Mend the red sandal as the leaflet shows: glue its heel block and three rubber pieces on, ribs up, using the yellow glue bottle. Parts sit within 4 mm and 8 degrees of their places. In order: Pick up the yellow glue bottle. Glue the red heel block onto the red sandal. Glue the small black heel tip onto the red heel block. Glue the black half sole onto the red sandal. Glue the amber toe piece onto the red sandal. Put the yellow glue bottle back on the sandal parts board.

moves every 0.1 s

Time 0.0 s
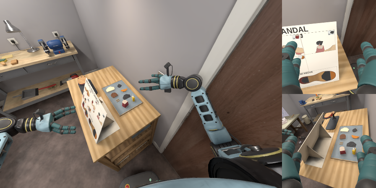C548 R513589348418536545556529578112t519434631i519566631m481566631r481434631e589611267 L413620309583541539542500409111t519566631i519434631m481434631r481566631e394599215

R501499499 L501499499t500499500i500501500m500501500r500499500
R498499496500499501500 L500498499500499500500t500488500i500512500m500512500r500488500
R494498491501497502500 L499496499500498500500i500512500m500512500r500488500
R485495481502493504500 L497493498500495500500t500489500i500511500m500511500r500489500
R475492471503489506500 L495489497500492501500t500489500i500511500m500511500r500489500
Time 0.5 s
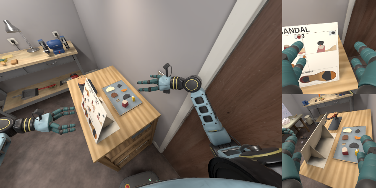C548 R510588345416534542551530580112t519434631i519566631m481566631r481434631e588612266 L412618308581541541545500411090t519553631i519446631m481446631r481554631e393599214

R466490462504485508500 L494486496500489501500t500489500i500511500m500511500r500489500
R461488457504483509500 L492484496500488501500t500489500i500511500m500511500r500489500
R461488457503483510500 L492483496500487501500t500501500i500500499m500500499r500500499
R464489460502484509500 L491483496500487501500t500491500i500513500m500513500r500487500
R471491467502487508500 L492483497499487500500t500496500i500504500m500504500r500496500
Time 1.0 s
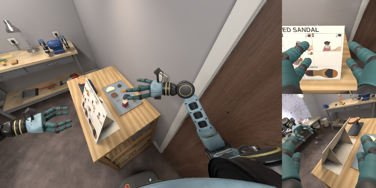C548 R495583329405521523529531591112t519434631i519566631m481566631r481434631e584615264 L408612308572542555560501420065t519540632i519459631m481459631r481541631e393598207

R480494476501490506500 L492483497499487500500t500496500i500505500m500505500r500495500
R488496485501494504500 L493482497499487500500t500491498i500514498m500514498r500486498
L493482496500487501500t500500499i500500499m500500499r500500499
L493483496500488501500t500502500i500498500m500498500r500502500
R501499498500499500500 L493485497500489501500
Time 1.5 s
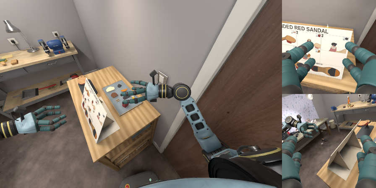C548 R490582324403517517522531593112t519434631i519566631m481566631r481434631e581616263 L404606307561544566574501432058t519538631i519463631m481463631r481537631e394596200

L495488498500491500500
L497491498500494500500
L498494499500496500500
hold
hold
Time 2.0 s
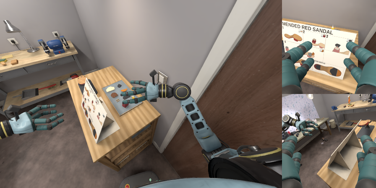C548 R490582324403517516521531593112t519434631i519566631m481566631r481434631e581616264 L402603307556544571578501438061t519539631i519462631m481462631r481538631e394596197

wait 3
R502500498 L503499498
hold
R503499498
L502499498
R502499499
hold
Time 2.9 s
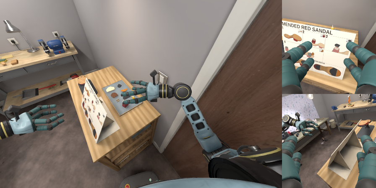C548 R491582324403517516521531593112t519434631i519566631m481566631r481434631e581616264 L403603307556544571578501438061t519539631i519462631m481462631r481538631e395596197

hold
B500500499
B499501494
B498501485
B497502474
B496503464
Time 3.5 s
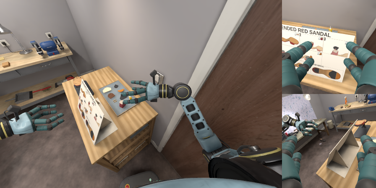C548 R491582324403517516521531593112t519434631i519566631m481566631r481434631e581616265 L403603306556544571578501438061t519539631i519462631m481462631r481538631e395596195

B495505455
B494505446
B493506438
B492506431
B492507425
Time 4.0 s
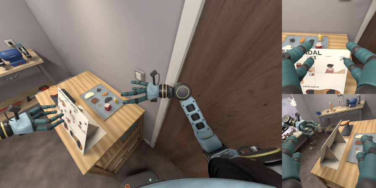C548 R491582324403517516521531593112t519434631i519566631m481566631r481434631e580616266 L403603307556544571578501438061t519539631i519462631m481462631r481538631e395596194

B491507420
B491508417
B491508416
B491508416
B490508417
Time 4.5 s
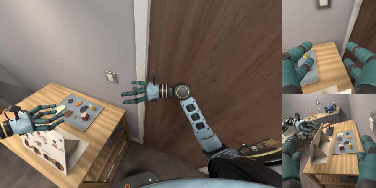C548 R491582324403517516521531593112t519434631i519566631m481566631r481434631e580616266 L403603307556544571578501438061t519539631i519462631m481462631r481538631e395596194

B491508419
B491508423
B492507428
B492506434
B494505441
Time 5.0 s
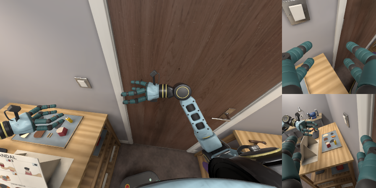C548 R491582324403517516521531593112t519434631i519566631m481566631r481434631e580616266 L403603307556544571578501438061t519539631i519462631m481462631r481538631e395596195

B494505449
B495504458
B496503468
B498502479
B499501490
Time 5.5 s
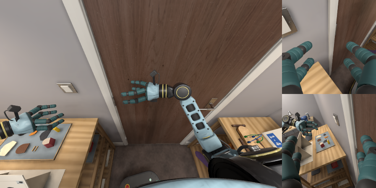C548 R491582324403517516521531593112t519434631i519566631m481566631r481434631e581616264 L403603307556544571578501438061t519539631i519462631m481462631r481538631e395596196

hold
hold
hold
hold
R501500499 L501500499
R501506499e500506501 L501505499e500506501
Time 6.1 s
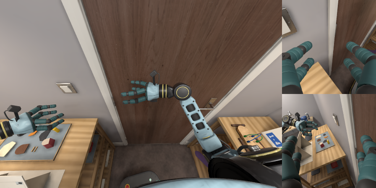C548 R491582324403517516521531593112t519434631i519566631m481566631r481434631e581616264 L403603307556544571578501438061t519539631i519462631m481462631r481538631e395596197

R501514499e500515501 L501514499e500515501
R501524499e500523499 L501524499e500523500
R502531499e500527497 L501531499e501528500
R501532499e500528497 L501532499e501528500
R502530499e500528498 L502529499e501528500
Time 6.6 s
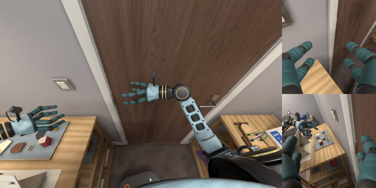C548 R491583324403517516521531593112t519434631i519566631m481566631r481434631e581615263 L403604307556544571578501438061t519539631i519462631m481462631r481538631e395595196

R501527499e500527501 L502526499e500527500
R501521499e499526504 L502521499e498526501
R501513499e499520505 L501513499e498519501
hold
hold
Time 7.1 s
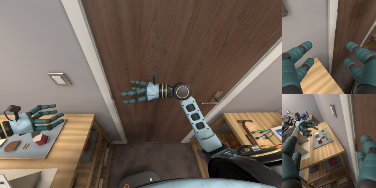C548 R491582324403517516521531593112t519434631i519566631m481566631r481434631e581615264 L403602307556544571578501438061t519539631i519462631m481462631r481538631e395596196

hold
hold
L503503506500499504500
L505508515500499509500
L509515531500498517500
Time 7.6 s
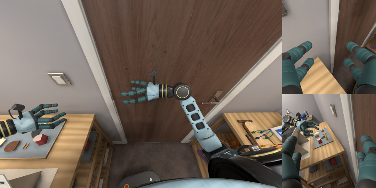C548 R490582324403517516521531593112t519434631i519566631m481566631r481434631e581616264 L404604310553547571579505438061t519539631i519462631m481462631r481538631e394596198

L512521543500499525500
L514525549499501533500
L513526549498504538500
L509524543496509540500
L506522536494514541500
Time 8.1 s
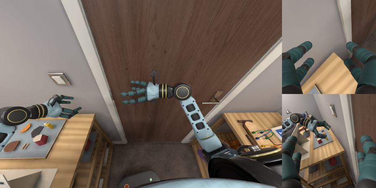C548 R490582324403517517521531593112t519434631i519566631m481566631r481434631e581616263 L408615328530568567565537433061t519539631i519462631m481462631r481539631e386590214

L502519528493518539500
L500517521491522538500
L497514514490525536500
L494512509489527534500
L491510504488529532500
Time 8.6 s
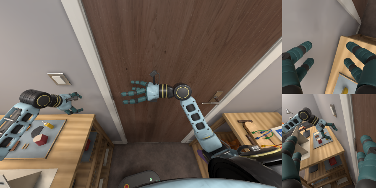C548 R491582324403517516521531593112t519434631i519566631m481566631r481434631e581616263 L406623336509586550516549414061t519539631i519461631m481462631r481539631e388588232

L489509501487530530500
L487508498486531529500
R501500499 L486506496485531528500
L485505494484531527500
L484505492483531527500
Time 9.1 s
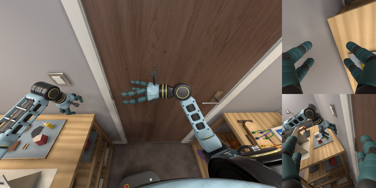C548 R491582324403517516521531593112t519434631i519566631m481566631r481434631e581616263 L400626334490594532460526412061t519539631i519461631m481461631r481539631e389584242

L484504492481531525500
L482504491479531525500
L481503491477530523500
L481503490476530521500
L481503490475531519500
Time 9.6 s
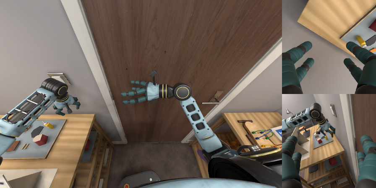C548 R491582324403517516521531593112t519434631i519566631m481566631r481434631e581616263 L392628331468594512424482437061t519539631i519461631m481461631r481539631e391580249

L480504489475531518500
L479504489474532517500
L478504489474532516500
L478504489474532515500
L478504489474532515500
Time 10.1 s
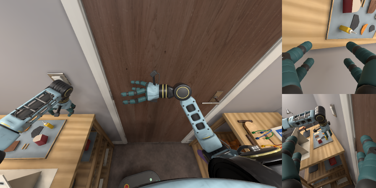C548 R491582323403517516521531593112t519434631i519566631m481566631r481434631e581616263 L382630326449586497415449488061t519539631i519461631m481461631r481539631e392577253

L478504489473532515500
L477505489473532515500
L477506489472532514500
L477507490472532514500
L478508490472531514500
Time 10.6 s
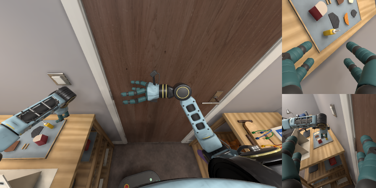C548 R491582323403517516521531593112t519434631i519566631m481566631r481434631e581616263 L372632322431572494434441547061t519539631i519461631m481461631r481539631e392576253

L478508491472531515500
L479509491472530515500
L480510492472530515500
L480511492471530516500
L481513493471529516500
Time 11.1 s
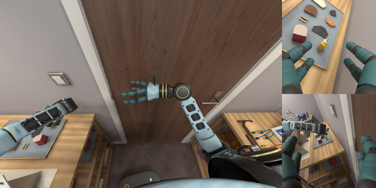C548 R491582323403517516521531593112t519434631i519566631m481566631r481434631e581616263 L363636319416554502475459588061t519539631i519461631m481461631r481539631e390575251

L482515494471529517500
L483516495471528517500
L485516495473526517500
L488516496477522516500
L493517497484515511500e504504503
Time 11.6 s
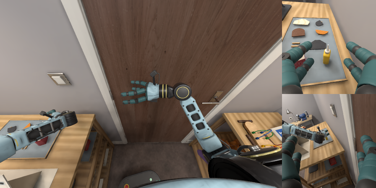C548 R491582324403517516521531593112t519434631i519566631m481566631r481434631e581616263 L356643318408536517516495599061t519539631i519461631m481461631r481539631e390577250

L497517498
L499512499497503502500
L501506499
hold
hold
hold
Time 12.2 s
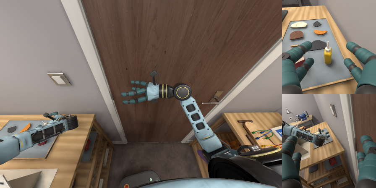C548 R491582324403517516521531593112t519434631i519566631m481566631r481434631e581616263 L355647318408534519520500598061t519539631i519461631m481461631r481539631e391578251

hold
hold
hold
L500499500
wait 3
L500505498500501500500
L498512498500502500500
L494522498500503501500
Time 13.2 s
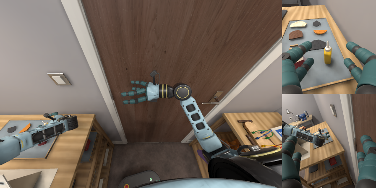C548 R491582324403517516521531593112t519434631i519566631m481566631r481434631e581616263 L355648318408534520521500598061t519539631i519461631m481461631r481539631e392579251

L490528499
L485531501500502500500
L481530502
L479524503
L480519503
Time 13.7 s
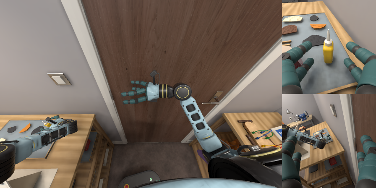C548 R491582324403517516521531593112t519434631i519566631m481566631r481434631e581616263 L348660319408534522523500597061t519539631i519461631m481461631r481539631e398586254

L484512503
L489507502
L494503501500501500500
hold
hold
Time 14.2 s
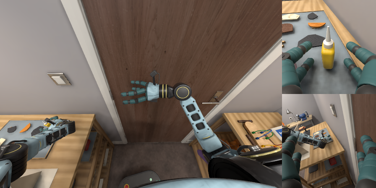C548 R491582323403517516521531593112t519434631i519566631m481566631r481434631e581616263 L344664320409534522524500597061t519539631i519461631m481461631r481539631e402590255

Lt500494500i500506500m500506500r500494500
Lt500488500i500512500m500512500r500488500
Lt500488500i500512500m500512500r500488500
Lt500488500i500512500m500512500r500488500
Lt500488500i500512500m500512500r500488500
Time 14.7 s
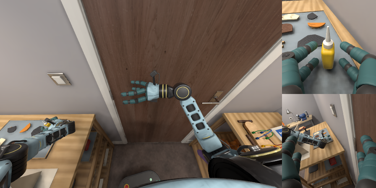C548 R491582324403517516521531593112t519434631i519566631m481566631r481434631e581616263 L344664320409534523524500597036t519526631i519473631m481473631r481527631e402590255

Lt500487500i500513500m500513500r500487500
Lt500494500i500507500m500507500r500493500
Lt500494498i500510497m500510497r500490497
Lt500487494i500521491m500520491r500481491
Lt500480490i500531484m500530484r500471484
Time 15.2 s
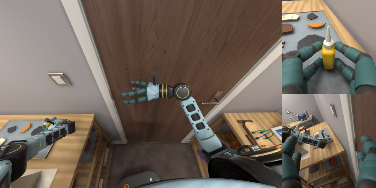C548 R491582324403517516521531593112t519434631i519566631m481566631r481434631e581616263 L343664320409534523524500597017t519516631i519483631m481483631r481516631e402590255

Lt500480490i500530483m500530484r500471484
Lt500481491i500530483r500472485
Lt500482491
L501497498
L501494499
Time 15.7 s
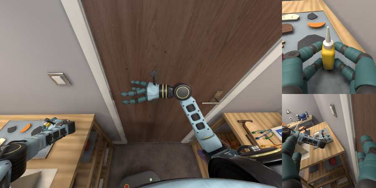C548 R491582323403517516521531593112t519434631i519566631m481566631r481434631e581616263 L344663320409534523524500597015t519515630i519483631m481484631r481515630e402590255

L501488499
L501484499
L501479498
L501476499
L501478499
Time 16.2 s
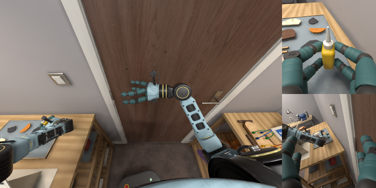C548 R491582323403517516521531593112t519434631i519566631m481566631r481434631e581616263 L344656320409534523524500597015t519515630i519483631m481484631r481515630e396585253

L500483499
L500489499
hold
hold
L501499499
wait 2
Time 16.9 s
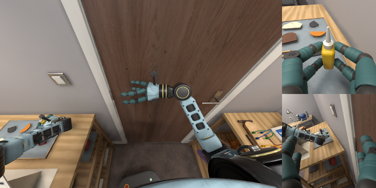C548 R491582324403517516521531593112t519434631i519566631m481566631r481434631e581616263 L344653320409534523524500597015t519515630i519483631m481484631r481515630e394582252

hold
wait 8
L501490499
L501480499501500501500
L500461498501500503500
L499446496501501505500
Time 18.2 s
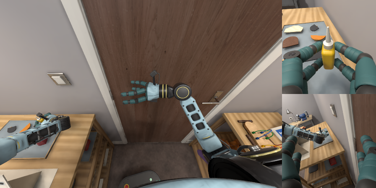C548 R491582323403517516521531593112t519434631i519566631m481566631r481434631e581616263 L344646320408533523524500597015t519515630i519483631m481484631r481515630e391579250

L499432496502501507500e477466481
L498425495502502508500
L498422494503502509500
L498422493503501510500t500482492i500530483m500530483
L498422492503501510500
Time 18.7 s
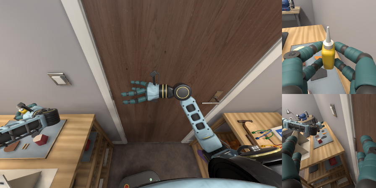C548 R491582324403517516521531593112t519434631i519566631m481566631r481434631e581616263 L343616318406522527527500596015t519515630i519483631m481484631r481515630e382566240

L498423492502501510500
L498427493502502509500
L498435494502501509500
L499450495502501507500
L500465497
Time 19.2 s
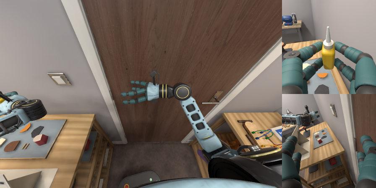C548 R491582324403517516521531593112t519434631i519566631m481566631r481434631e581616263 L342590316405511529529500596015t519515630i519483631m481484631r481516630e378558231

L500480498501500503500
hold
hold
L501498499
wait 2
B499502500
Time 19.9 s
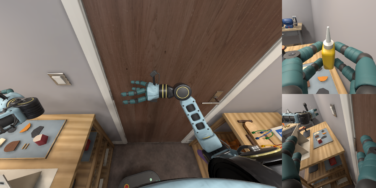C548 R491582324403517516521531593112t519434631i519566631m481566631r481434631e581616263 L342587316405509529529500596015t519515630i519483631m481484631r481516630e378557229

B495507503
B489515506
B482523510
B477531513
B472538517
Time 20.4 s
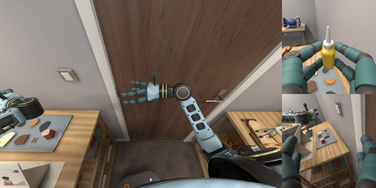C548 R490582323403517516521531593112t519434631i519566631m481566631r481434631e580616262 L341586315405509529529501596015t519515630i519483631m481484631r481516630e377557227

B467544519
B463549521
B460553523
B458555524
B457557524
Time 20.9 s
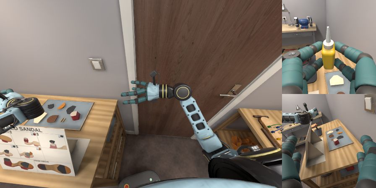C548 R491582323403517516521531593112t519434631i519566631m481566631r481434631e581616263 L342587316405509529529500596015t519515630i519483631m481484631r481516630e378557228

B457557525
B457556525
B459554524
B461551522
Lt500483493 B465547520
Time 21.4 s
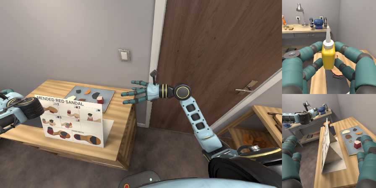C548 R491582324403517516521531593112t519434631i519566631m481566631r481434631e582616264 L342587316405509529529500596015t519515630i519483631m481484631r481516630e378557230

B469541517
B474534515
B480527512
B486520509
B492512505
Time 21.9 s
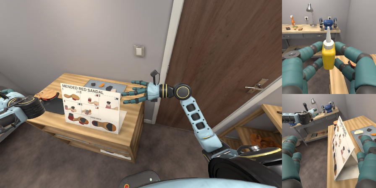C548 R491582324403517516521531593112t519434631i519566631m481566631r481434631e582616264 L342587317405509529529500596015t519515630i519484631m481484631r481516630e379558231

B497505502
B503505502
B510512504
B516520508
B521527511
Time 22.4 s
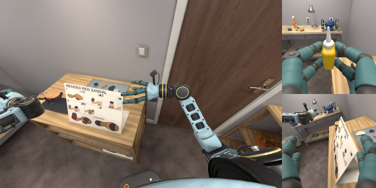C548 R490582324403516516521531593112t519434631i519566631m481566631r481434631e578616264 L341586316405509529529501596015t519515630i519484631m481484631r481516630e375558230

B525534514
B530540516
B534546518
B538550519
B540553521
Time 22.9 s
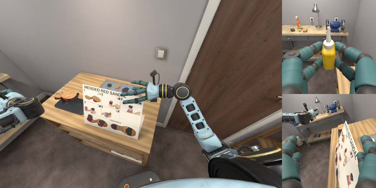C548 R490582324403517516521531593112t519434631i519566631m481566631r481434631e580616264 L341586316405509529529500596015t519515630i519484631m481484631r481516630e377558230

B542556522
B543558523
B544559523
B543559524
B542557523
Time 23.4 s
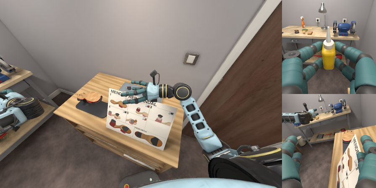C548 R491582324403517516521531593112t519434631i519566631m481566631r481434631e581616263 L342587316405509529529500596015t519515630i519484631m481484631r481516630e378557229

B541554522
B539551520
B535547518
B531542516
B527536515
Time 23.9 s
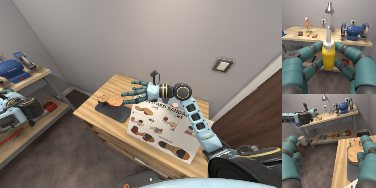C548 R491582323403517516521531593112t519434631i519566631m481566631r481434631e582616262 L342587316405510529529500596015t519515630i519484631m481484631r481516630e379557228

B522530512
B517522509
B512515506
B506507503
hold
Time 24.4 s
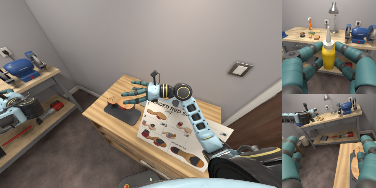C548 R491582323403517516521531593112t519434631i519566631m481566631r481434631e583616262 L343587316405509529529500596015t519515630i519484631m481484631r481516630e379557229

hold
hold
hold
hold
hold
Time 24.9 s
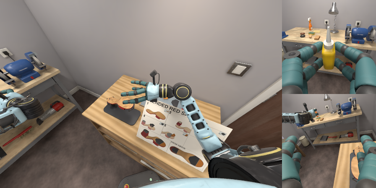C548 R491582324403517516521531593112t519434631i519566631m481566631r481434631e581616263 L342587316405509529529500596015t519515630i519484631m481484631r481516630e378557229

hold
hold
hold
R501499499e518490508
Re542475517
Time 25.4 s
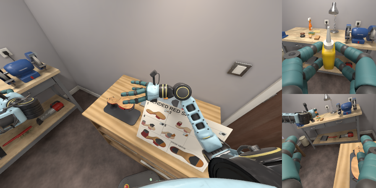C548 R490582324403517516521531593112t519434631i519566631m481566631r481434631e582615264 L342587316405509529529500596015t519515630i519484631m481484631r481516630e378557229

Re560458525
Re563446528
R503500499e557439528
Re547436526
Re536438524
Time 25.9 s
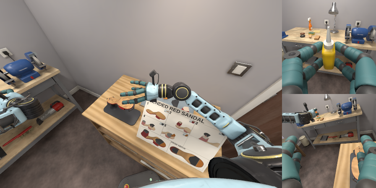C548 R490582323403517516521531593112t519434631i519566631m481566631r481434631e605595274 L342587316405509529529500596015t519515630i519484631m481484631r481516630e377557229

Re527442520
Re519449517
Re513455514
Re508461512
Re505466510
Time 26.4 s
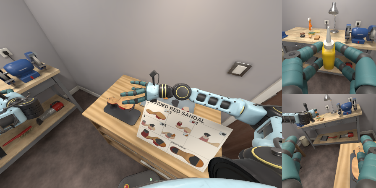C548 R490582323403517516521531593112t519434631i519566631m481566631r481434631e613574281 L342587316405509529529500596015t519515630i519484631m481484631r481516630e378557229

Re503470509
Re502476507
Re501479506
Re501481505
R502499499
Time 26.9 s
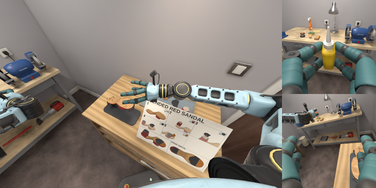C548 R490582323403517516521531593112t519434631i519566631m481566631r481434631e614564284 L342587316405509529529500596015t519515630i519484631m481484631r481516630e378557229

hold
hold
R501500499
hold
hold
R509502502501500498500t500504500i500495500m500495500r500504500 L505503505501501497500t500483493i500531482m500530482r500473486
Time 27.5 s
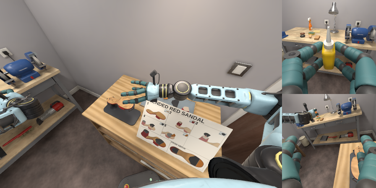C548 R491582324403517516521531593112t519434631i519566631m481566631r481434631e614562284 L342587316405509529529500596015t519515630i519484631m481484631r481516630e378557229

R520506505501500495500t500512500i500488500m500488500r500512500 L510507513503502494500
R539512512502500490500t500512500 L520514527506504488500
R557516518502499486500t500511500i500489500m500489500r500511500 L530519539509506482500
R571519523503499484500t500511500i500489500m500489500r500510500 L541523547512507477500
R579519526503499483500t500511496i500489498m500489498r500511498 L548525549513507474500
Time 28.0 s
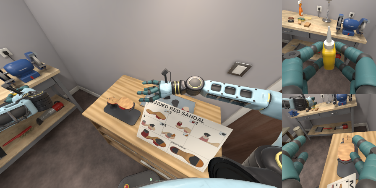C548 R509588330407532517525524594081t519452631i519549632m481549632r481450632e620559276 L352594330410525537533484593015t519516630i519484630m481484630r481516630e380559237

R582520526503499483500t500511491i500489493m500489493r500511494 L552524548514507472500
R583520526502499483500t500506493i500492491m500492491r500510489 L554523545513506471500
R582522525502498483500t500504493i500495491m500495491r500506491 L557521542513505470500
R582524525502498483500t500503500i500495500m500495500r500505500 L559521538513505469500
R580527524502498483500t500511497i500484498m500484498r500515499 L561519535513504468500
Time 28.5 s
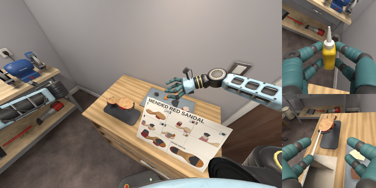C548 R543597341416551516528515595058t519463623i519537624m481537624r481463624e624555265 L374604348429550550527454585015t519516630i519484630m481484630r481516630e385562249

R579532523502498483500t500502499i500496499m500496499r500504499 L562518532512503467500e514508520
R576538521502497484500t500506498i500489496m500489496r500511496 L562516530511503466500e514508519
R573544519502497484500t500508497i500486494m500486494r500514493 L562516527510502466500e514507518
R567553517502496484500i500487495m500487495r500513494 L562515525509501465500
R560561514502496484500t500491500i500512500m500512500r500487500 L562513522509500464500
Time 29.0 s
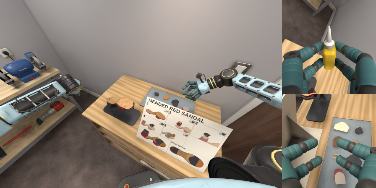C548 R573615349428568515526507596029t519475619i519520618m481520618r481480618e623556267 L400612360459569559502435576015t519516630i519484630m481485630r481516630e391565257

R551569511502496484500t500488501i500518501m500518501r500482502 L561511520508500462500
R541575507501496485500e485517528 L559511518507500461500
R529575503501496486500e484520525 L557510516505499460500
R519569500501496488500i500503500m500503500e483520524 L554511514504498460500
R510554498 L553511512503497459500
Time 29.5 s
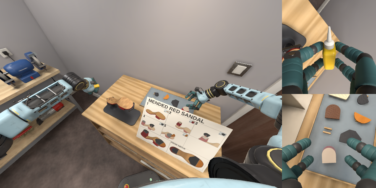C548 R587644352440579511520501598059t519462620i519538620m481538620r481462620e618564277 L425617368498576565465439571015t519516631i519484630m481485630r481516631e396571261

R504538498501499495500 L550511510502496459500
R500521498 L546512509500495458500
L542514507499494458500
L537518506498493458500
L531521505498491459500
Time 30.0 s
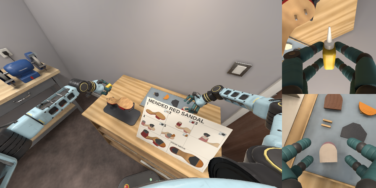C548 R588652352442581512520500598059t519462620i519538620m481538620r481462620e616567279 L445623372536567565432471567015t519516631i519484630m481485630r481516631e402580263

L522525503498490462500i500529483m500529483r500472485
L514528501498489467500
L507527500498492478500
L502524499
L500515498
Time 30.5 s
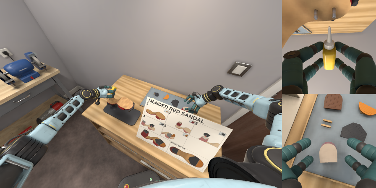C548 R588652352442581512520500598059t519462620i519538620m481538620r481462620e616567279 L450633373550554568419500559015t519516631i519484630m481485630r481516631e409591261

L499508498
hold
hold
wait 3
L499498498
R498498499 L498498497
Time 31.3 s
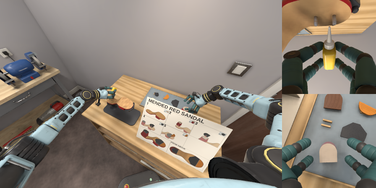C548 R588652352442581512520500598059t519462620i519538620m481538620r481462620e616567279 L450635373550554568419500559015t519516631i519484630m481485630r481516631e410592261

hold
hold
R499499498
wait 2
R499505498500499500500
R500512497500498500500
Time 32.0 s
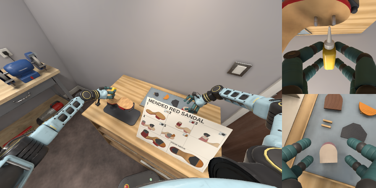C548 R588652352442581512520500598059t519462620i519538620m481538620r481462620e615567279 L450635373550554568419500559015t519516631i519484630m481485630r481516631e409592261

R500522497 Lt500482492m500528484
R500528497500498500500
R500530498
R500527498
R499520499
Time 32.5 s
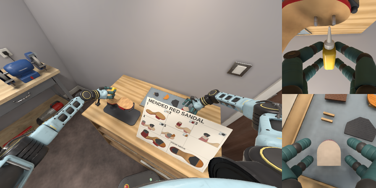C548 R588663351441580510517501599059t519462620i519538620m481538620r481462620e611574283 L450635373550554568419500559015t519516631i519484630m481485630r481516631e409592261

R499514499
hold
hold
hold
R499499498t500507494i500491493m500491493r500509493
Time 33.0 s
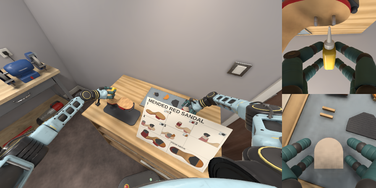C548 R588666351442581510517500598059t519463620i519538620m481538620r481462620e609577284 L450635373550554568419500559015t519516631i519484630m481485630r481516631e409592261

Rt500512490i500487490m500487490r500513490
Rt500511490r500511490
Rt500509494i500491494m500491494r500509494
Rt500509497i500491497m500501501r500498501
Rt500501500i500498500m500496499r500504499
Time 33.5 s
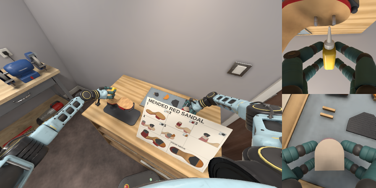C548 R588667351442581510517500598033t519476610i519526611m481529613r481471613e609577284 L450635373550554568419500559015t519516631i519484630m481485630r481516631e409592261

Rt500504498i500492497m500489495r500511495
Rt500505497i500490495m500485493r500514493
Rt500506496i500488494m500485492r500514493
Rt500507497i500488494m500484492r500515493
hold
R499497499
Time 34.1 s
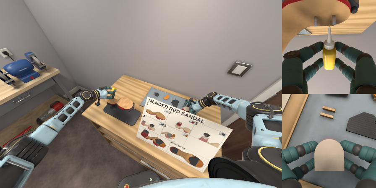C548 R588667351442581510517500598032t519476610i519524611m481528612r481473612e609577284 L450635373550554568419500559015t519516631i519484630m481485630r481516631e409592261

R499494499
R499488499
R500483499
R500478498
R499476498t500507497i500488494m500483492r500516492
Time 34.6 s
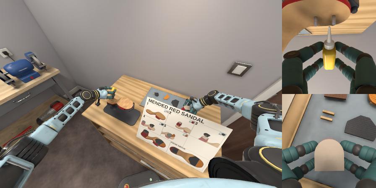C548 R588662351442581510517500598032t519476610i519524611m481528612r481473612e611574283 L450635373550554568419500559015t519516631i519484630m481485630r481516631e409592260

R499478498i500487493m500483491
R499482499
R499489498
hold
hold
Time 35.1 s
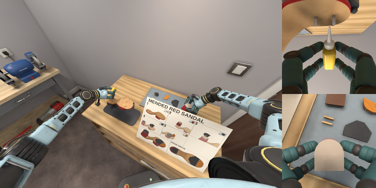C548 R588656351442581510517500598032t519476610i519524611m481528612r481473612e614570281 L450635373550554568419500559015t519516631i519484630m481485630r481516631e409592261

hold
L499500498
L500502498
L501504499
L502505499
L502506499
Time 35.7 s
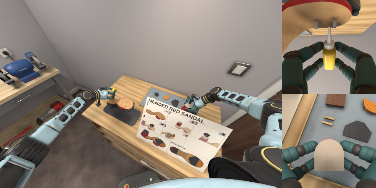C548 R588656351442581510517500598032t519476610i519524611m481528612r481473612e614570281 L450636373550554568419500559015t519516631i519484630m481485630r481516631e410592261

L501506498
L500506498i500529484m500528485r500471484
L500506498
L500506498
L500504498
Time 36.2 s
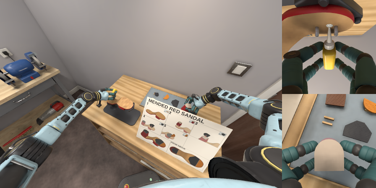C548 R588656351442581510517500598032t519476610i519524611m481528612r481473612e614570281 L451639373550553568419500559015t519516630i519484630m481484630r481516631e412593261

L499499498
hold
hold
Ri500488494r500517491
hold
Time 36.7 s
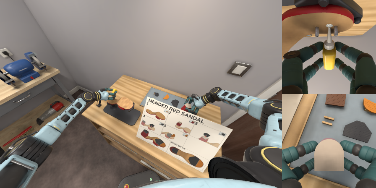C548 R588656351442581510517500598032t519476610i519524611m481528612r481473612e614570281 L451638373550554568419500559015t518516630i519484630m481484630r481516631e411593261

hold
L500495498
L499491498
L499490499
hold
hold
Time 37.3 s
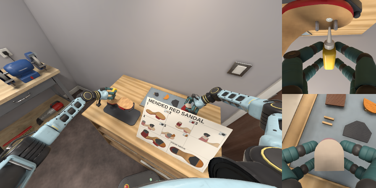C548 R588656351442581510517500598032t519476610i519524611m481528612r481473612e614570281 L451636373550554568419500559015t519516630i519484630m481484630r481516631e410592261

L500498498
hold
hold
R495492500 L498490499
R489484501500499499500 L494481499500499500500
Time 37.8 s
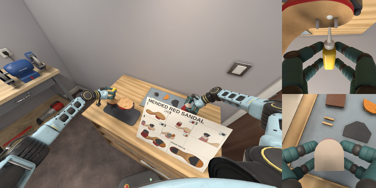C548 R587655351442581510517500598032t519476610i519524611m481528612r481473612e614570280 L451635373550554568419500559015t519516630i519484630m481484630r481516631e410592261

R472473505500498497500 L476472502500497500500
R454467508499498495500 L455471504500495500500
R438464511500498495500 L434477507500493500500
R429464511501499495500 L424484508501492499500
R425466511501500496500m500482490 L424490506501492499500
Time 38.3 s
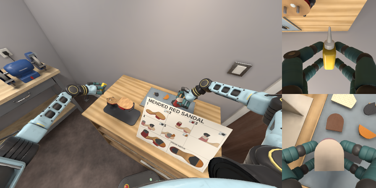C548 R567643355447584509515499599032t519476610i519524611m481528612r481473612e615565282 L430626376544553572415500552015t519516630i519484630m481484630r481516631e405588260

R423468511502501497500e484494522 L433492504502493499500
R422470510502502498500e479493527 L448492502502495499500
R421472509502503498500e475494529 L464492500502496499500
R421474509502503499500e470496531 L481494499
R421475508502504499500 L491497498
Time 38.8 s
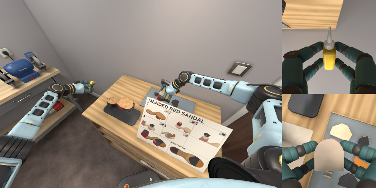C548 R536631360450586512518497598032t519476610i519524611m481528612r481473612e607563291 L412623377541551576412501547015t519516630i519484630m481484630r481516631e404585260

R421476508502504499500 L497499498500499501500
R420477507502505500500
R420479507503505500500
R419481506502505501500e445494529
R419483505502506501500
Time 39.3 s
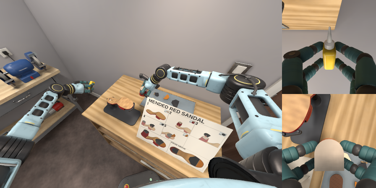C548 R503623364452586517524495597032t519476610i519524611m481528612r481473612e589562304 L412623377540552576411500547015t519516630i519484630m481484630r481516631e403585260

R419484505502506502500
R419487503502507502500
R419490503502507502500
R418495502501508503500e423501506
R418501501501509503500
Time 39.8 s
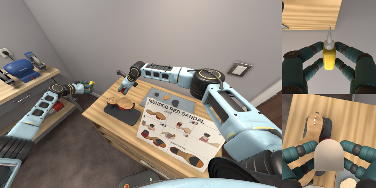C548 R470620366452585522534495594032t519476610i519524611m481528612r481473612e562561311 L412624377540552576411500546015t519516630i519484630m481484630r481516631e404585260

R421511498500511505500
R427523495500511505500
R445537493499510505500
R465545492500508504500
R485542494500506503500
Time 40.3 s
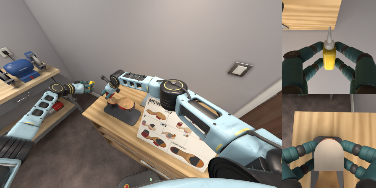C548 R445631365451583527546498589032t519476610i519524611m481528612r481473612e533567304 L412623377540552576411500546015t519516630i519484630m481484630r481516631e404585260

R496533496t500506498i500488495m500483490r500517490
R502520498
hold
hold
hold
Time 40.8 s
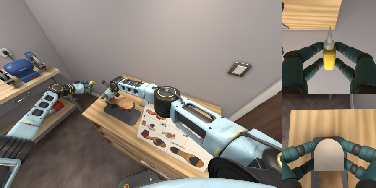C548 R444638365450582528548499588032t519476610i519524611m481527612r481473612e528572300 L412623377540552576412500547015t519516630i519484630m481484630r481516631e404585260

hold
Lt500481492i500528485
hold
hold
L503498498
L504498498
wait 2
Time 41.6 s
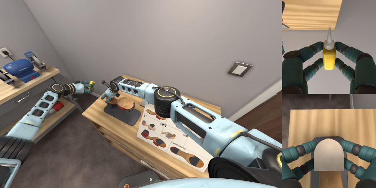C548 R444638365450582528548499588032t519476610i519524611m481527612r481473612e528572300 L413623377540552576411500547015t519516630i519484630m481484630r481516631e404585260

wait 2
R504500498500500501500
R505501497500500502500
R506502497
R504502497
hold
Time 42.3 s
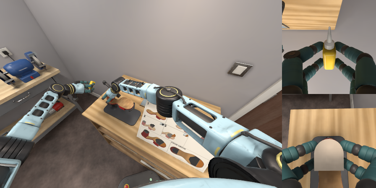C548 R445639365449581528548499588032t519476610i519524611m481527612r481473612e530573301 L413623377540552576412500547015t519516630i519484630m481484630r481516631e404585260

R502502497
R502503497
R502504498
R502499498
hold
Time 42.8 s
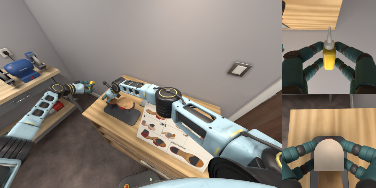C548 R444639365449581528548499588032t519476610i519524611m481527612r481473612e529574301 L412623377540552576411500547015t519516630i519484630m481484630r481516631e403585260

hold
hold
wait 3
R502500498
R503501498
hold
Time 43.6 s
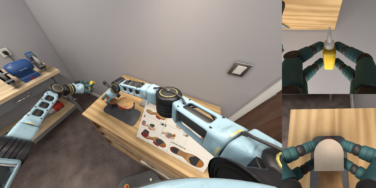C548 R445639365449581528548499588032t519476610i519524611m481527612r481473612e529573301 L412623377540552576411500547015t519516630i519484630m481484630r481516631e404585260

hold
R502502498
R502501498 Lr500470483
R503500498
R503500497
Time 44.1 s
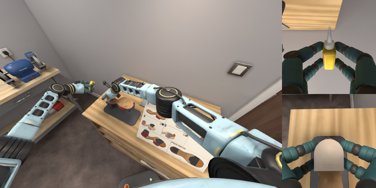C548 R445639365449581528548499588032t519476610i519524611m481527612r481473612e529574301 L412623377540552576411500547015t519516630i519484630m481484630r481516630e404585260

R502499498
R501498498
hold
R502498499
R503498499
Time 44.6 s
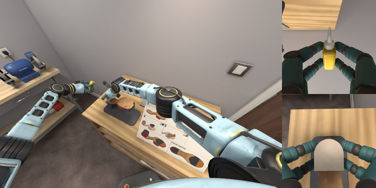C548 R445639365449581528548499588032t519476610i519524611m481527612r481473612e529573301 L413623377540552576412500547015t519516630i519484630m481484630r481516630e404585260

hold
R504500498
R503501498
R503502498
R502503498
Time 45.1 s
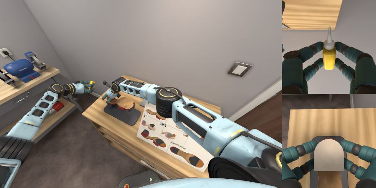C548 R445639365449581528548499588032t519476610i519524611m481527612r481473612e529574301 L412623377540552576411500547015t519516630i519484630m481484630r481516630e403585260

hold
R502502497
R503500497
hold
hold
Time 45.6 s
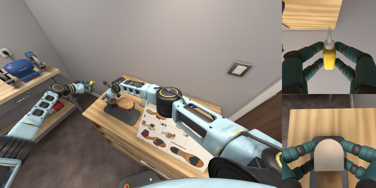C548 R445639365449581528548499588032t519476610i519524611m481527612r481473612e530574301 L413623377540552576412500547015t519516630i519484630m481484630r481516630e404585260

R503499496
R503499495
R503499495
R502498496
R501498497
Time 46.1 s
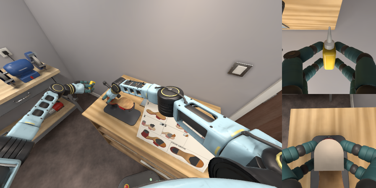C548 R445639364449581528548499588032t519476610i519524611m481527612r481473612e531573301 L413623377540552576412500547015t519516630i519484630m481484630r481516630e404585260

R501499498
R502501498
R502502499
R502503498
hold
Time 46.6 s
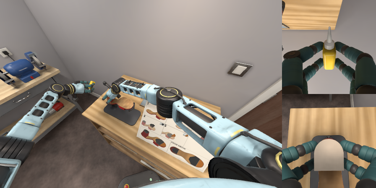C548 R445640364449581528548499588032t519476610i519524611m481527612r481473612e530574301 L412623377540552576411500547015t519516630i519484630m481484630r481516630e404585260

R502502498
R502502498
R502503498500499500500
R502503498
R502504498
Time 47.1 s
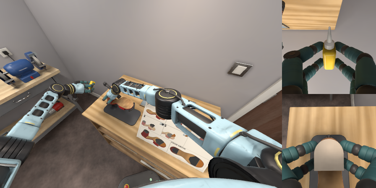C548 R445642364449581528547500588032t519476610i519524611m481527612r481473612e529575300 L412623377540552576411500547015t519516630i519484630m481484630r481516630e404585260

R502503498
R502503498499500500500
R502504497499500499500 Li500527486m500527486
R502504497
R502504498
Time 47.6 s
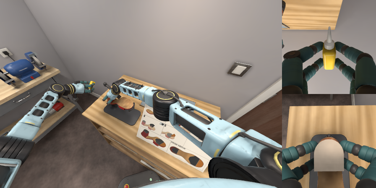C548 R445642365449582527547500588032t519476610i519524611m481527612r481473612e526575299 L412623377540552576411500547015t519516630i519484630m481484630r481516630e403585260

R502505498499499500500
R502504498
R502503498
hold
R503502497
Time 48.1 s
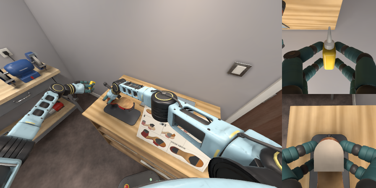C548 R445642365449582526546501589032t519476610i519524611m481527611r481473612e524575298 L412623378540552576412500547015t519516630i519484630m481484630r481516630e404585261

hold
hold
hold
hold
R502501498
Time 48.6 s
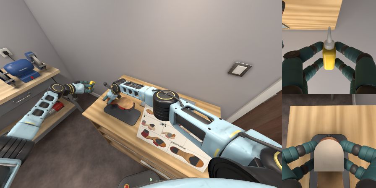C548 R445642365449582526546500589032t519476610i519524611m481527611r481473612e526575299 L412623377540552576411500547015t519516630i519484630m481484630r481516630e404585260

hold
hold
hold
R502499498
hold
hold
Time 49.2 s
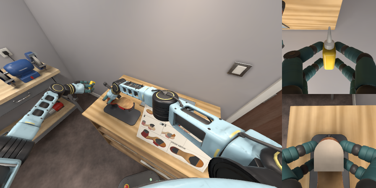C548 R445642365449582526546501589032t519476610i519524611m481527611r481473612e526575298 L412623377540552576411500547015t519516630i519484630m481484630r481516630e404585260

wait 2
Rt500505498i500492496m500487494r500513493
Rt500502499i500497499m500496498r500505498
Rt500499500i500501500m500501501r500499501
Rt500498501i500503500m500503502r500497503
Rt500497502i500503501m500506505r500493505
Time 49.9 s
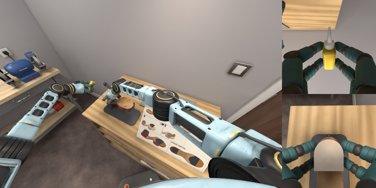C548 R445642365449582526546501589036t519474611i519526611m481529613r481470614e526575299 L412623377540552576411500547015t519516630i519484630m481484630r481516630e403585260

Rt500490508i500513508m500514513r500486513
Rt500489508i500510508m500514513r500488511
Rt500493505i500507505m500504503r500497501
Rt500499501i500502501m500496495r500505495
Rm500494493r500506494
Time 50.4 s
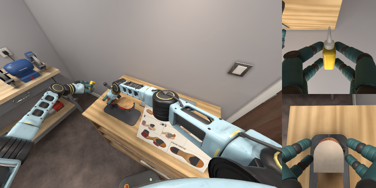C548 R445642364449582526546501589055t519464618i519536618m481538621r481463620e526575298 L413623377540552576412500547015t519516630i519484630m481484630r481516630e404585260

hold
hold
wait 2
R503489498
R504478499499501501500
R513460502495503503500
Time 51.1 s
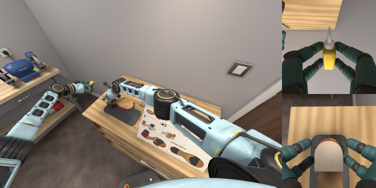C548 R445640364449582526546501589055t519465618i519535618m481535618r481465618e528574300 L413623377540552576412500547015t519516630i519484630m481484630r481516630e404585260

R525448507490507507500t500507494i500493494m500493494r500507494
R541443511484511511500
R555446513481515514500t500504496i500496497m500496497r500504497e566484522
R568459513481518514500t500503499i500495498m500495498r500505498
R577473511482519514500t500501500i500499500m500499500r500501500
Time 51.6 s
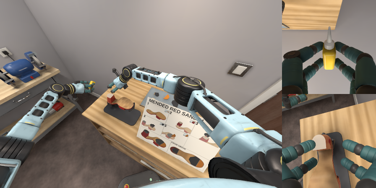C548 R460620369441579520558524578041t519472613i519529613m481529613r481471613e552567309 L413623377540552576412500547015t519516630i519484630m481484630r481516630e404585260

R583491508485520511500t500504499i500494498m500494498r500506498
R586503505487519509500t500507496i500489495m500489495r500511495
R587514502490518506500t500508496i500487494m500487494r500513494e569506484
R586520499492517503500t500497501i500504501m500504501r500496501
R585525497494516501500i500509503m500509503
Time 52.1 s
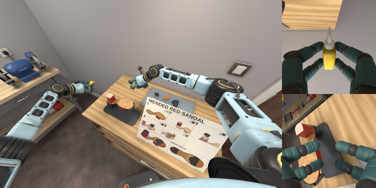C548 R494621371438575523572543555023t519478610i519518609m481518609r481482609e583569305 L412623377540552576412500547015t519516630i519484630m481484630r481516630e403585260

R584528494496516499500
R584528492498515498500r500495501
R584528490499514496500t500499500
R583528489500513495500e541494469
R583527488500513494500
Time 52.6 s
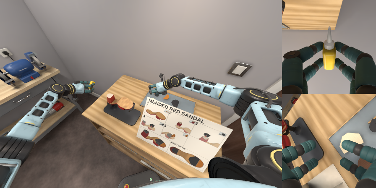C548 R528632369446577534583542537039t519472612i519528612m481527612r481472612e604569293 L412623377540552576412500547015t519516630i519484630m481484630r481516630e403585260

R582526486501513492500
R582524485502513491500
R582522484504512489500
R583520483505512488500
R583516483506511486500
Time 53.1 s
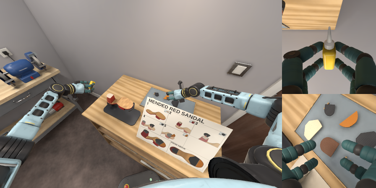C548 R562642364463581545593530522039t519472612i519528612m481528612r481472612e617565279 L412623377540552576412500547015t519516630i519484630m481484630r481516630e403585260

R581512484507511485500
R575507486508511483500
R566503488508510483500 Lt500481491r500469482
R549499492507507485500
R532496495506505488500
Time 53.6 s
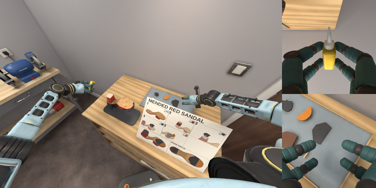C548 R592646359488581557599507511039t519472612i519528612m481528612r481472612e623560268 L412623377540552576412500547015t519516630i519484630m481484630r481516630e403585260

R516496498503503492500
hold
hold
R500499499
hold
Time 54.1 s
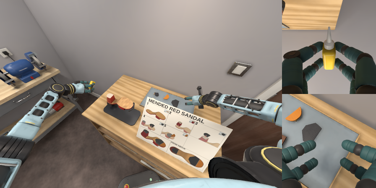C548 R596645359495580559600500508039t519472612i519528612m481528612r481472612e624559266 L412623377540552576411500547015t519516630i519484630m481484630r481516630e403585260

hold
B502501504
B506506516
B513512533
B519519550
B524524562
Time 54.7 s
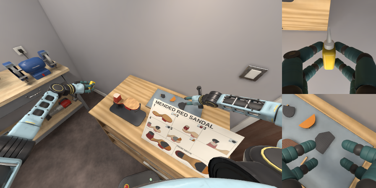C548 R595645360494580559600501508039t519472612i519528612m481528612r481472612e621559268 L411623378539552576411499546015t519516630i519484630m481484630r481516630e401585262

B526527568
B526527570
B525525566
R502498495501500500500 B521521557
B516516543
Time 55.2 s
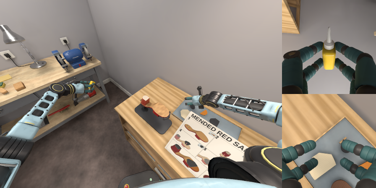C548 R597645358495580559600500508039t519472612i519528612m481528612r481472612e625559265 L413623377540552576411500547015t519516630i519484630m481484630r481516630e404585259

B510510527
R502500498
hold
hold
hold
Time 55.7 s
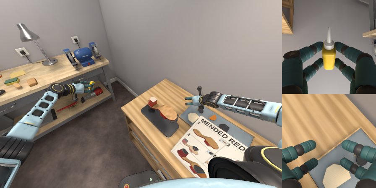C548 R596645359495580560600500508039t519472612i519528612m481528612r481472612e623559266 L412623377540552576412500547015t519516630i519484630m481484630r481516630e402585260

hold
hold
hold
hold
hold
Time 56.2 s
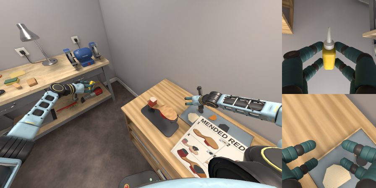C548 R596645359495580560600500508039t519472612i519528612m481528612r481472612e624559266 L412623377540552576411500547015t519516630i519484630m481484630r481516630e403585260

hold
hold
hold
R506503499499503500500 L507503499499500500500
R515507500498506500500 L518507499497500501500
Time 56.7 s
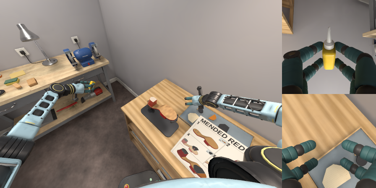C548 R597645359495580559600500508039t519472612i519528612m481528612r481472612e624559266 L413623377540552576411500547015t519516630i519484630m481484630r481516630e403585260

R531513501496512500500 L539511499495501502500
R546517502494517500500 L557512498494502503500
R557521502492521500500 L572508497494502504500
R561523502491523501500 L580503495495502504500
R556527501491522501500 L582496492497502503500
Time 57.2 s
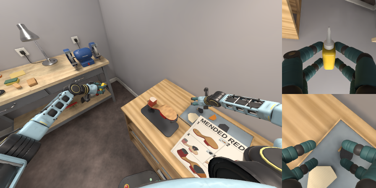C548 R614653360507585552599501485039t519472612i519528612m481528612r481472612e622562269 L435628377539559571412500548015t519516630i519484630m481484630r481516630e406587262

R545529501492520501500 L582490490499502502500
R528528500494514501500 L582485488500503501500e516500512
R514523499 L581482488502503500500e519500513
R504514498 L581480487503503500500
R500506498500501499500 L580479486504503499500
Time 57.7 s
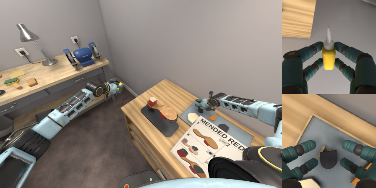C548 R627663360514589543595501467039t519472612i519528612m481528612r481472612e618568275 L468623373539560570414497551015t519515630i519484630m481484630r481516630e412587266

L580477486505503498500
L580478485506503497500
L580479485507503496500
L580482484508504495500
L579487483509504493500
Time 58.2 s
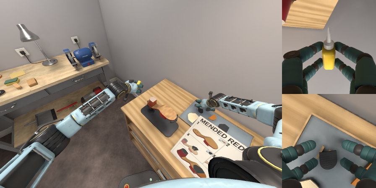C548 R627664360515589543594500467039t519472612i519528612m481528612r481472612e618568275 L501614368544553573416496554015t519515630i519484630m481484630r481516630e426591270

L577495482510505491500
L568509482510506489500
L554521484510506489500
L533527488508504491500
L515525492
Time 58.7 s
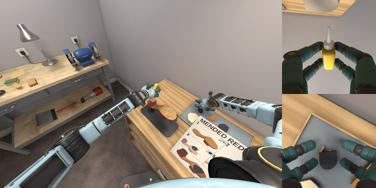C548 R626664360515589543594500467039t519472612i519528612m481528612r481472612e617568275 L528617363555536575420500560015t519515630i519484630m481484630r481516630e441598268

L503517496502501498500
L500509497
hold
hold
hold
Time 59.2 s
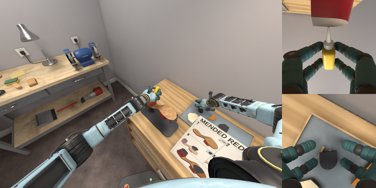C548 R626664360515589543594500467039t519472612i519528612m481528612r481472612e617568275 L529622362557534575420500560015t519515630i519484630m481484630r481516630e443600266

hold
hold
L498499499
L497499499
L496499499
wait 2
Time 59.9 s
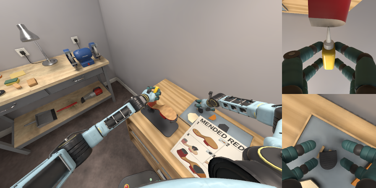C548 R626664360515589543594500467039t519472612i519528612m481528612r481472612e617568275 L528622362557534575420500560015t519515630i519484630m481484630r481516630e443600266

hold
R499500498501499502500
R498501497503497505500
R498502496505496509500
R498504495506495512500 L499499498
R499506496506495514500
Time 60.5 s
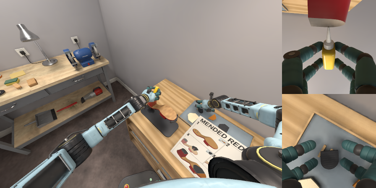C548 R626665360506588547595509471039t519472612i519528612m481528612r481472612e618568274 L528622362557534575420500560015t519515630i519484630m481484630r481516630e443600266

R499509497505495513500
R499511498504496509500
R499510498
R498508498502499502500
R498505498
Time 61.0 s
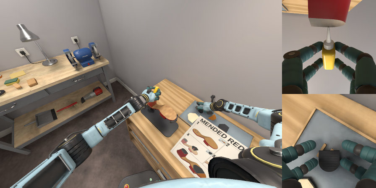C548 R625670359493586551595522476039t519472612i519528612m481527612r481472612e617572273 L528622362557534575420500560015t519515630i519484630m481484630r481516630e442600266

R498502499500500501500
hold
hold
Rt500503497i500497497m500496498r500503497
Rt500509497i500491497m500491498r500509497
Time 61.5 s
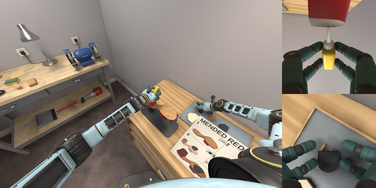C548 R626670360493586551595522476038t519473612i519527612m481526610r481473612e617573274 L528622362557534575420500560015t519515630i519484630m481484630r481516630e443600266

Rt500509497i500491497m500497498r500509497
Rt500499500i500501500m500501500r500501500
Rt500498499i500500499m500497498r500503498
Rt500503498i500496497m500490497r500507496
Rt500505498i500494497
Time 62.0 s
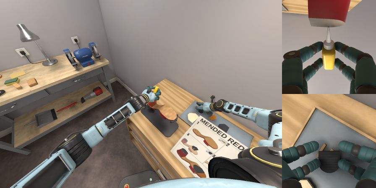C548 R626670359492586551594523476027t519478609i519521609m481522609r481478609e617573274 L528622362557534575420500560015t519515630i519484630m481484630r481516630e443600266

Ri500495498
Rt500502499i500497499m500492497r500507497
Ri500497499m500491496r500508496 Lt500482492i499528485m499528485r499470482
Rt500502499m500490496r500509496
Ri500497498m500490495r500510495
Rt500502499m500489495
Ri500498498m500488494r500511494
Ri500498499r500512494
R498498499t500502499i500498499m500487493
R498495499
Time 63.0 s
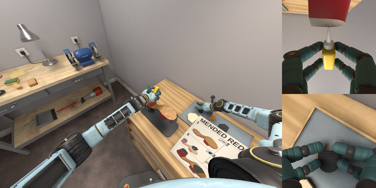C548 R626670359492586551594523476012t519485607i519512604m481522609r481477609e617573274 L528622362557534575420500560015t519515630i519484630m481484630r481516630e443600266

R498490499t500501499r500512493
R499483499t500497503i500506505m500496500r500505500
R499478498r500506499
R499475498m500495499r500507499
R499477498m500494498r500508498
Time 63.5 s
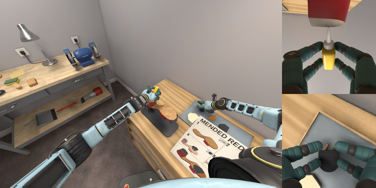C548 R625664359493586551594522476018t519483609i519517609m481522611r481478611e619569272 L528622362557534575420500560015t519515630i519484630m481484630r481516630e443600266

R499482499m500493497r500508497
R498489499m500492496r500509496
Rm500491496
Rm500490495r500510495
Rm500489494r500510494
Rr500511494
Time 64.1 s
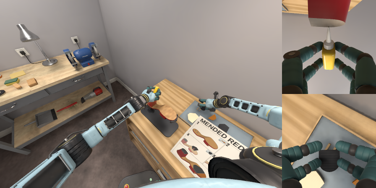C548 R625660359492586551594523476019t519483609i519518609m481522611r481479611e620566270 L528622362557534575420500560015t519515630i519484630m481484630r481516630e443600266

Rm500488493r500512493
Rm500487493 L499500498
Rm500486492r500513492 L500501498
Rm500486491r500513491 L501503497
Rm500485491r500514491
Rm500484490r500514490 L500502498
Rm500484489r500515489 L499502498
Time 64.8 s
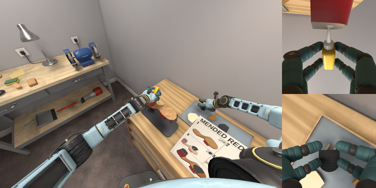C548 R625660359492586551594523476019t519483609i519518609m481522611r481479611e620566270 L528623362557534575420500560015t518515630i519484630m481484630r481516630e443600266

Rm500483489 L499503498
Rm500482488r500516488 L499499498
Rm500482487 Li499529485m499529485r499471483
Rm500481487r500517488
Rm500481486r500518487 L499499499
Rm500480485r500518486
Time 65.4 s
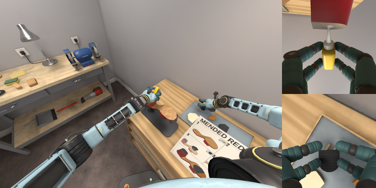C548 R625660359492586551594523476019t519483609i519518609m481522611r481478611e620566271 L528623362557534575420500560015t518515630i519484630m481484631r481516630e443600266

Rr500519486
Rm500479484r500519485 L499497499
Rr500520485 L499493499
Rm500478483r500520484 L499490498
Rm500478482r500521483 L499491498
Rm500477481
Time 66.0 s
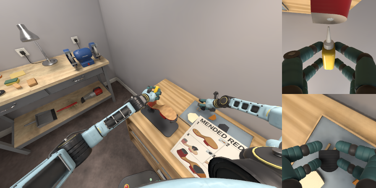C548 R625660359492586551594523476019t519483609i519518609m481522611r481478611e620566270 L528621362557534575420500560015t518515630i519484630m481484631r481516630e442600266

Rr500521482
Rm500477480r500522482
Rm500476479r500522481
Rr500523480
R498495499m500475479 L499493498
R498490498500498499500m500475478r500524479 L497485498500499500500
R494484499499492498500 L485475496500497499500
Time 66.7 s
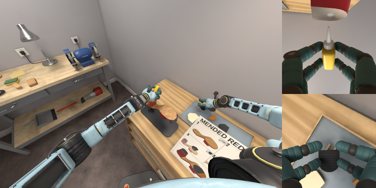C548 R625659359492586551595523476019t519483609i519518609m481522611r481478611e621565270 L528619361557534575420500560015t518515630i519484630m481484631r481516630e442600266

R489479499497484496500 L469468494499494498500
R480475499496474494500m500474477r500525478 L452470490499492498500
R473472499495466493500 L439475487500491498500
R466471499496460493500m500473477 L432483484501491499500
R462470498497458494500 L431488481501492500500
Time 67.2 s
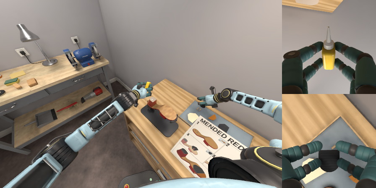C548 R617650359483589542598514510019t519483609i519518609m481522611r481478611e621562269 L510608358549534580415502552015t518515630i519484630m481484631r481516630e428602262

R459472498498456494500m500473476r500526477 L435489479501492500500
R457473497499456495500 L443489478501493501500t500483493i499529484m499529484r499471483
R456475497500455495500r500527477 L456489481502494501500
R455476497500455496500 L469491486
R455477497501455497500 L482494491
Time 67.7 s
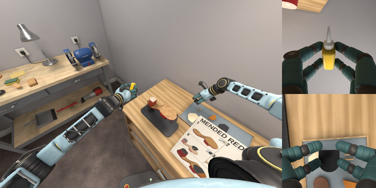C548 R600639358469592525575507566019t519483609i519518609m481522611r481478611e621562272 L489604351542533585410501544015t518516630i519484630m481484630r481516630e412603252

R455478496501455497500
R454479496502455497500
R454481496502455497500
R455481496502455498500e483505525
R455482495502455498500
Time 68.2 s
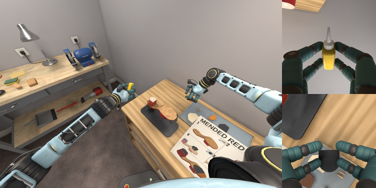C548 R582631357463593506521503598019t519483609i519518609m481522611r481478611e616565279 L487603350541533585410500543015t518516630i519484630m481484630r481516630e411602250

R455483495502455499500
R455485495503455499500
R456486495503455499500
R457487495503455499500
R458488495502455499500
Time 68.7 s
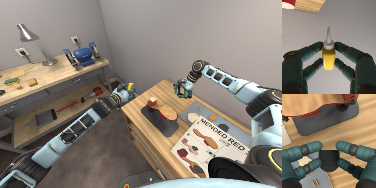C548 R564625355468594487459499591019t519483609i519518609m481522611r481478611e607567290 L487603350541533585410500543015t518516630i519484630m481484630r481516630e411602250

R458489495502456499500
R459490495502455499500
R459492495503455500500e466498525
R461493495502455500500
R462495495502455500500
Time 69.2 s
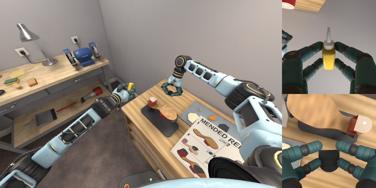C548 R549622353482595473412497548019t519483609i519518609m481522611r481478611e595567300 L487603350541533585410500543015t518516630i519484630m481484630r481516630e411602250

R463496495501455499500
R464499495501455499500
R466501495501455498500
R468504495500455498500
R472508495499455498500
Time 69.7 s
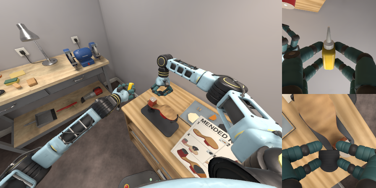C548 R535622352503595469401498486019t519483609i519518609m481522611r481478611e579567307 L487603350541533585410500543015t518516630i519484630m481484630r481516630e411602250

R475512496498456498500
R481515496497461498500e466500506
R486516497497467498500
R492517497498477498500
R496517498 Li499529484m499529484r499471484
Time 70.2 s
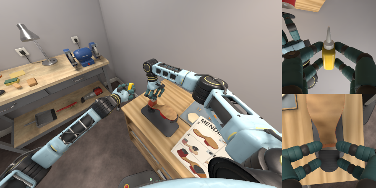C548 R528628351521593471421499438019t519483609i519518609m481522611r481478611e567568309 L487603350541533585410500543015t518516630i519484630m481484630r481516630e411602250

R499513498
hold
hold
hold
hold
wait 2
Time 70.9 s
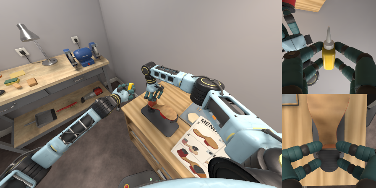C548 R528632351523593472424499435019t519483609i519518609m481522611r481478611e566569309 L487603350541533585410500543015t518516630i519484630m481484630r481516630e411602250

R501499499 L501500499
hold
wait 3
R501501498
R501503497499500499500
R501504497
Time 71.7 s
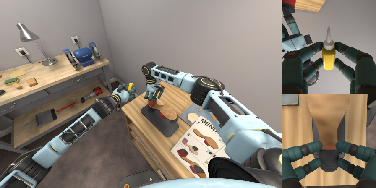C548 R528632351523593472424499435019t519483609i519518609m481522611r481478611e566569309 L487604350541533585410500543015t518516630i519484630m481484630r481516630e411602250

R501504498
R501503498 Li499529484m499529483r499471484
R500503498
R500502498
R500499498
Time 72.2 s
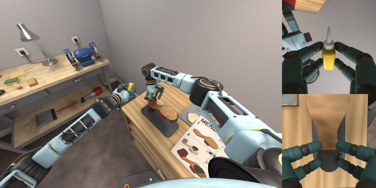C548 R528633351524593471424499435019t519483609i519518609m481522611r481478611e565570309 L487604350541533585410500543015t518516630i519484630m481484630r481516630e411603250

hold
hold
hold
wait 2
Rt500493500i500506500m500478479r500522479
Rt500490503i500510503m500479484r500520484
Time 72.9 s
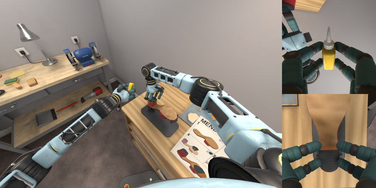C548 R528633350524593471424499435025t519479610i519520609m481522611r481478611e565570309 L487604350541533585410500543015t518516630i519484630m481484630r481516630e411602250

R500498499m500480484
Rm500481485r500519485
Rm500482485r500518485
Rr500517486
Rm500483487r500516487
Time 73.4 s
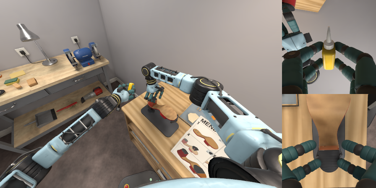C548 R528633351524593471424499435039t519473612i519527612m481522610r481478610e565570309 L487604350541533585410500543015t518516630i519484630m481484630r481516630e411603250

Rm500484488r500515488
Rm500485488
Rm500486489r500514489
Rm500487490r500514490
Rm500488491r500513491
Rm500488492r500512492 Lt501483493i499529484m499529484r499471484
Rm500489493r500511493
Rm500490494r500510494
Rm500491494r500509494
Rm500492495r500508495
Rr500508496
Rm500493497r500507497
Rm500494497r500506497
Rm500495498r500505498
Rm500496498r500504498
Rm500497499r500503499
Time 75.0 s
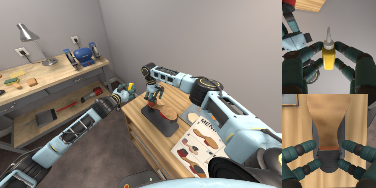C548 R528633351524593471424499435039t519473612i519528612m481522609r481478609e565570309 L487604350541533585410500543015t519515630i519484630m481484630r481516630e411602250

Rm500498500r500502500
Rm500499500r500501500
Rm500500501r500500501
Rm500501501r500499501
Rm500502501r500498501
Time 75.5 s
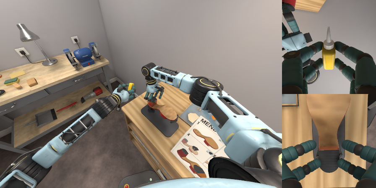C548 R528633351524593471424499435039t519473612i519528612m481522610r481478610e565570309 L487604350541533585410500543015t519515630i519484630m481484630r481516630e411602250

Rm500504501r500496501
Rm500504501r500496501
Rm500504501
Rr500498501
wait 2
R500498498
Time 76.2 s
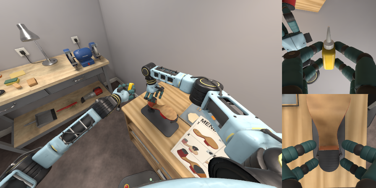C548 R528633351524593471424499435039t519473612i519528612m481527612r481473612e565570309 L487604350541533585410500543015t519515630i519484630m481484630r481516630e411602250

hold
hold
hold
R503491497t500492506i500508506m500508507r500492506
R508483495500498500500m500508507
R524475489499492499500t500494504m500506505
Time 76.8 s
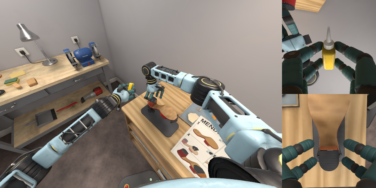C548 R529631350524593471424499435050t519467617i519533616m481533616r481468616e567569309 L487604350541533585410500543015t519515630i519484630m481484630r481516630e412602250

R541472484498485498500e542485495
R559476479497479497500m500501500e556480489
R569483477497476496500e559481484 L502500498
R575493476496475496500e559486478 L508502496500502500500
R576499477497475495500 L518505494501504500500
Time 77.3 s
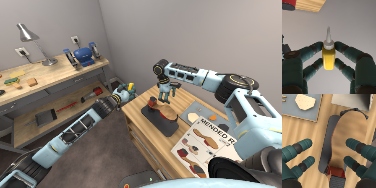C548 R551622343534591478445500417054t519465618i519535618m481535618r481465618e588562304 L488604350542533585410500544015t519515630i519484630m481484630r481516630e411603250

R576504478497475495500 L537509489502509499500
R577507478497475495500 L554511484502513499500
R577510478497475495500 L569510479503517498500
R577513479498475495500 L576507477503518498500
R575516480499475495500 L579504476503519498500
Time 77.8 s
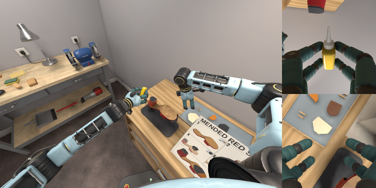C548 R582625335545588489477500403054t519465618i519535618m481535618r481465618e610560288 L509607344556529577419500559015t519515630i519484630m481484630r481516630e420605254

R574518480499475495500 L579503476503519498500
R573520481499475495500 L579505476502520498500
R573522481500475495500 L577510477502520497500
R572524482501475495500 L567519479502519497500
R572526482501474495500 L553528483502516497500
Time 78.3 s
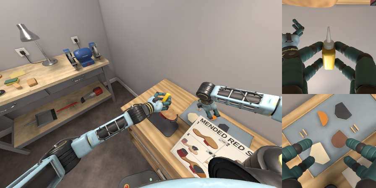C548 R612634329552585506512500401054t519465618i519535618m481535618r481465618e623557267 L542611335576524561438500578015t519515630i519484630m481484630r481516630e434603262

R571529483502474495500 L532530488502511498500
R570532483502474496500 L514526493501506499500
R568536484502474496500 L503517497
R564539485502474497500 Lt499483493i500530483
R557541487503475497500
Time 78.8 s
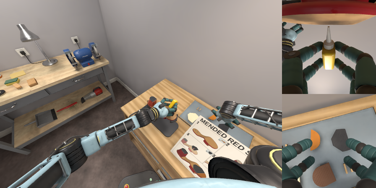C548 R641648324551582526547499412054t519465618i519535618m481535618r481465618e627553253 L550620332582522553445500584015t519516630i519484630m481484630r481516630e439603264

R547541490503478498500
R531535493502485499500
R515526496501491500500
R505515498
hold
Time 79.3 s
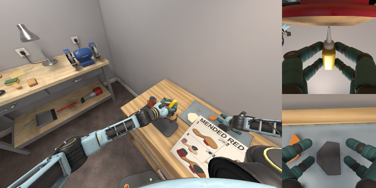C548 R653662321545581538564500423054t519465618i519535618m481535618r481465618e626555255 L550621332582523553445500584015t518516630i519484630m481484630r481516630e439603264

L499499498
hold
hold
hold
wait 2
R498499499
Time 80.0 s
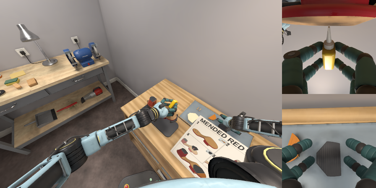C548 R654662321545581538564500424054t519465618i519535618m481535618r481465618e626555256 L550621332582522553445500584015t518516630i519484630m481484630r481516630e439603264

hold
R498499499
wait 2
R499502499
R499505500
R500510500
R500513500
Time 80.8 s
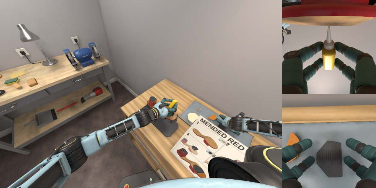C548 R654665322545581538564500423054t519465618i519535618m481535618r481465618e626556257 L550621332582522553445500584015t518516630i519484630m481484630r481516630e439603264

R500514499
R499512499
R499509499
R499506498 Lr500472485
hold
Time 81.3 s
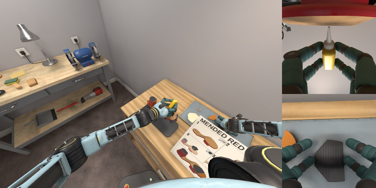C548 R654669322545581538564500423054t519465618i519535618m481535618r481465618e625559261 L550621332582522553445500584015t518516630i519484630m481484630r481516630e439603264

hold
hold
Rt500507495i500493495m500493495r500507495
hold
Rt500506495i500494495m500494495r500506495
R499499499500500500500t500503496i500496496m500501501r500499501
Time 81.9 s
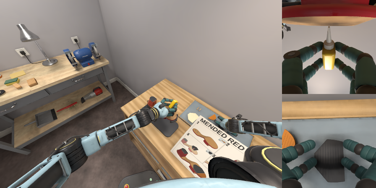C548 R654670322545581538564500423041t519472613i519529614m481529613r481470614e625559261 L550621332582522553445500584015t518516630i519484630m481484630r481516630e439603264

Rt500502497i500497497
Rt500501500i500498500m500498499r500503499
Rt500503499i500495498m500492496r500508496
Rt500506498i500491496m500488493r500513493
Rt500507496i500489494m500485492r500515492
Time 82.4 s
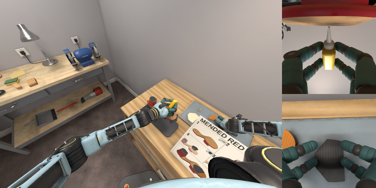C548 R654669322545581538564500423030t519476610i519523610m481529613r481471613e625559261 L550621332582523553445500584015t518516630i519484630m481484630r481516630e439603264

Ri500492496
Rt500495501i500506502m500496496r500504496
R499497499t500494503
R499494499m500495495r500505495
R499489499t500498501r500506494
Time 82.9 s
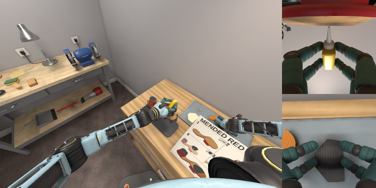C548 R653669322545581538564500424033t519475610i519524610m481529613r481471613e625559261 L550621332582522553445500584015t518516630i519484630m481484630r481516630e439603264

R500484499m500494494
R500479499i500501500m500493493r500507493
R500476499r500508492
R499478499m500492492
R499483499m500492491r500509491e503495487 Le501499500
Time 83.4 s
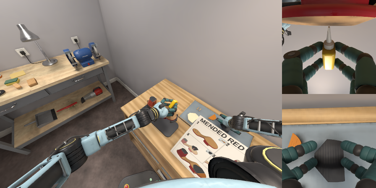C548 R654661322545581538564500423035t519474610i519526610m481529613r481471613e626555256 L550621332582522553445500584015t518516630i519484630m481484630r481516630e439603264

R499489499m500491491r500509490
Rm500491490
Rm500490489r500510489
Rr500510488
Rm500489488r500511487
Rm500489487
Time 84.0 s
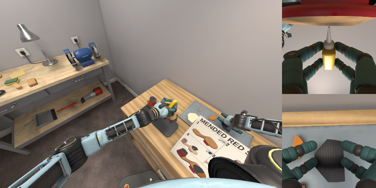C548 R653659322545581538564500424035t519474610i519526610m481529613r481471613e627554253 L550621332582522553445500584015t518516630i519484630m481484630r481516630e439603263

Rm500488486r500512486 L499500498
L498502499
Rm500488485r500512485 L498503499
L498504499
hold
Rm500487485 L499502498
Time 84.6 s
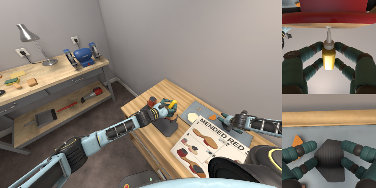C548 R653659322545581538564500423035t519474610i519526610m481529613r481471613e627554253 L550622332582522553445500584015t518516630i519484630m481484630r481516630e439603263

L499502498
Rr500513485 L499499499
hold
hold
hold
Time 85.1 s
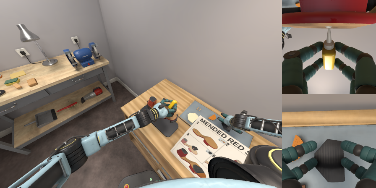C548 R653659322545581538564500424035t519474610i519526610m481529613r481471613e627554253 L550622333582523553445500584015t518516630i519484630m481484630r481516630e439603263

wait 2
L499494498
L499490498
hold
L499494499
hold
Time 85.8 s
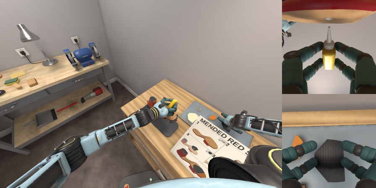C548 R653659322545581538564500423035t519474610i519526610m481529613r481471613e627554253 L550620332582523553445500584015t518516630i519484630m481484630r481516630e439602264

hold
hold
R499495499m500486485 L499495498
R498490499 L500491497500501500500
R493483500501502502500r500514485 L500483493
R486478502501504504500 L501478485499502501500
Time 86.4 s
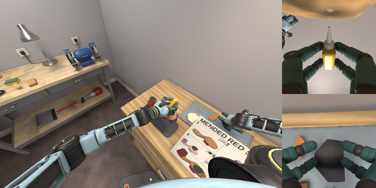C548 R652656322545581538564501423035t519474610i519526610m481529613r481471613e627553251 L550617331582523553446500584015t518516630i519484630m481484630r481516630e438601265

R473472507501506506500 L503477471499504501500
R462469510501506507500 L505482457499506501500
R451467513501505507500 L506490445499506500500
R445468514501504506500 L506495439500506500500
R441469515500503505500 L505499435500506500500t501483493i499530483m499529483r499472485
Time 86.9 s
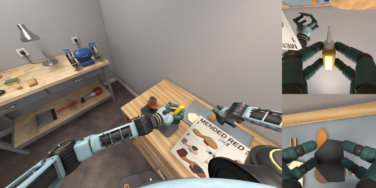C548 R636644327540584536557508418035t519474610i519526610m481529613r481471613e627551248 L552611313585524547452501588015t518516630i519484630m481484630r481516630e434604261

R439471515500502504500 L504501434500506500500
R438473515500501503500 L503501434500506500500
R437474514499501503500 L501499437500506500500
R437475513 L498496444501505499500
R436477513499500502500 L496494453501504499500e495512477
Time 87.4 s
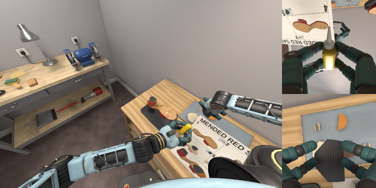C548 R611633333537586535555509417035t519474610i519526610m481529613r481471613e627552254 L553611289588524540458500591015t519516630i519484630m481484630r481516630e431611251

R435478512 L496493465
R435479511499499501500 L497494477
R434480510499498500500m500485485 L498495487
R434481510 L499497494500501500500
R433483508499498499500r500515485e476509550 L499499497
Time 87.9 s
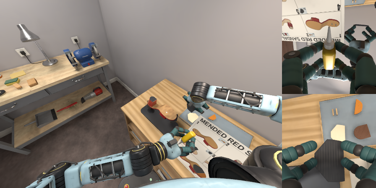C548 R584625338536587534557509418035t519474610i519526610m481529613r481471613e622558270 L552609281589524539460500592015t519516630i519484630m481484630r481516630e430614246

R433485506499498498500
R432487503499497497500
R432490500499496496500
R434497493499495494500
R440505487500494492500
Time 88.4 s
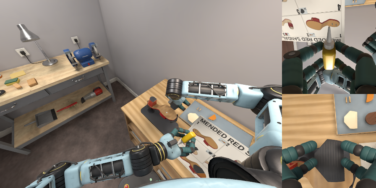C548 R557622339539585535561504421035t519474610i519526610m481529613r481471613e608561291 L552609281589524538460500592015t519516630i519484630m481484630r481516630e430614246

R456514481501495492500
R473520478502495492500
R488520483
R496517489
R499510495
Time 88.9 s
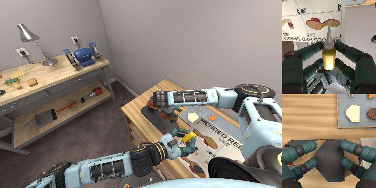C548 R549629333544581538565500424035t519474610i519526610m481529613r481471613e597567298 L552609281589524538460500592015t519516630i519484630m481484630r481516630e430614246

hold
hold
R499500499
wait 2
R500500499m500484485
R500502499499500500500
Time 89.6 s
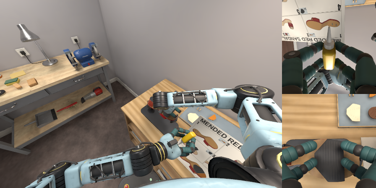C548 R549630333544581538565500424035t519474610i519526610m481529613r481471613e597568298 L552609281589524538460500592015t519516630i519484630m481484630r481516630e430614246

R499504499498499500500r500516485
R499504499
R499503499
R499502498
R499502498m500484484
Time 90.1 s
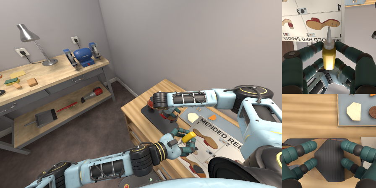C548 R549631333544582537566499425035t519474610i519526610m481529613r481471613e597568298 L552609281589524538460500592015t519516630i519484630m481484630r481516630e430614246

R499502498
R499499499
hold
Lm500528485
hold
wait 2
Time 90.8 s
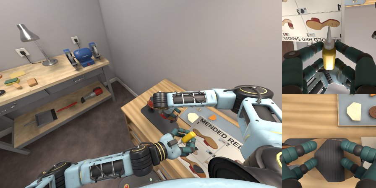C548 R549632333544582537566499425035t519474610i519526610m481529613r481471613e597568298 L552609281589524538460500592015t519516630i519484630m481484630r481516630e430614246

R499498498t500495505i500505505m500487491r500513491
R498497497t500488509i500512509m500492499r500508499
R498496497m500493501r500507501
R498495497i500507505m500495502r500505502
R498495497m500496502r500504502
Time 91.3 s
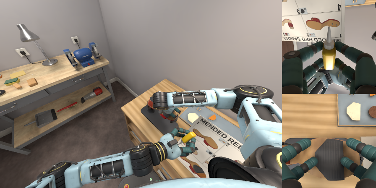C548 R548631332544582537566499425058t519463619i519537619m481529616r481471616e597568298 L552609281589524538460500592015t519516630i519484630m481484630r481516630e430614246

R498496498m500498502r500502502
Rm500499502r500500502
Rm500501502r500499502
Rm500503502r500497502
Rm500507502r500494502
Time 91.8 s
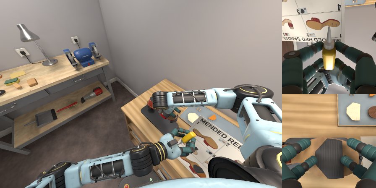C548 R548630332544582537566499425059t519462619i519537619m481530619r481469619e597568298 L552609281589524538460500592015t519516630i519484630m481484630r481516630e430614246

Rm500507501r500493501
Rm500506500
R500494499500501501500
R501486499500501502500r500498500
R512478503499504505500
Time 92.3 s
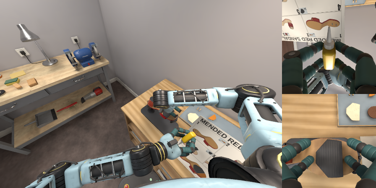C548 R548628332543583537565500424059t519462619i519537619m481537619r481463620e598567298 L552609281589524538460500592015t519516630i519484630m481484630r481516630e430614246

R533474508499508509500
R555479513499511511500t500513490i500488490m500488490r500512490
R572491514500512509500t500503499i500495499m500496499r500504499
R580504513501511506500t500504497i500494495m500494495r500505495 L502501503502500501500
R583514511502509502500t500503496i500496496m500496496r500504496 L504505510504499502500
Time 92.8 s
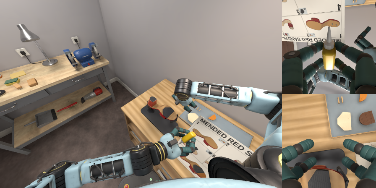C548 R572623338537588530553507416045t519469615i519530615m481530615r481470615e614561284 L553609281589524539461499592015t519516630i519484630m481484630r481516630e430614246

R583520510502508500500t500505496i500496496r500504496 L507509526509499503500
R582524508502507498500t500504497i500497497r500503497 L512511545514498506500
R582527506502507496500t500502498i500498498m500498498r500502498 L517511562519498508500
R581530504502506495500t500501499i500499499m500498499r500501499 L519509574522497510500
R581532503503505494500t500504498i500494497m500494497r500506497 L518510573523497511500
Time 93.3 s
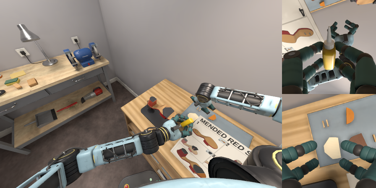C548 R606634341543586528545507411035t519474610i519526611m481525610r481474611e623558268 L559614303586523546460475588015t519516630i519484630m481484630r481516630e437609256

R579534501503505493500t500501499i500498499m500498499r500502499 L514515565522497512500
R577537498503504492500t500504498i500494497m500495497r500506497 L509520546518497510500
R575540497502503490500t500499500i500502500m500502500r500498500 L504522526512498507500
R568543496502501488500 L501519510
R558545496501499487500
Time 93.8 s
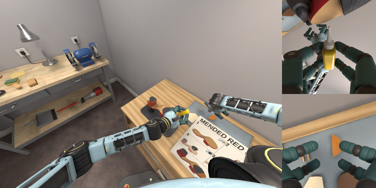C548 R637650341554579528541504409032t519476609i519524609m481524609r481476609e623559266 L562622318582522552461454580015t519516630i519484630m481484630r481516630e445605261

R542542496501498489500
R524534497501498492500
R509523498e492512514
R501513498
hold
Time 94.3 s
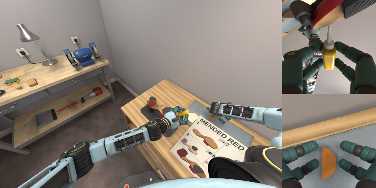C548 R646662340560574529543501410033t519475609i519525609m481525609r481475610e620565272 L562622318582522553461454580015t519516630i519484630m481484630r481516630e446606260

hold
hold
hold
R498501499
R498504498
R498509498
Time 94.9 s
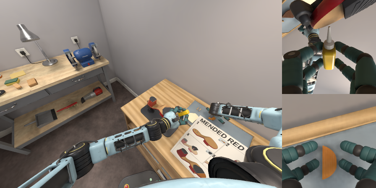C548 R646663340560574529543501410033t519475609i519525609m481525609r481475610e620565273 L562622319582522553461454580015t519516630i519484630m481484630r481516630e446606260

R498512498499499500500
R498513498
R498512499
R499509499
R499506499
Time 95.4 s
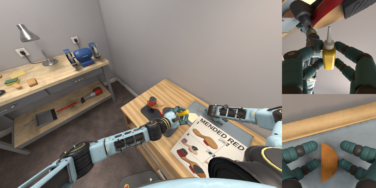C548 R645668340560574529544500410033t519475609i519525609m481525609r481475610e618568275 L562622318582523553461454580015t519516630i519484630m481484630r481516630e446606260

hold
R499500498
hold
Rt500506500i500494500m500494500r500505500
Rt500503500i500498500m500498500r500502500
Rt500503498i500495498m500495498r500505497
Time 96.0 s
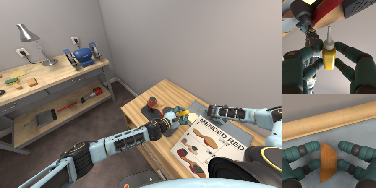C548 R645669340560574529544500410027t519479609i519522609m481522609r481478610e617568275 L562622319582522553461454580015t519516630i519484630m481484630r481516630e446606260

Rt500505500i500495500m500495500r500506500
Rt500505500r500505500
Rt500504501i500496501m500496501r500504501
Rt500501499i500499499m500498499r500502499
Rt500503498i500495497m500494497r500506497
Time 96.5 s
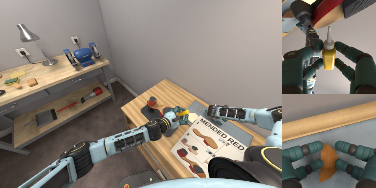C548 R646668340560574529544500410017t519484609i519517609m481518609r481482609e618568275 L562622319582522553461454580015t519516630i519484630m481484630r481516630e446606260

Rt500506496i500491495m500490494r500510494
Ri500491494m500489493r500511493
Ri500494496
Ri500498499
Rt500496504i500506506m500496500r500504500
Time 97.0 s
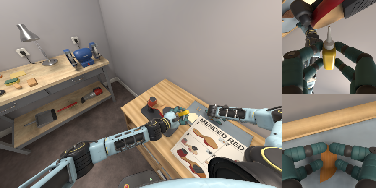C548 R646668340560575529544500410002t519489605i519508604m481518609r481482609e618568275 L562622319582522553461454580015t519516630i519484630m481484630r481516630e446606260

R499498499r500505500
R499495499t500497503m500495500r500506500
R500490499m500494499
R500484499m500493498r500507498
R500478499m500493497r500507497
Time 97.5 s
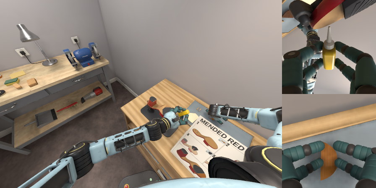C548 R645665340560575529544500410012t519486609i519514609m481518612r481482612e618567274 L562622318582523553461454580015t519516630i519484630m481484630r481516630e446606260

R499475498m500492496r500508496
R499477499m500492495r500509495
R500483499m500491494r500509494
R500490499r500510493
Rm500490493
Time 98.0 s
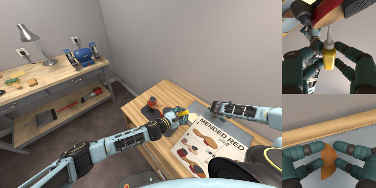C548 R645658340560574529544500410012t519486609i519514609m481518612r481483612e621563270 L562622319582522553461454580015t519516630i519484630m481484630r481516630e446606260

Rr500511492
Rm500489492r500511492
Rm500488491r500511491
Rr500512491 Lt499482493i501530483m501528486r501471485
R499499499m500487490r500512490 L499500498
Rm500486490r500513490 L499502498
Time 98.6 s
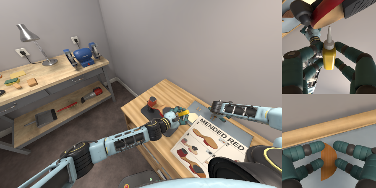C548 R646658340560574529544500410012t519486609i519514609m481518611r481482611e621563270 L562622319582522553461454580015t518516631i519484630m481484630r481516630e446606260

Rm500486489 L499503499
Rm500485489r500514489 L499504499
Rm500485488 L499503499
Rr500515488 L499503498
Rm500484487r500516488
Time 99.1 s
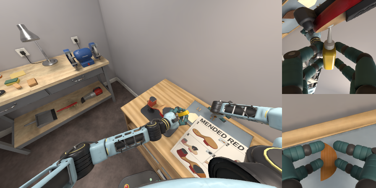C548 R645658340560574529544500410012t519486609i519514609m481518611r481482611e621563270 L562624319582522553461454580015t518516631i519484630m481484630r481516630e446606260

L499499499
Rm500483486r500517487
hold
Rm500482485r500518486
hold
Rm500481484r500519485
hold
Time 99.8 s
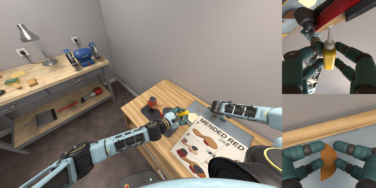C548 R645658340560574529544500410012t519486609i519514609m481518611r481482611e621563270 L562624319582523553461454580015t518516631i519485630m481484630r481516630e446606260

Rm500481483r500520484 L499495499
Rm500480483 L499491498
Rm500480482r500521483 L499490498
hold
Rm500479481r500521482
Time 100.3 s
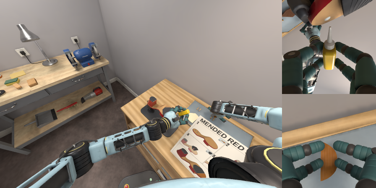C548 R645658340560574529544500410012t519486609i519514609m481518611r481482611e621563270 L562621318582523553461454580015t518516631i519485630m481484630r481516630e445605261

Rr500522482
Rm500478480r500522481
Rr500523481
R499497499m500478479r500523480 L499497499
R499494499m500477478 L499494499
R496488499500500501500r500524479 L497487500500499500500
R489482501500500502500m500477477r500524478 L492480503499497501500t500481491i500529484
R479475502500499504500m500476477r500525478 L482477509499495501500
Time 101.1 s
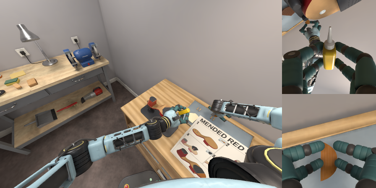C548 R644655340559575529544500410012t519486609i519514609m481518611r481482611e622562269 L561618319581523554460454580015t518516631i519484630m481484630r481516630e444604262

R468471502500499505500r500525477 L469481517499492502500
R458467502500498505500 L457489524499490502500
R450467500500498505500m500475476r500526476 L448497529499488502500
R446467499500497504500 L443504531499487501500
R443469497500497504500 L442508531499487501500
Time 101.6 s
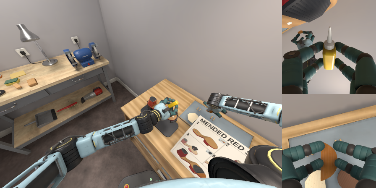C548 R628643341553579531546504411012t519486609i519514609m481518611r481482611e624558265 L545614329573526564451454574015t518516630i519484630m481484630r481516630e434602263

R442472495500497503500 L442509530500487500500
R441474494499497503500 L442508529500488500500
R440476492499497502500 L445506527500488500500
R439477491499497502500 L451502523500489500500
R438478490499497501500 L461500517501491500500
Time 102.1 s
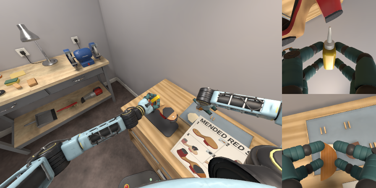C548 R604633339549581533550505413012t519486609i519514609m481518611r481482611e623558267 L522617341561527575440455566015t518516630i519484630m481484630r481516630e424603259

R438480488499497501500 L472497512501493499500
R438482487499496500500 L483497506
R438484485500496499500e482509532
R438485484500495499500e478508535
R438487482500495498500 L498499499
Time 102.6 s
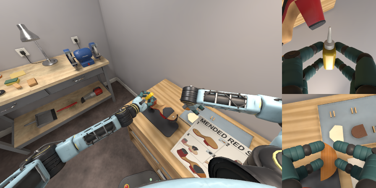C548 R580625335547581535555505416012t519486609i519514609m481518611r481482611e618561278 L515617345557526578435455562015t518516630i519484630m481484630r481516630e421603257

R439491479500494496500
R441496476501494495500
R449503475501493494500
R465510476502493493500
R480515481502494494500
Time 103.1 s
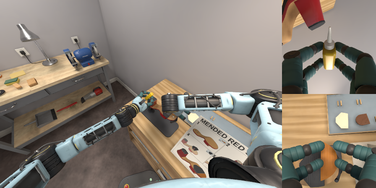C548 R558624326549577541562502422012t519486609i519514609m481518611r481482611e605567292 L515617345556526578435455561015t518516630i519484630m481484630r481516630e421603257

R491516487
R497513493
R499508497
hold
hold
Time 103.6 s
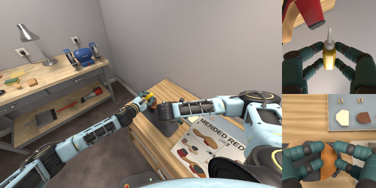C548 R556629323550575543565500424012t519486609i519514609m481518611r481482611e602571294 L515617345557526578435455562015t518516630i519484630m481484630r481516630e421603257

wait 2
R500500499
R500502499500499500500
R500504498
R500505498
R500504498
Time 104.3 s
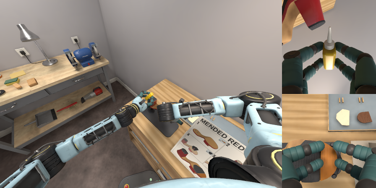C548 R556631323550575543565500424012t519486609i519514609m481518611r481482611e602571293 L515617345557526578435455562015t518516630i519484630m481484630r481516630e421603257

R500503499
R499502499
R499502499
R499499499
hold
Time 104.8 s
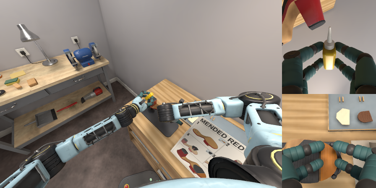C548 R556631323550575543565501424012t519486609i519514609m481518611r481482611e602571294 L515617345557526578435455561015t518516630i519484630m481484630r481516630e421603258

hold
hold
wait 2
Rt500496500i500504500m500477477r500523477
Rt500491500i500509500m500482480r500518480
Rm500483480r500517480
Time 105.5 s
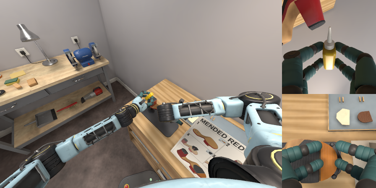C548 R556631323550575543565500424023t519480609i519519609m481518610r481482609e602571293 L515617345557526578435455562015t518516630i519484630m481484630r481516630e421603257

Rm500484481r500516481 Lt501481492i499528485m499528485r499471484
Rm500484483r500515483
Rm500485484r500514485
Rm500485485r500514487
R500498499m500486486r500513489
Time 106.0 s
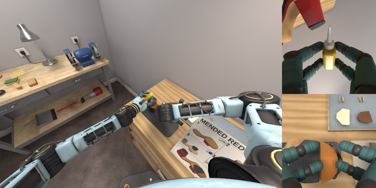C548 R556631323550575543565500424030t519477609i519523609m481519607r481482605e602571293 L515617345557526578435455562015t519516630i519484630m481484630r481516630e421603257

Rm500486487r500512490
R500497499m500487488r500512491
Rm500487489r500511492
R499498498m500488490r500511493
Rm500488492r500510494
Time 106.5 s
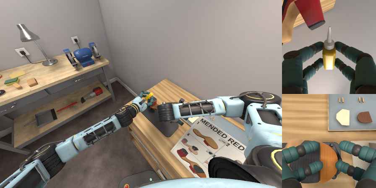C548 R556631323550575543565500424030t519477609i519523609m481518606r481482606e603571293 L515617345557526578435455562015t519516630i519484630m481484630r481516630e421603257

Rm500489492r500509494
Rm500490494r500509495
Rr500508496
Rm500492495r500507496
Rm500493496r500507496
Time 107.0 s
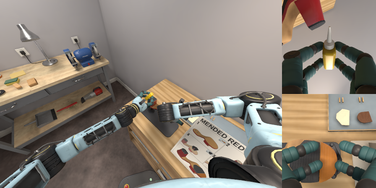C548 R556631323550575543565500424030t519477609i519523609m481518605r481481607e602571293 L515617345557526578435455562015t519516630i519484630m481484630r481516630e421603257

Rm500494497r500507496
Rm500495498r500506497
Rm500496499r500505498
Rm500497499r500504498
Rm500497500r500503498
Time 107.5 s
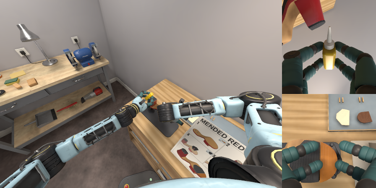C548 R556631323550575543565500424030t519477609i519523609m481518607r481481607e602571293 L515617345557526578435455562015t519516630i519484630m481484630r481516630e421603257

Rm500498500r500502499
Rt500499500i500502500m500501501r500500499
Rm500502501r500499500
Rt500499500i500501500m500503501r500498501
Rm500505501r500495502
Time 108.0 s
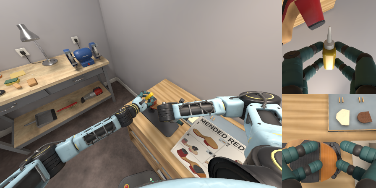C548 R556631323550575543565500424032t519476609i519525609m481520608r481480607e602571293 L515617345557526578435455562015t519516630i519484630m481484630r481516630e421603257

Rm500505501r500495502
Rm500504501
hold
hold
R499490499t500495505i500505505m500506505r500494505 L492495498502500502500
R497479498t500484516i500518519m500518520r500481520 L482490497504500505500
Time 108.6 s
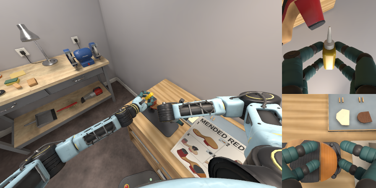C548 R556630323550575543565500424035t519475610i519525610m481525610r481475610e603571293 L514616345556526578436454561015t519516630i519484630m481484630r481516630e421603257

R491459495500501500500t500482520i500519521m500519521r500480521e496481509 L465480496508499510500
R484443492500503500500e486458520 L451473494511499514500
R475430487500504500500t500494507i500507506m500507506r500493506e475434527 L439466494514499517500e468483494
R469425484500505500500t500497502i500503502m500503502e464419527 L431462493515499519500e446464485
R464423480500506499500t500498501e457417521 L428460493516499521500
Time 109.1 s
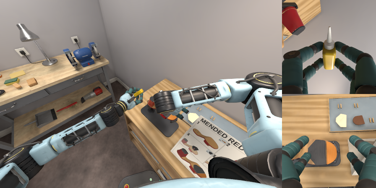C548 R549608320550576542563501423073t519456631i519545631m481545631r481455631e597553300 L496606343551524583445435553015t519516630i519484630m481484630r481516630e405595253

R461423478499507499500e452418511 L427458493516499522500
R459424476499507499500e450423502 L428459493515498523500
R458425476499507500500e452428492 L428459493515498523500
R457425475499506500500e453431482 L428459493514497524500
R458426476499506500500e456434473 L428459493514497524500
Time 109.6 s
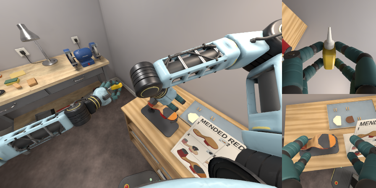C548 R534578312554576538557501418075t519454631i519546631m481545631r481455631e578522301 L466590341541521589469412535015t519516630i519484630m481484630r481516630e385575242

R462430477500505500500e461440467 L428458493513497524500
R467436480500505500500e467448463 L429459493513497524500
R476450484e475461468 L433461494511497523500
R485464489e483473475 L441465494510497521500
R493480494e491485485 L455473496507498516500
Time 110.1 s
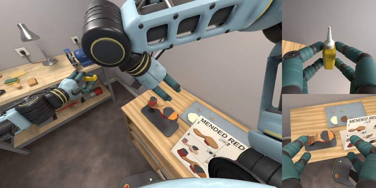C548 R521554305556575534552501414075t519454631i519546631m481545631r481455631e566502289 L438574339531517593500402518015t519516630i519484630m481484630r481516630e377560225

R498491498500501500500 L470481497505498511500
L484489499503499506500
hold
hold
hold
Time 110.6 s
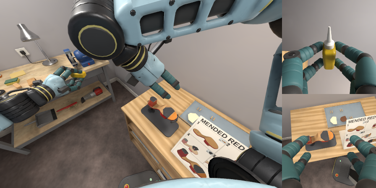C548 R520552304556575534551500414075t519454631i519546631m481545631r481455631e565501286 L429570338529516594509401514015t519516630i519484630m481484630r481516630e376557219

hold
hold
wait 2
R504500499 L503499499
L504499499
R504500499
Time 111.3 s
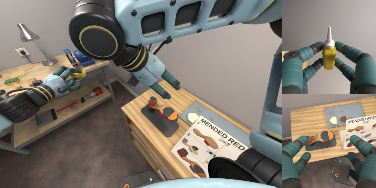C548 R520552304556575534551500414075t519454631i519546631m481545631r481455631e565501286 L429569338528516595509401514015t519516630i519484630m481484630r481516630e377557220

R503500499
hold
hold
hold
B497498500
B492495500
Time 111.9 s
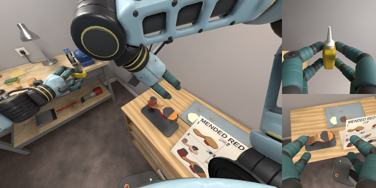C548 R521552304557575534551500414075t519454631i519546631m481545631r481455631e566501286 L430570338528516594509401514015t519516630i519484630m481484630r481516630e377557219

L502499498500500501500 B485492500
B478489500
B472485500
B466482500
B461479500
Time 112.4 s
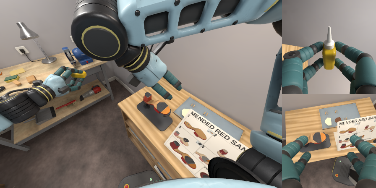C548 R521552304556575534551500414075t519454631i519546631m481545631r481455631e565500288 L430569338528516594510401514015t519516630i519484630m481484630r481516630e375557221

L502499500 B456476501
B452473501
B447471500
B443470500
B440468500
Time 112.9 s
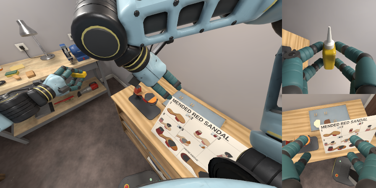C548 R521552304556575534551500414075t519454631i519546631m481545631r481455631e564500289 L430569338528517594510402514015t519516630i519484630m481484630r481516630e374557222

B438466500
B435465500
B434464501
B433464501
B433464501
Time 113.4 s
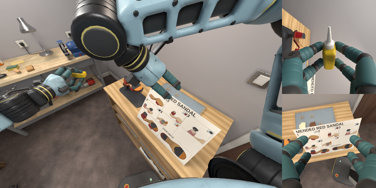C548 R521552304556575534551500414075t519454631i519546631m481545631r481455631e563501289 L430569338528516594510402514015t519516630i519484630m481484630r481516630e374557223

B433464500
B435465500
B437466500
B439467500
B442468501
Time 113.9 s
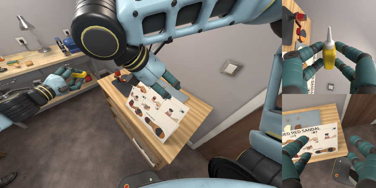C548 R520552304556575534551500414075t519454631i519546631m481545631r481455631e563501290 L430569339528516594510401514015t519516630i519484630m481484630r481516630e374557223

B445470501
B449473500
B454475500
B459478500
B464481500
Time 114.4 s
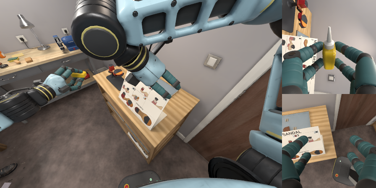C548 R520552305556575534551501414075t519454631i519546631m481545631r481455631e563501289 L429569339528516595510401514015t519516630i519484630m481484630r481516630e375557222

B470484500
B476487500
B482490500
B489494500
B495497500
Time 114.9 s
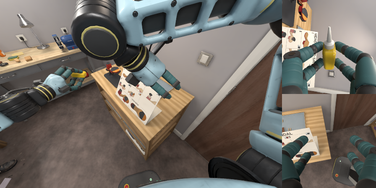C548 R520552305556575534551501414075t519454631i519546631m481545631r481455631e564501288 L429569339528516595510401514015t519516630i519484630m481484630r481516630e376557221

B501496497
B505489492
B508479484
B511469477
B514460471
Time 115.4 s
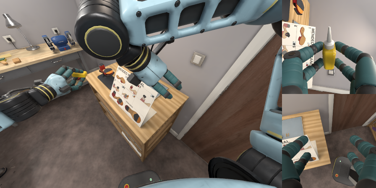C548 R522552305557575534551500414075t519454631i519546631m481545631r481455631e566501287 L431570339529516594509401514015t519516630i519484630m481484630r481516630e377557219

B516453465
B518446460
B520441456
B521437453
B522434450
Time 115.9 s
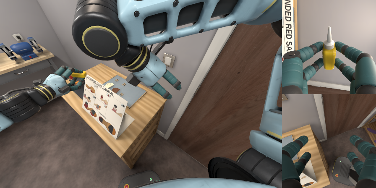C548 R521552304557575534551500414075t519454631i519546631m481545631r481455631e562501286 L430570339528516594510401514015t519516630i519484630m481484630r481516630e374557216

B522431449
B523431448
B522432449
B522435451
B520438455
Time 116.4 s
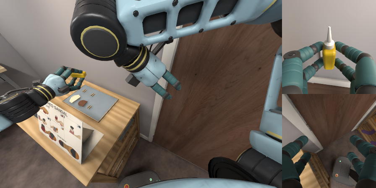C548 R520552304556576534551500414075t519454631i519546631m481545631r481455631e561500285 L430569338528517594510402514015t519516630i519484630m481484630r481516630e373557215

B519444458
B517450463
B515458468
B512466474
B509475481
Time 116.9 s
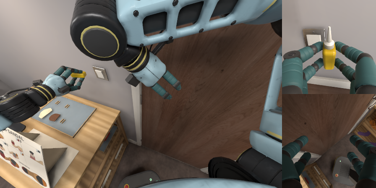C548 R520552304556576534551500414075t519454631i519546631m481545631r481455631e563500285 L429569338528517594510402514015t519516630i519484630m481484630r481516630e374557217

Lt499481491r501470483 B506484488
hold
hold
hold
L491498503500500503500 B500500500
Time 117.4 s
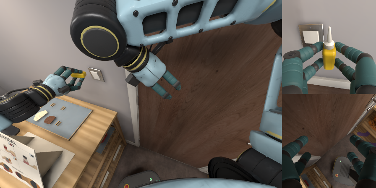C548 R521552304556575534551500414075t519454631i519546631m481545631r481455631e566501287 L430569338528516595510401514015t518516630i519484630m481484630r481516630e377557220

L485497510500499507500
L470493520500497513500
L455490527500494520500
L441486529499491526500
L436484527497488531500
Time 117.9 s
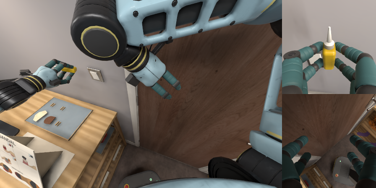C548 R520552304556575534551500414075t519454631i519546631m481545631r481455631e565501286 L413567348518522596532407516015t518516630i519484630m481484630r481516630e376554222

L438487522494485534500
L443491517491482536500
L452501511488480537500
L459511506486478536500
L466528500484477534500
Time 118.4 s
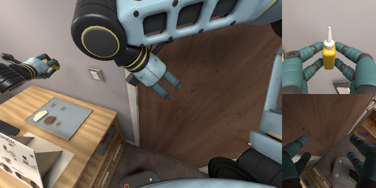C548 R521552304556575534551500414075t519454631i519546631m481545631r481455631e566501286 L391567354480536591565435540015t518516630i519484630m481484630r481516630e378550230

L472544496483477532500
L479559493483478528500
L485570492484480525500e513511537
L491578492486483521500e515515538
L495582492488486518500
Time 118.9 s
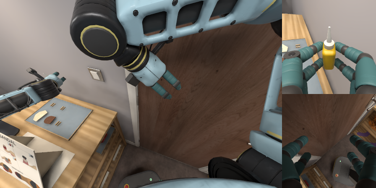C548 R520552304556575534551500414075t519454631i519546631m481545631r481455631e566500286 L382593351443540572567473569015t518516630i519484630m481484630r481516630e382552242

L498585492490489515500
L500586493491490512500
L501587494492492510500
L502588495493493509500
L503589496494495508500
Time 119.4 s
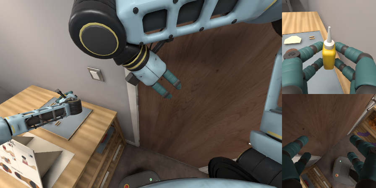C548 R520551304556575534551500414075t519454631i519546631m481545631r481455631e566500286 L380628349428538558560493579015t518516630i519484630m481484630r481516630e391565256

L503588496496496507500
L504581497497497505500
L504572497498498504500
L504555497
L504538497
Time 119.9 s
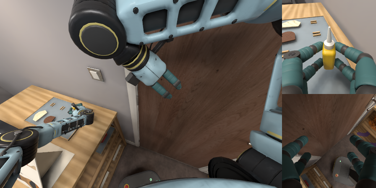C548 R520551304556575534551500414075t519454631i519546631m481545631r481455631e566500286 L380657349423535554557500582015t518516630i519484630m481484630r481516630e408584264

L503521497500500500500
hold
hold
hold
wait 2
L503500499
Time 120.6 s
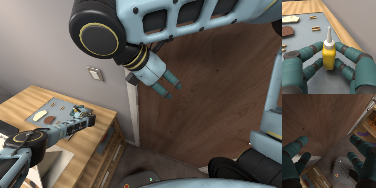C548 R520551304556575534551500414075t519454631i519546631m481545631r481455631e566500286 L381661349423535554558500582015t518516630i519484630m481484630r481516630e412588265

L504502500
L504503500
L503503500
L502503499
L502503499
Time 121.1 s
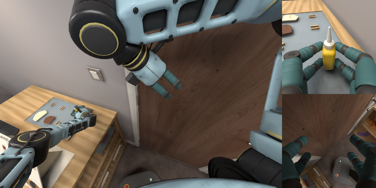C548 R520551304556575534551500414075t519454631i519546631m481545631r481455631e565500286 L381663349423535554558500582015t518516630i519484630m481484630r481516630e414590265

L501502499
L500502499
hold
L501502499e509501502
L501499499e502500501
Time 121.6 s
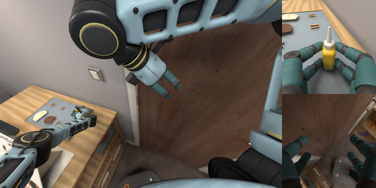C548 R520551304556575534551500414075t519454631i519546631m481545631r481455631e565500286 L381664349423535554557500582015t518516630i519484630m481484630r481516630e415591266

hold
hold
hold
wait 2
L501499499t501489496i499518493m499518493r500481492
Lt500498499i500503499m500503499r500497499
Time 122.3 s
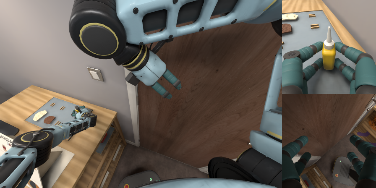C548 R520551304556575534551500414075t519454631i519546631m481545631r481455631e565500286 L381664349423535554557500582016t518516630i519484631m481484631r481516630e415590266

Lt500502500i500498500m500498500r500502500
Lt500504500i500497500m500497500r500504500
Lt500508500i500493500m500493500r500508500
Lt500521500i500478500m500478500r500521500
Li500481500m500481500
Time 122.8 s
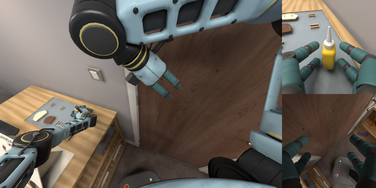C548 R520551304556575534551500414075t519454631i519546631m481545631r481455631e565500286 L382664349423535554558500582045t518531631i519470631m481470631r481530631e415590265

Lt500512500
Lr500506500
Li500498500
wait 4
L500498499
hold
hold
hold
L507495493t500509500i500491500m500491500r500509500
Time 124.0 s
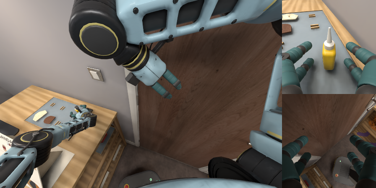C548 R520551304556575534551500414075t519454631i519546631m481545631r481455631e565500286 L381663349423535554558500582061t518538631i519461631m481461631r481539631e415590266

L516490489t500515500i500486500m500486500r500514500
L530477487i500487500m500487500
L540464489
L540451499
L533446508
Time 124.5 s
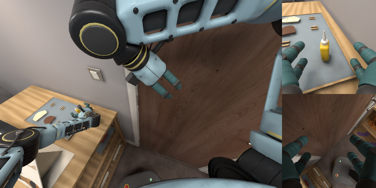C548 R521551304556575534551500414075t519454631i519546631m481545631r481455631e566500286 L393654346424535554558500581089t518553631i519448631m481447631r481552631e408584265

L522453511
L514465509
L507480504
L503490501
hold
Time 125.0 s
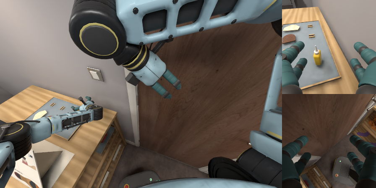C548 R520551304556575534551500414075t519454631i519546631m481545631r481455631e565500286 L398641349423535554558500582090t518553631i519447631m481447631r481553631e406578267

hold
hold
hold
hold
hold
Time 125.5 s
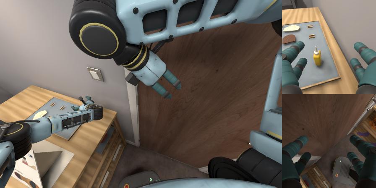C548 R520551304556575534551500414075t519454631i519546631m481545631r481455631e565500286 L398641349423535554558500582090t518553631i519447631m481447631r481552631e406578267

hold
L501499499
hold
hold
hold
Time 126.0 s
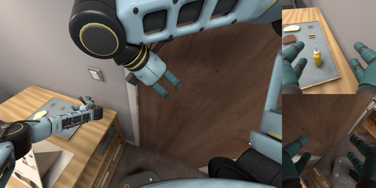C548 R520551304556575534551500414075t519454631i519546631m481545631r481455631e565500286 L399641349423535554558500582090t518553631i519447631m481447631r481552631e406578267

done
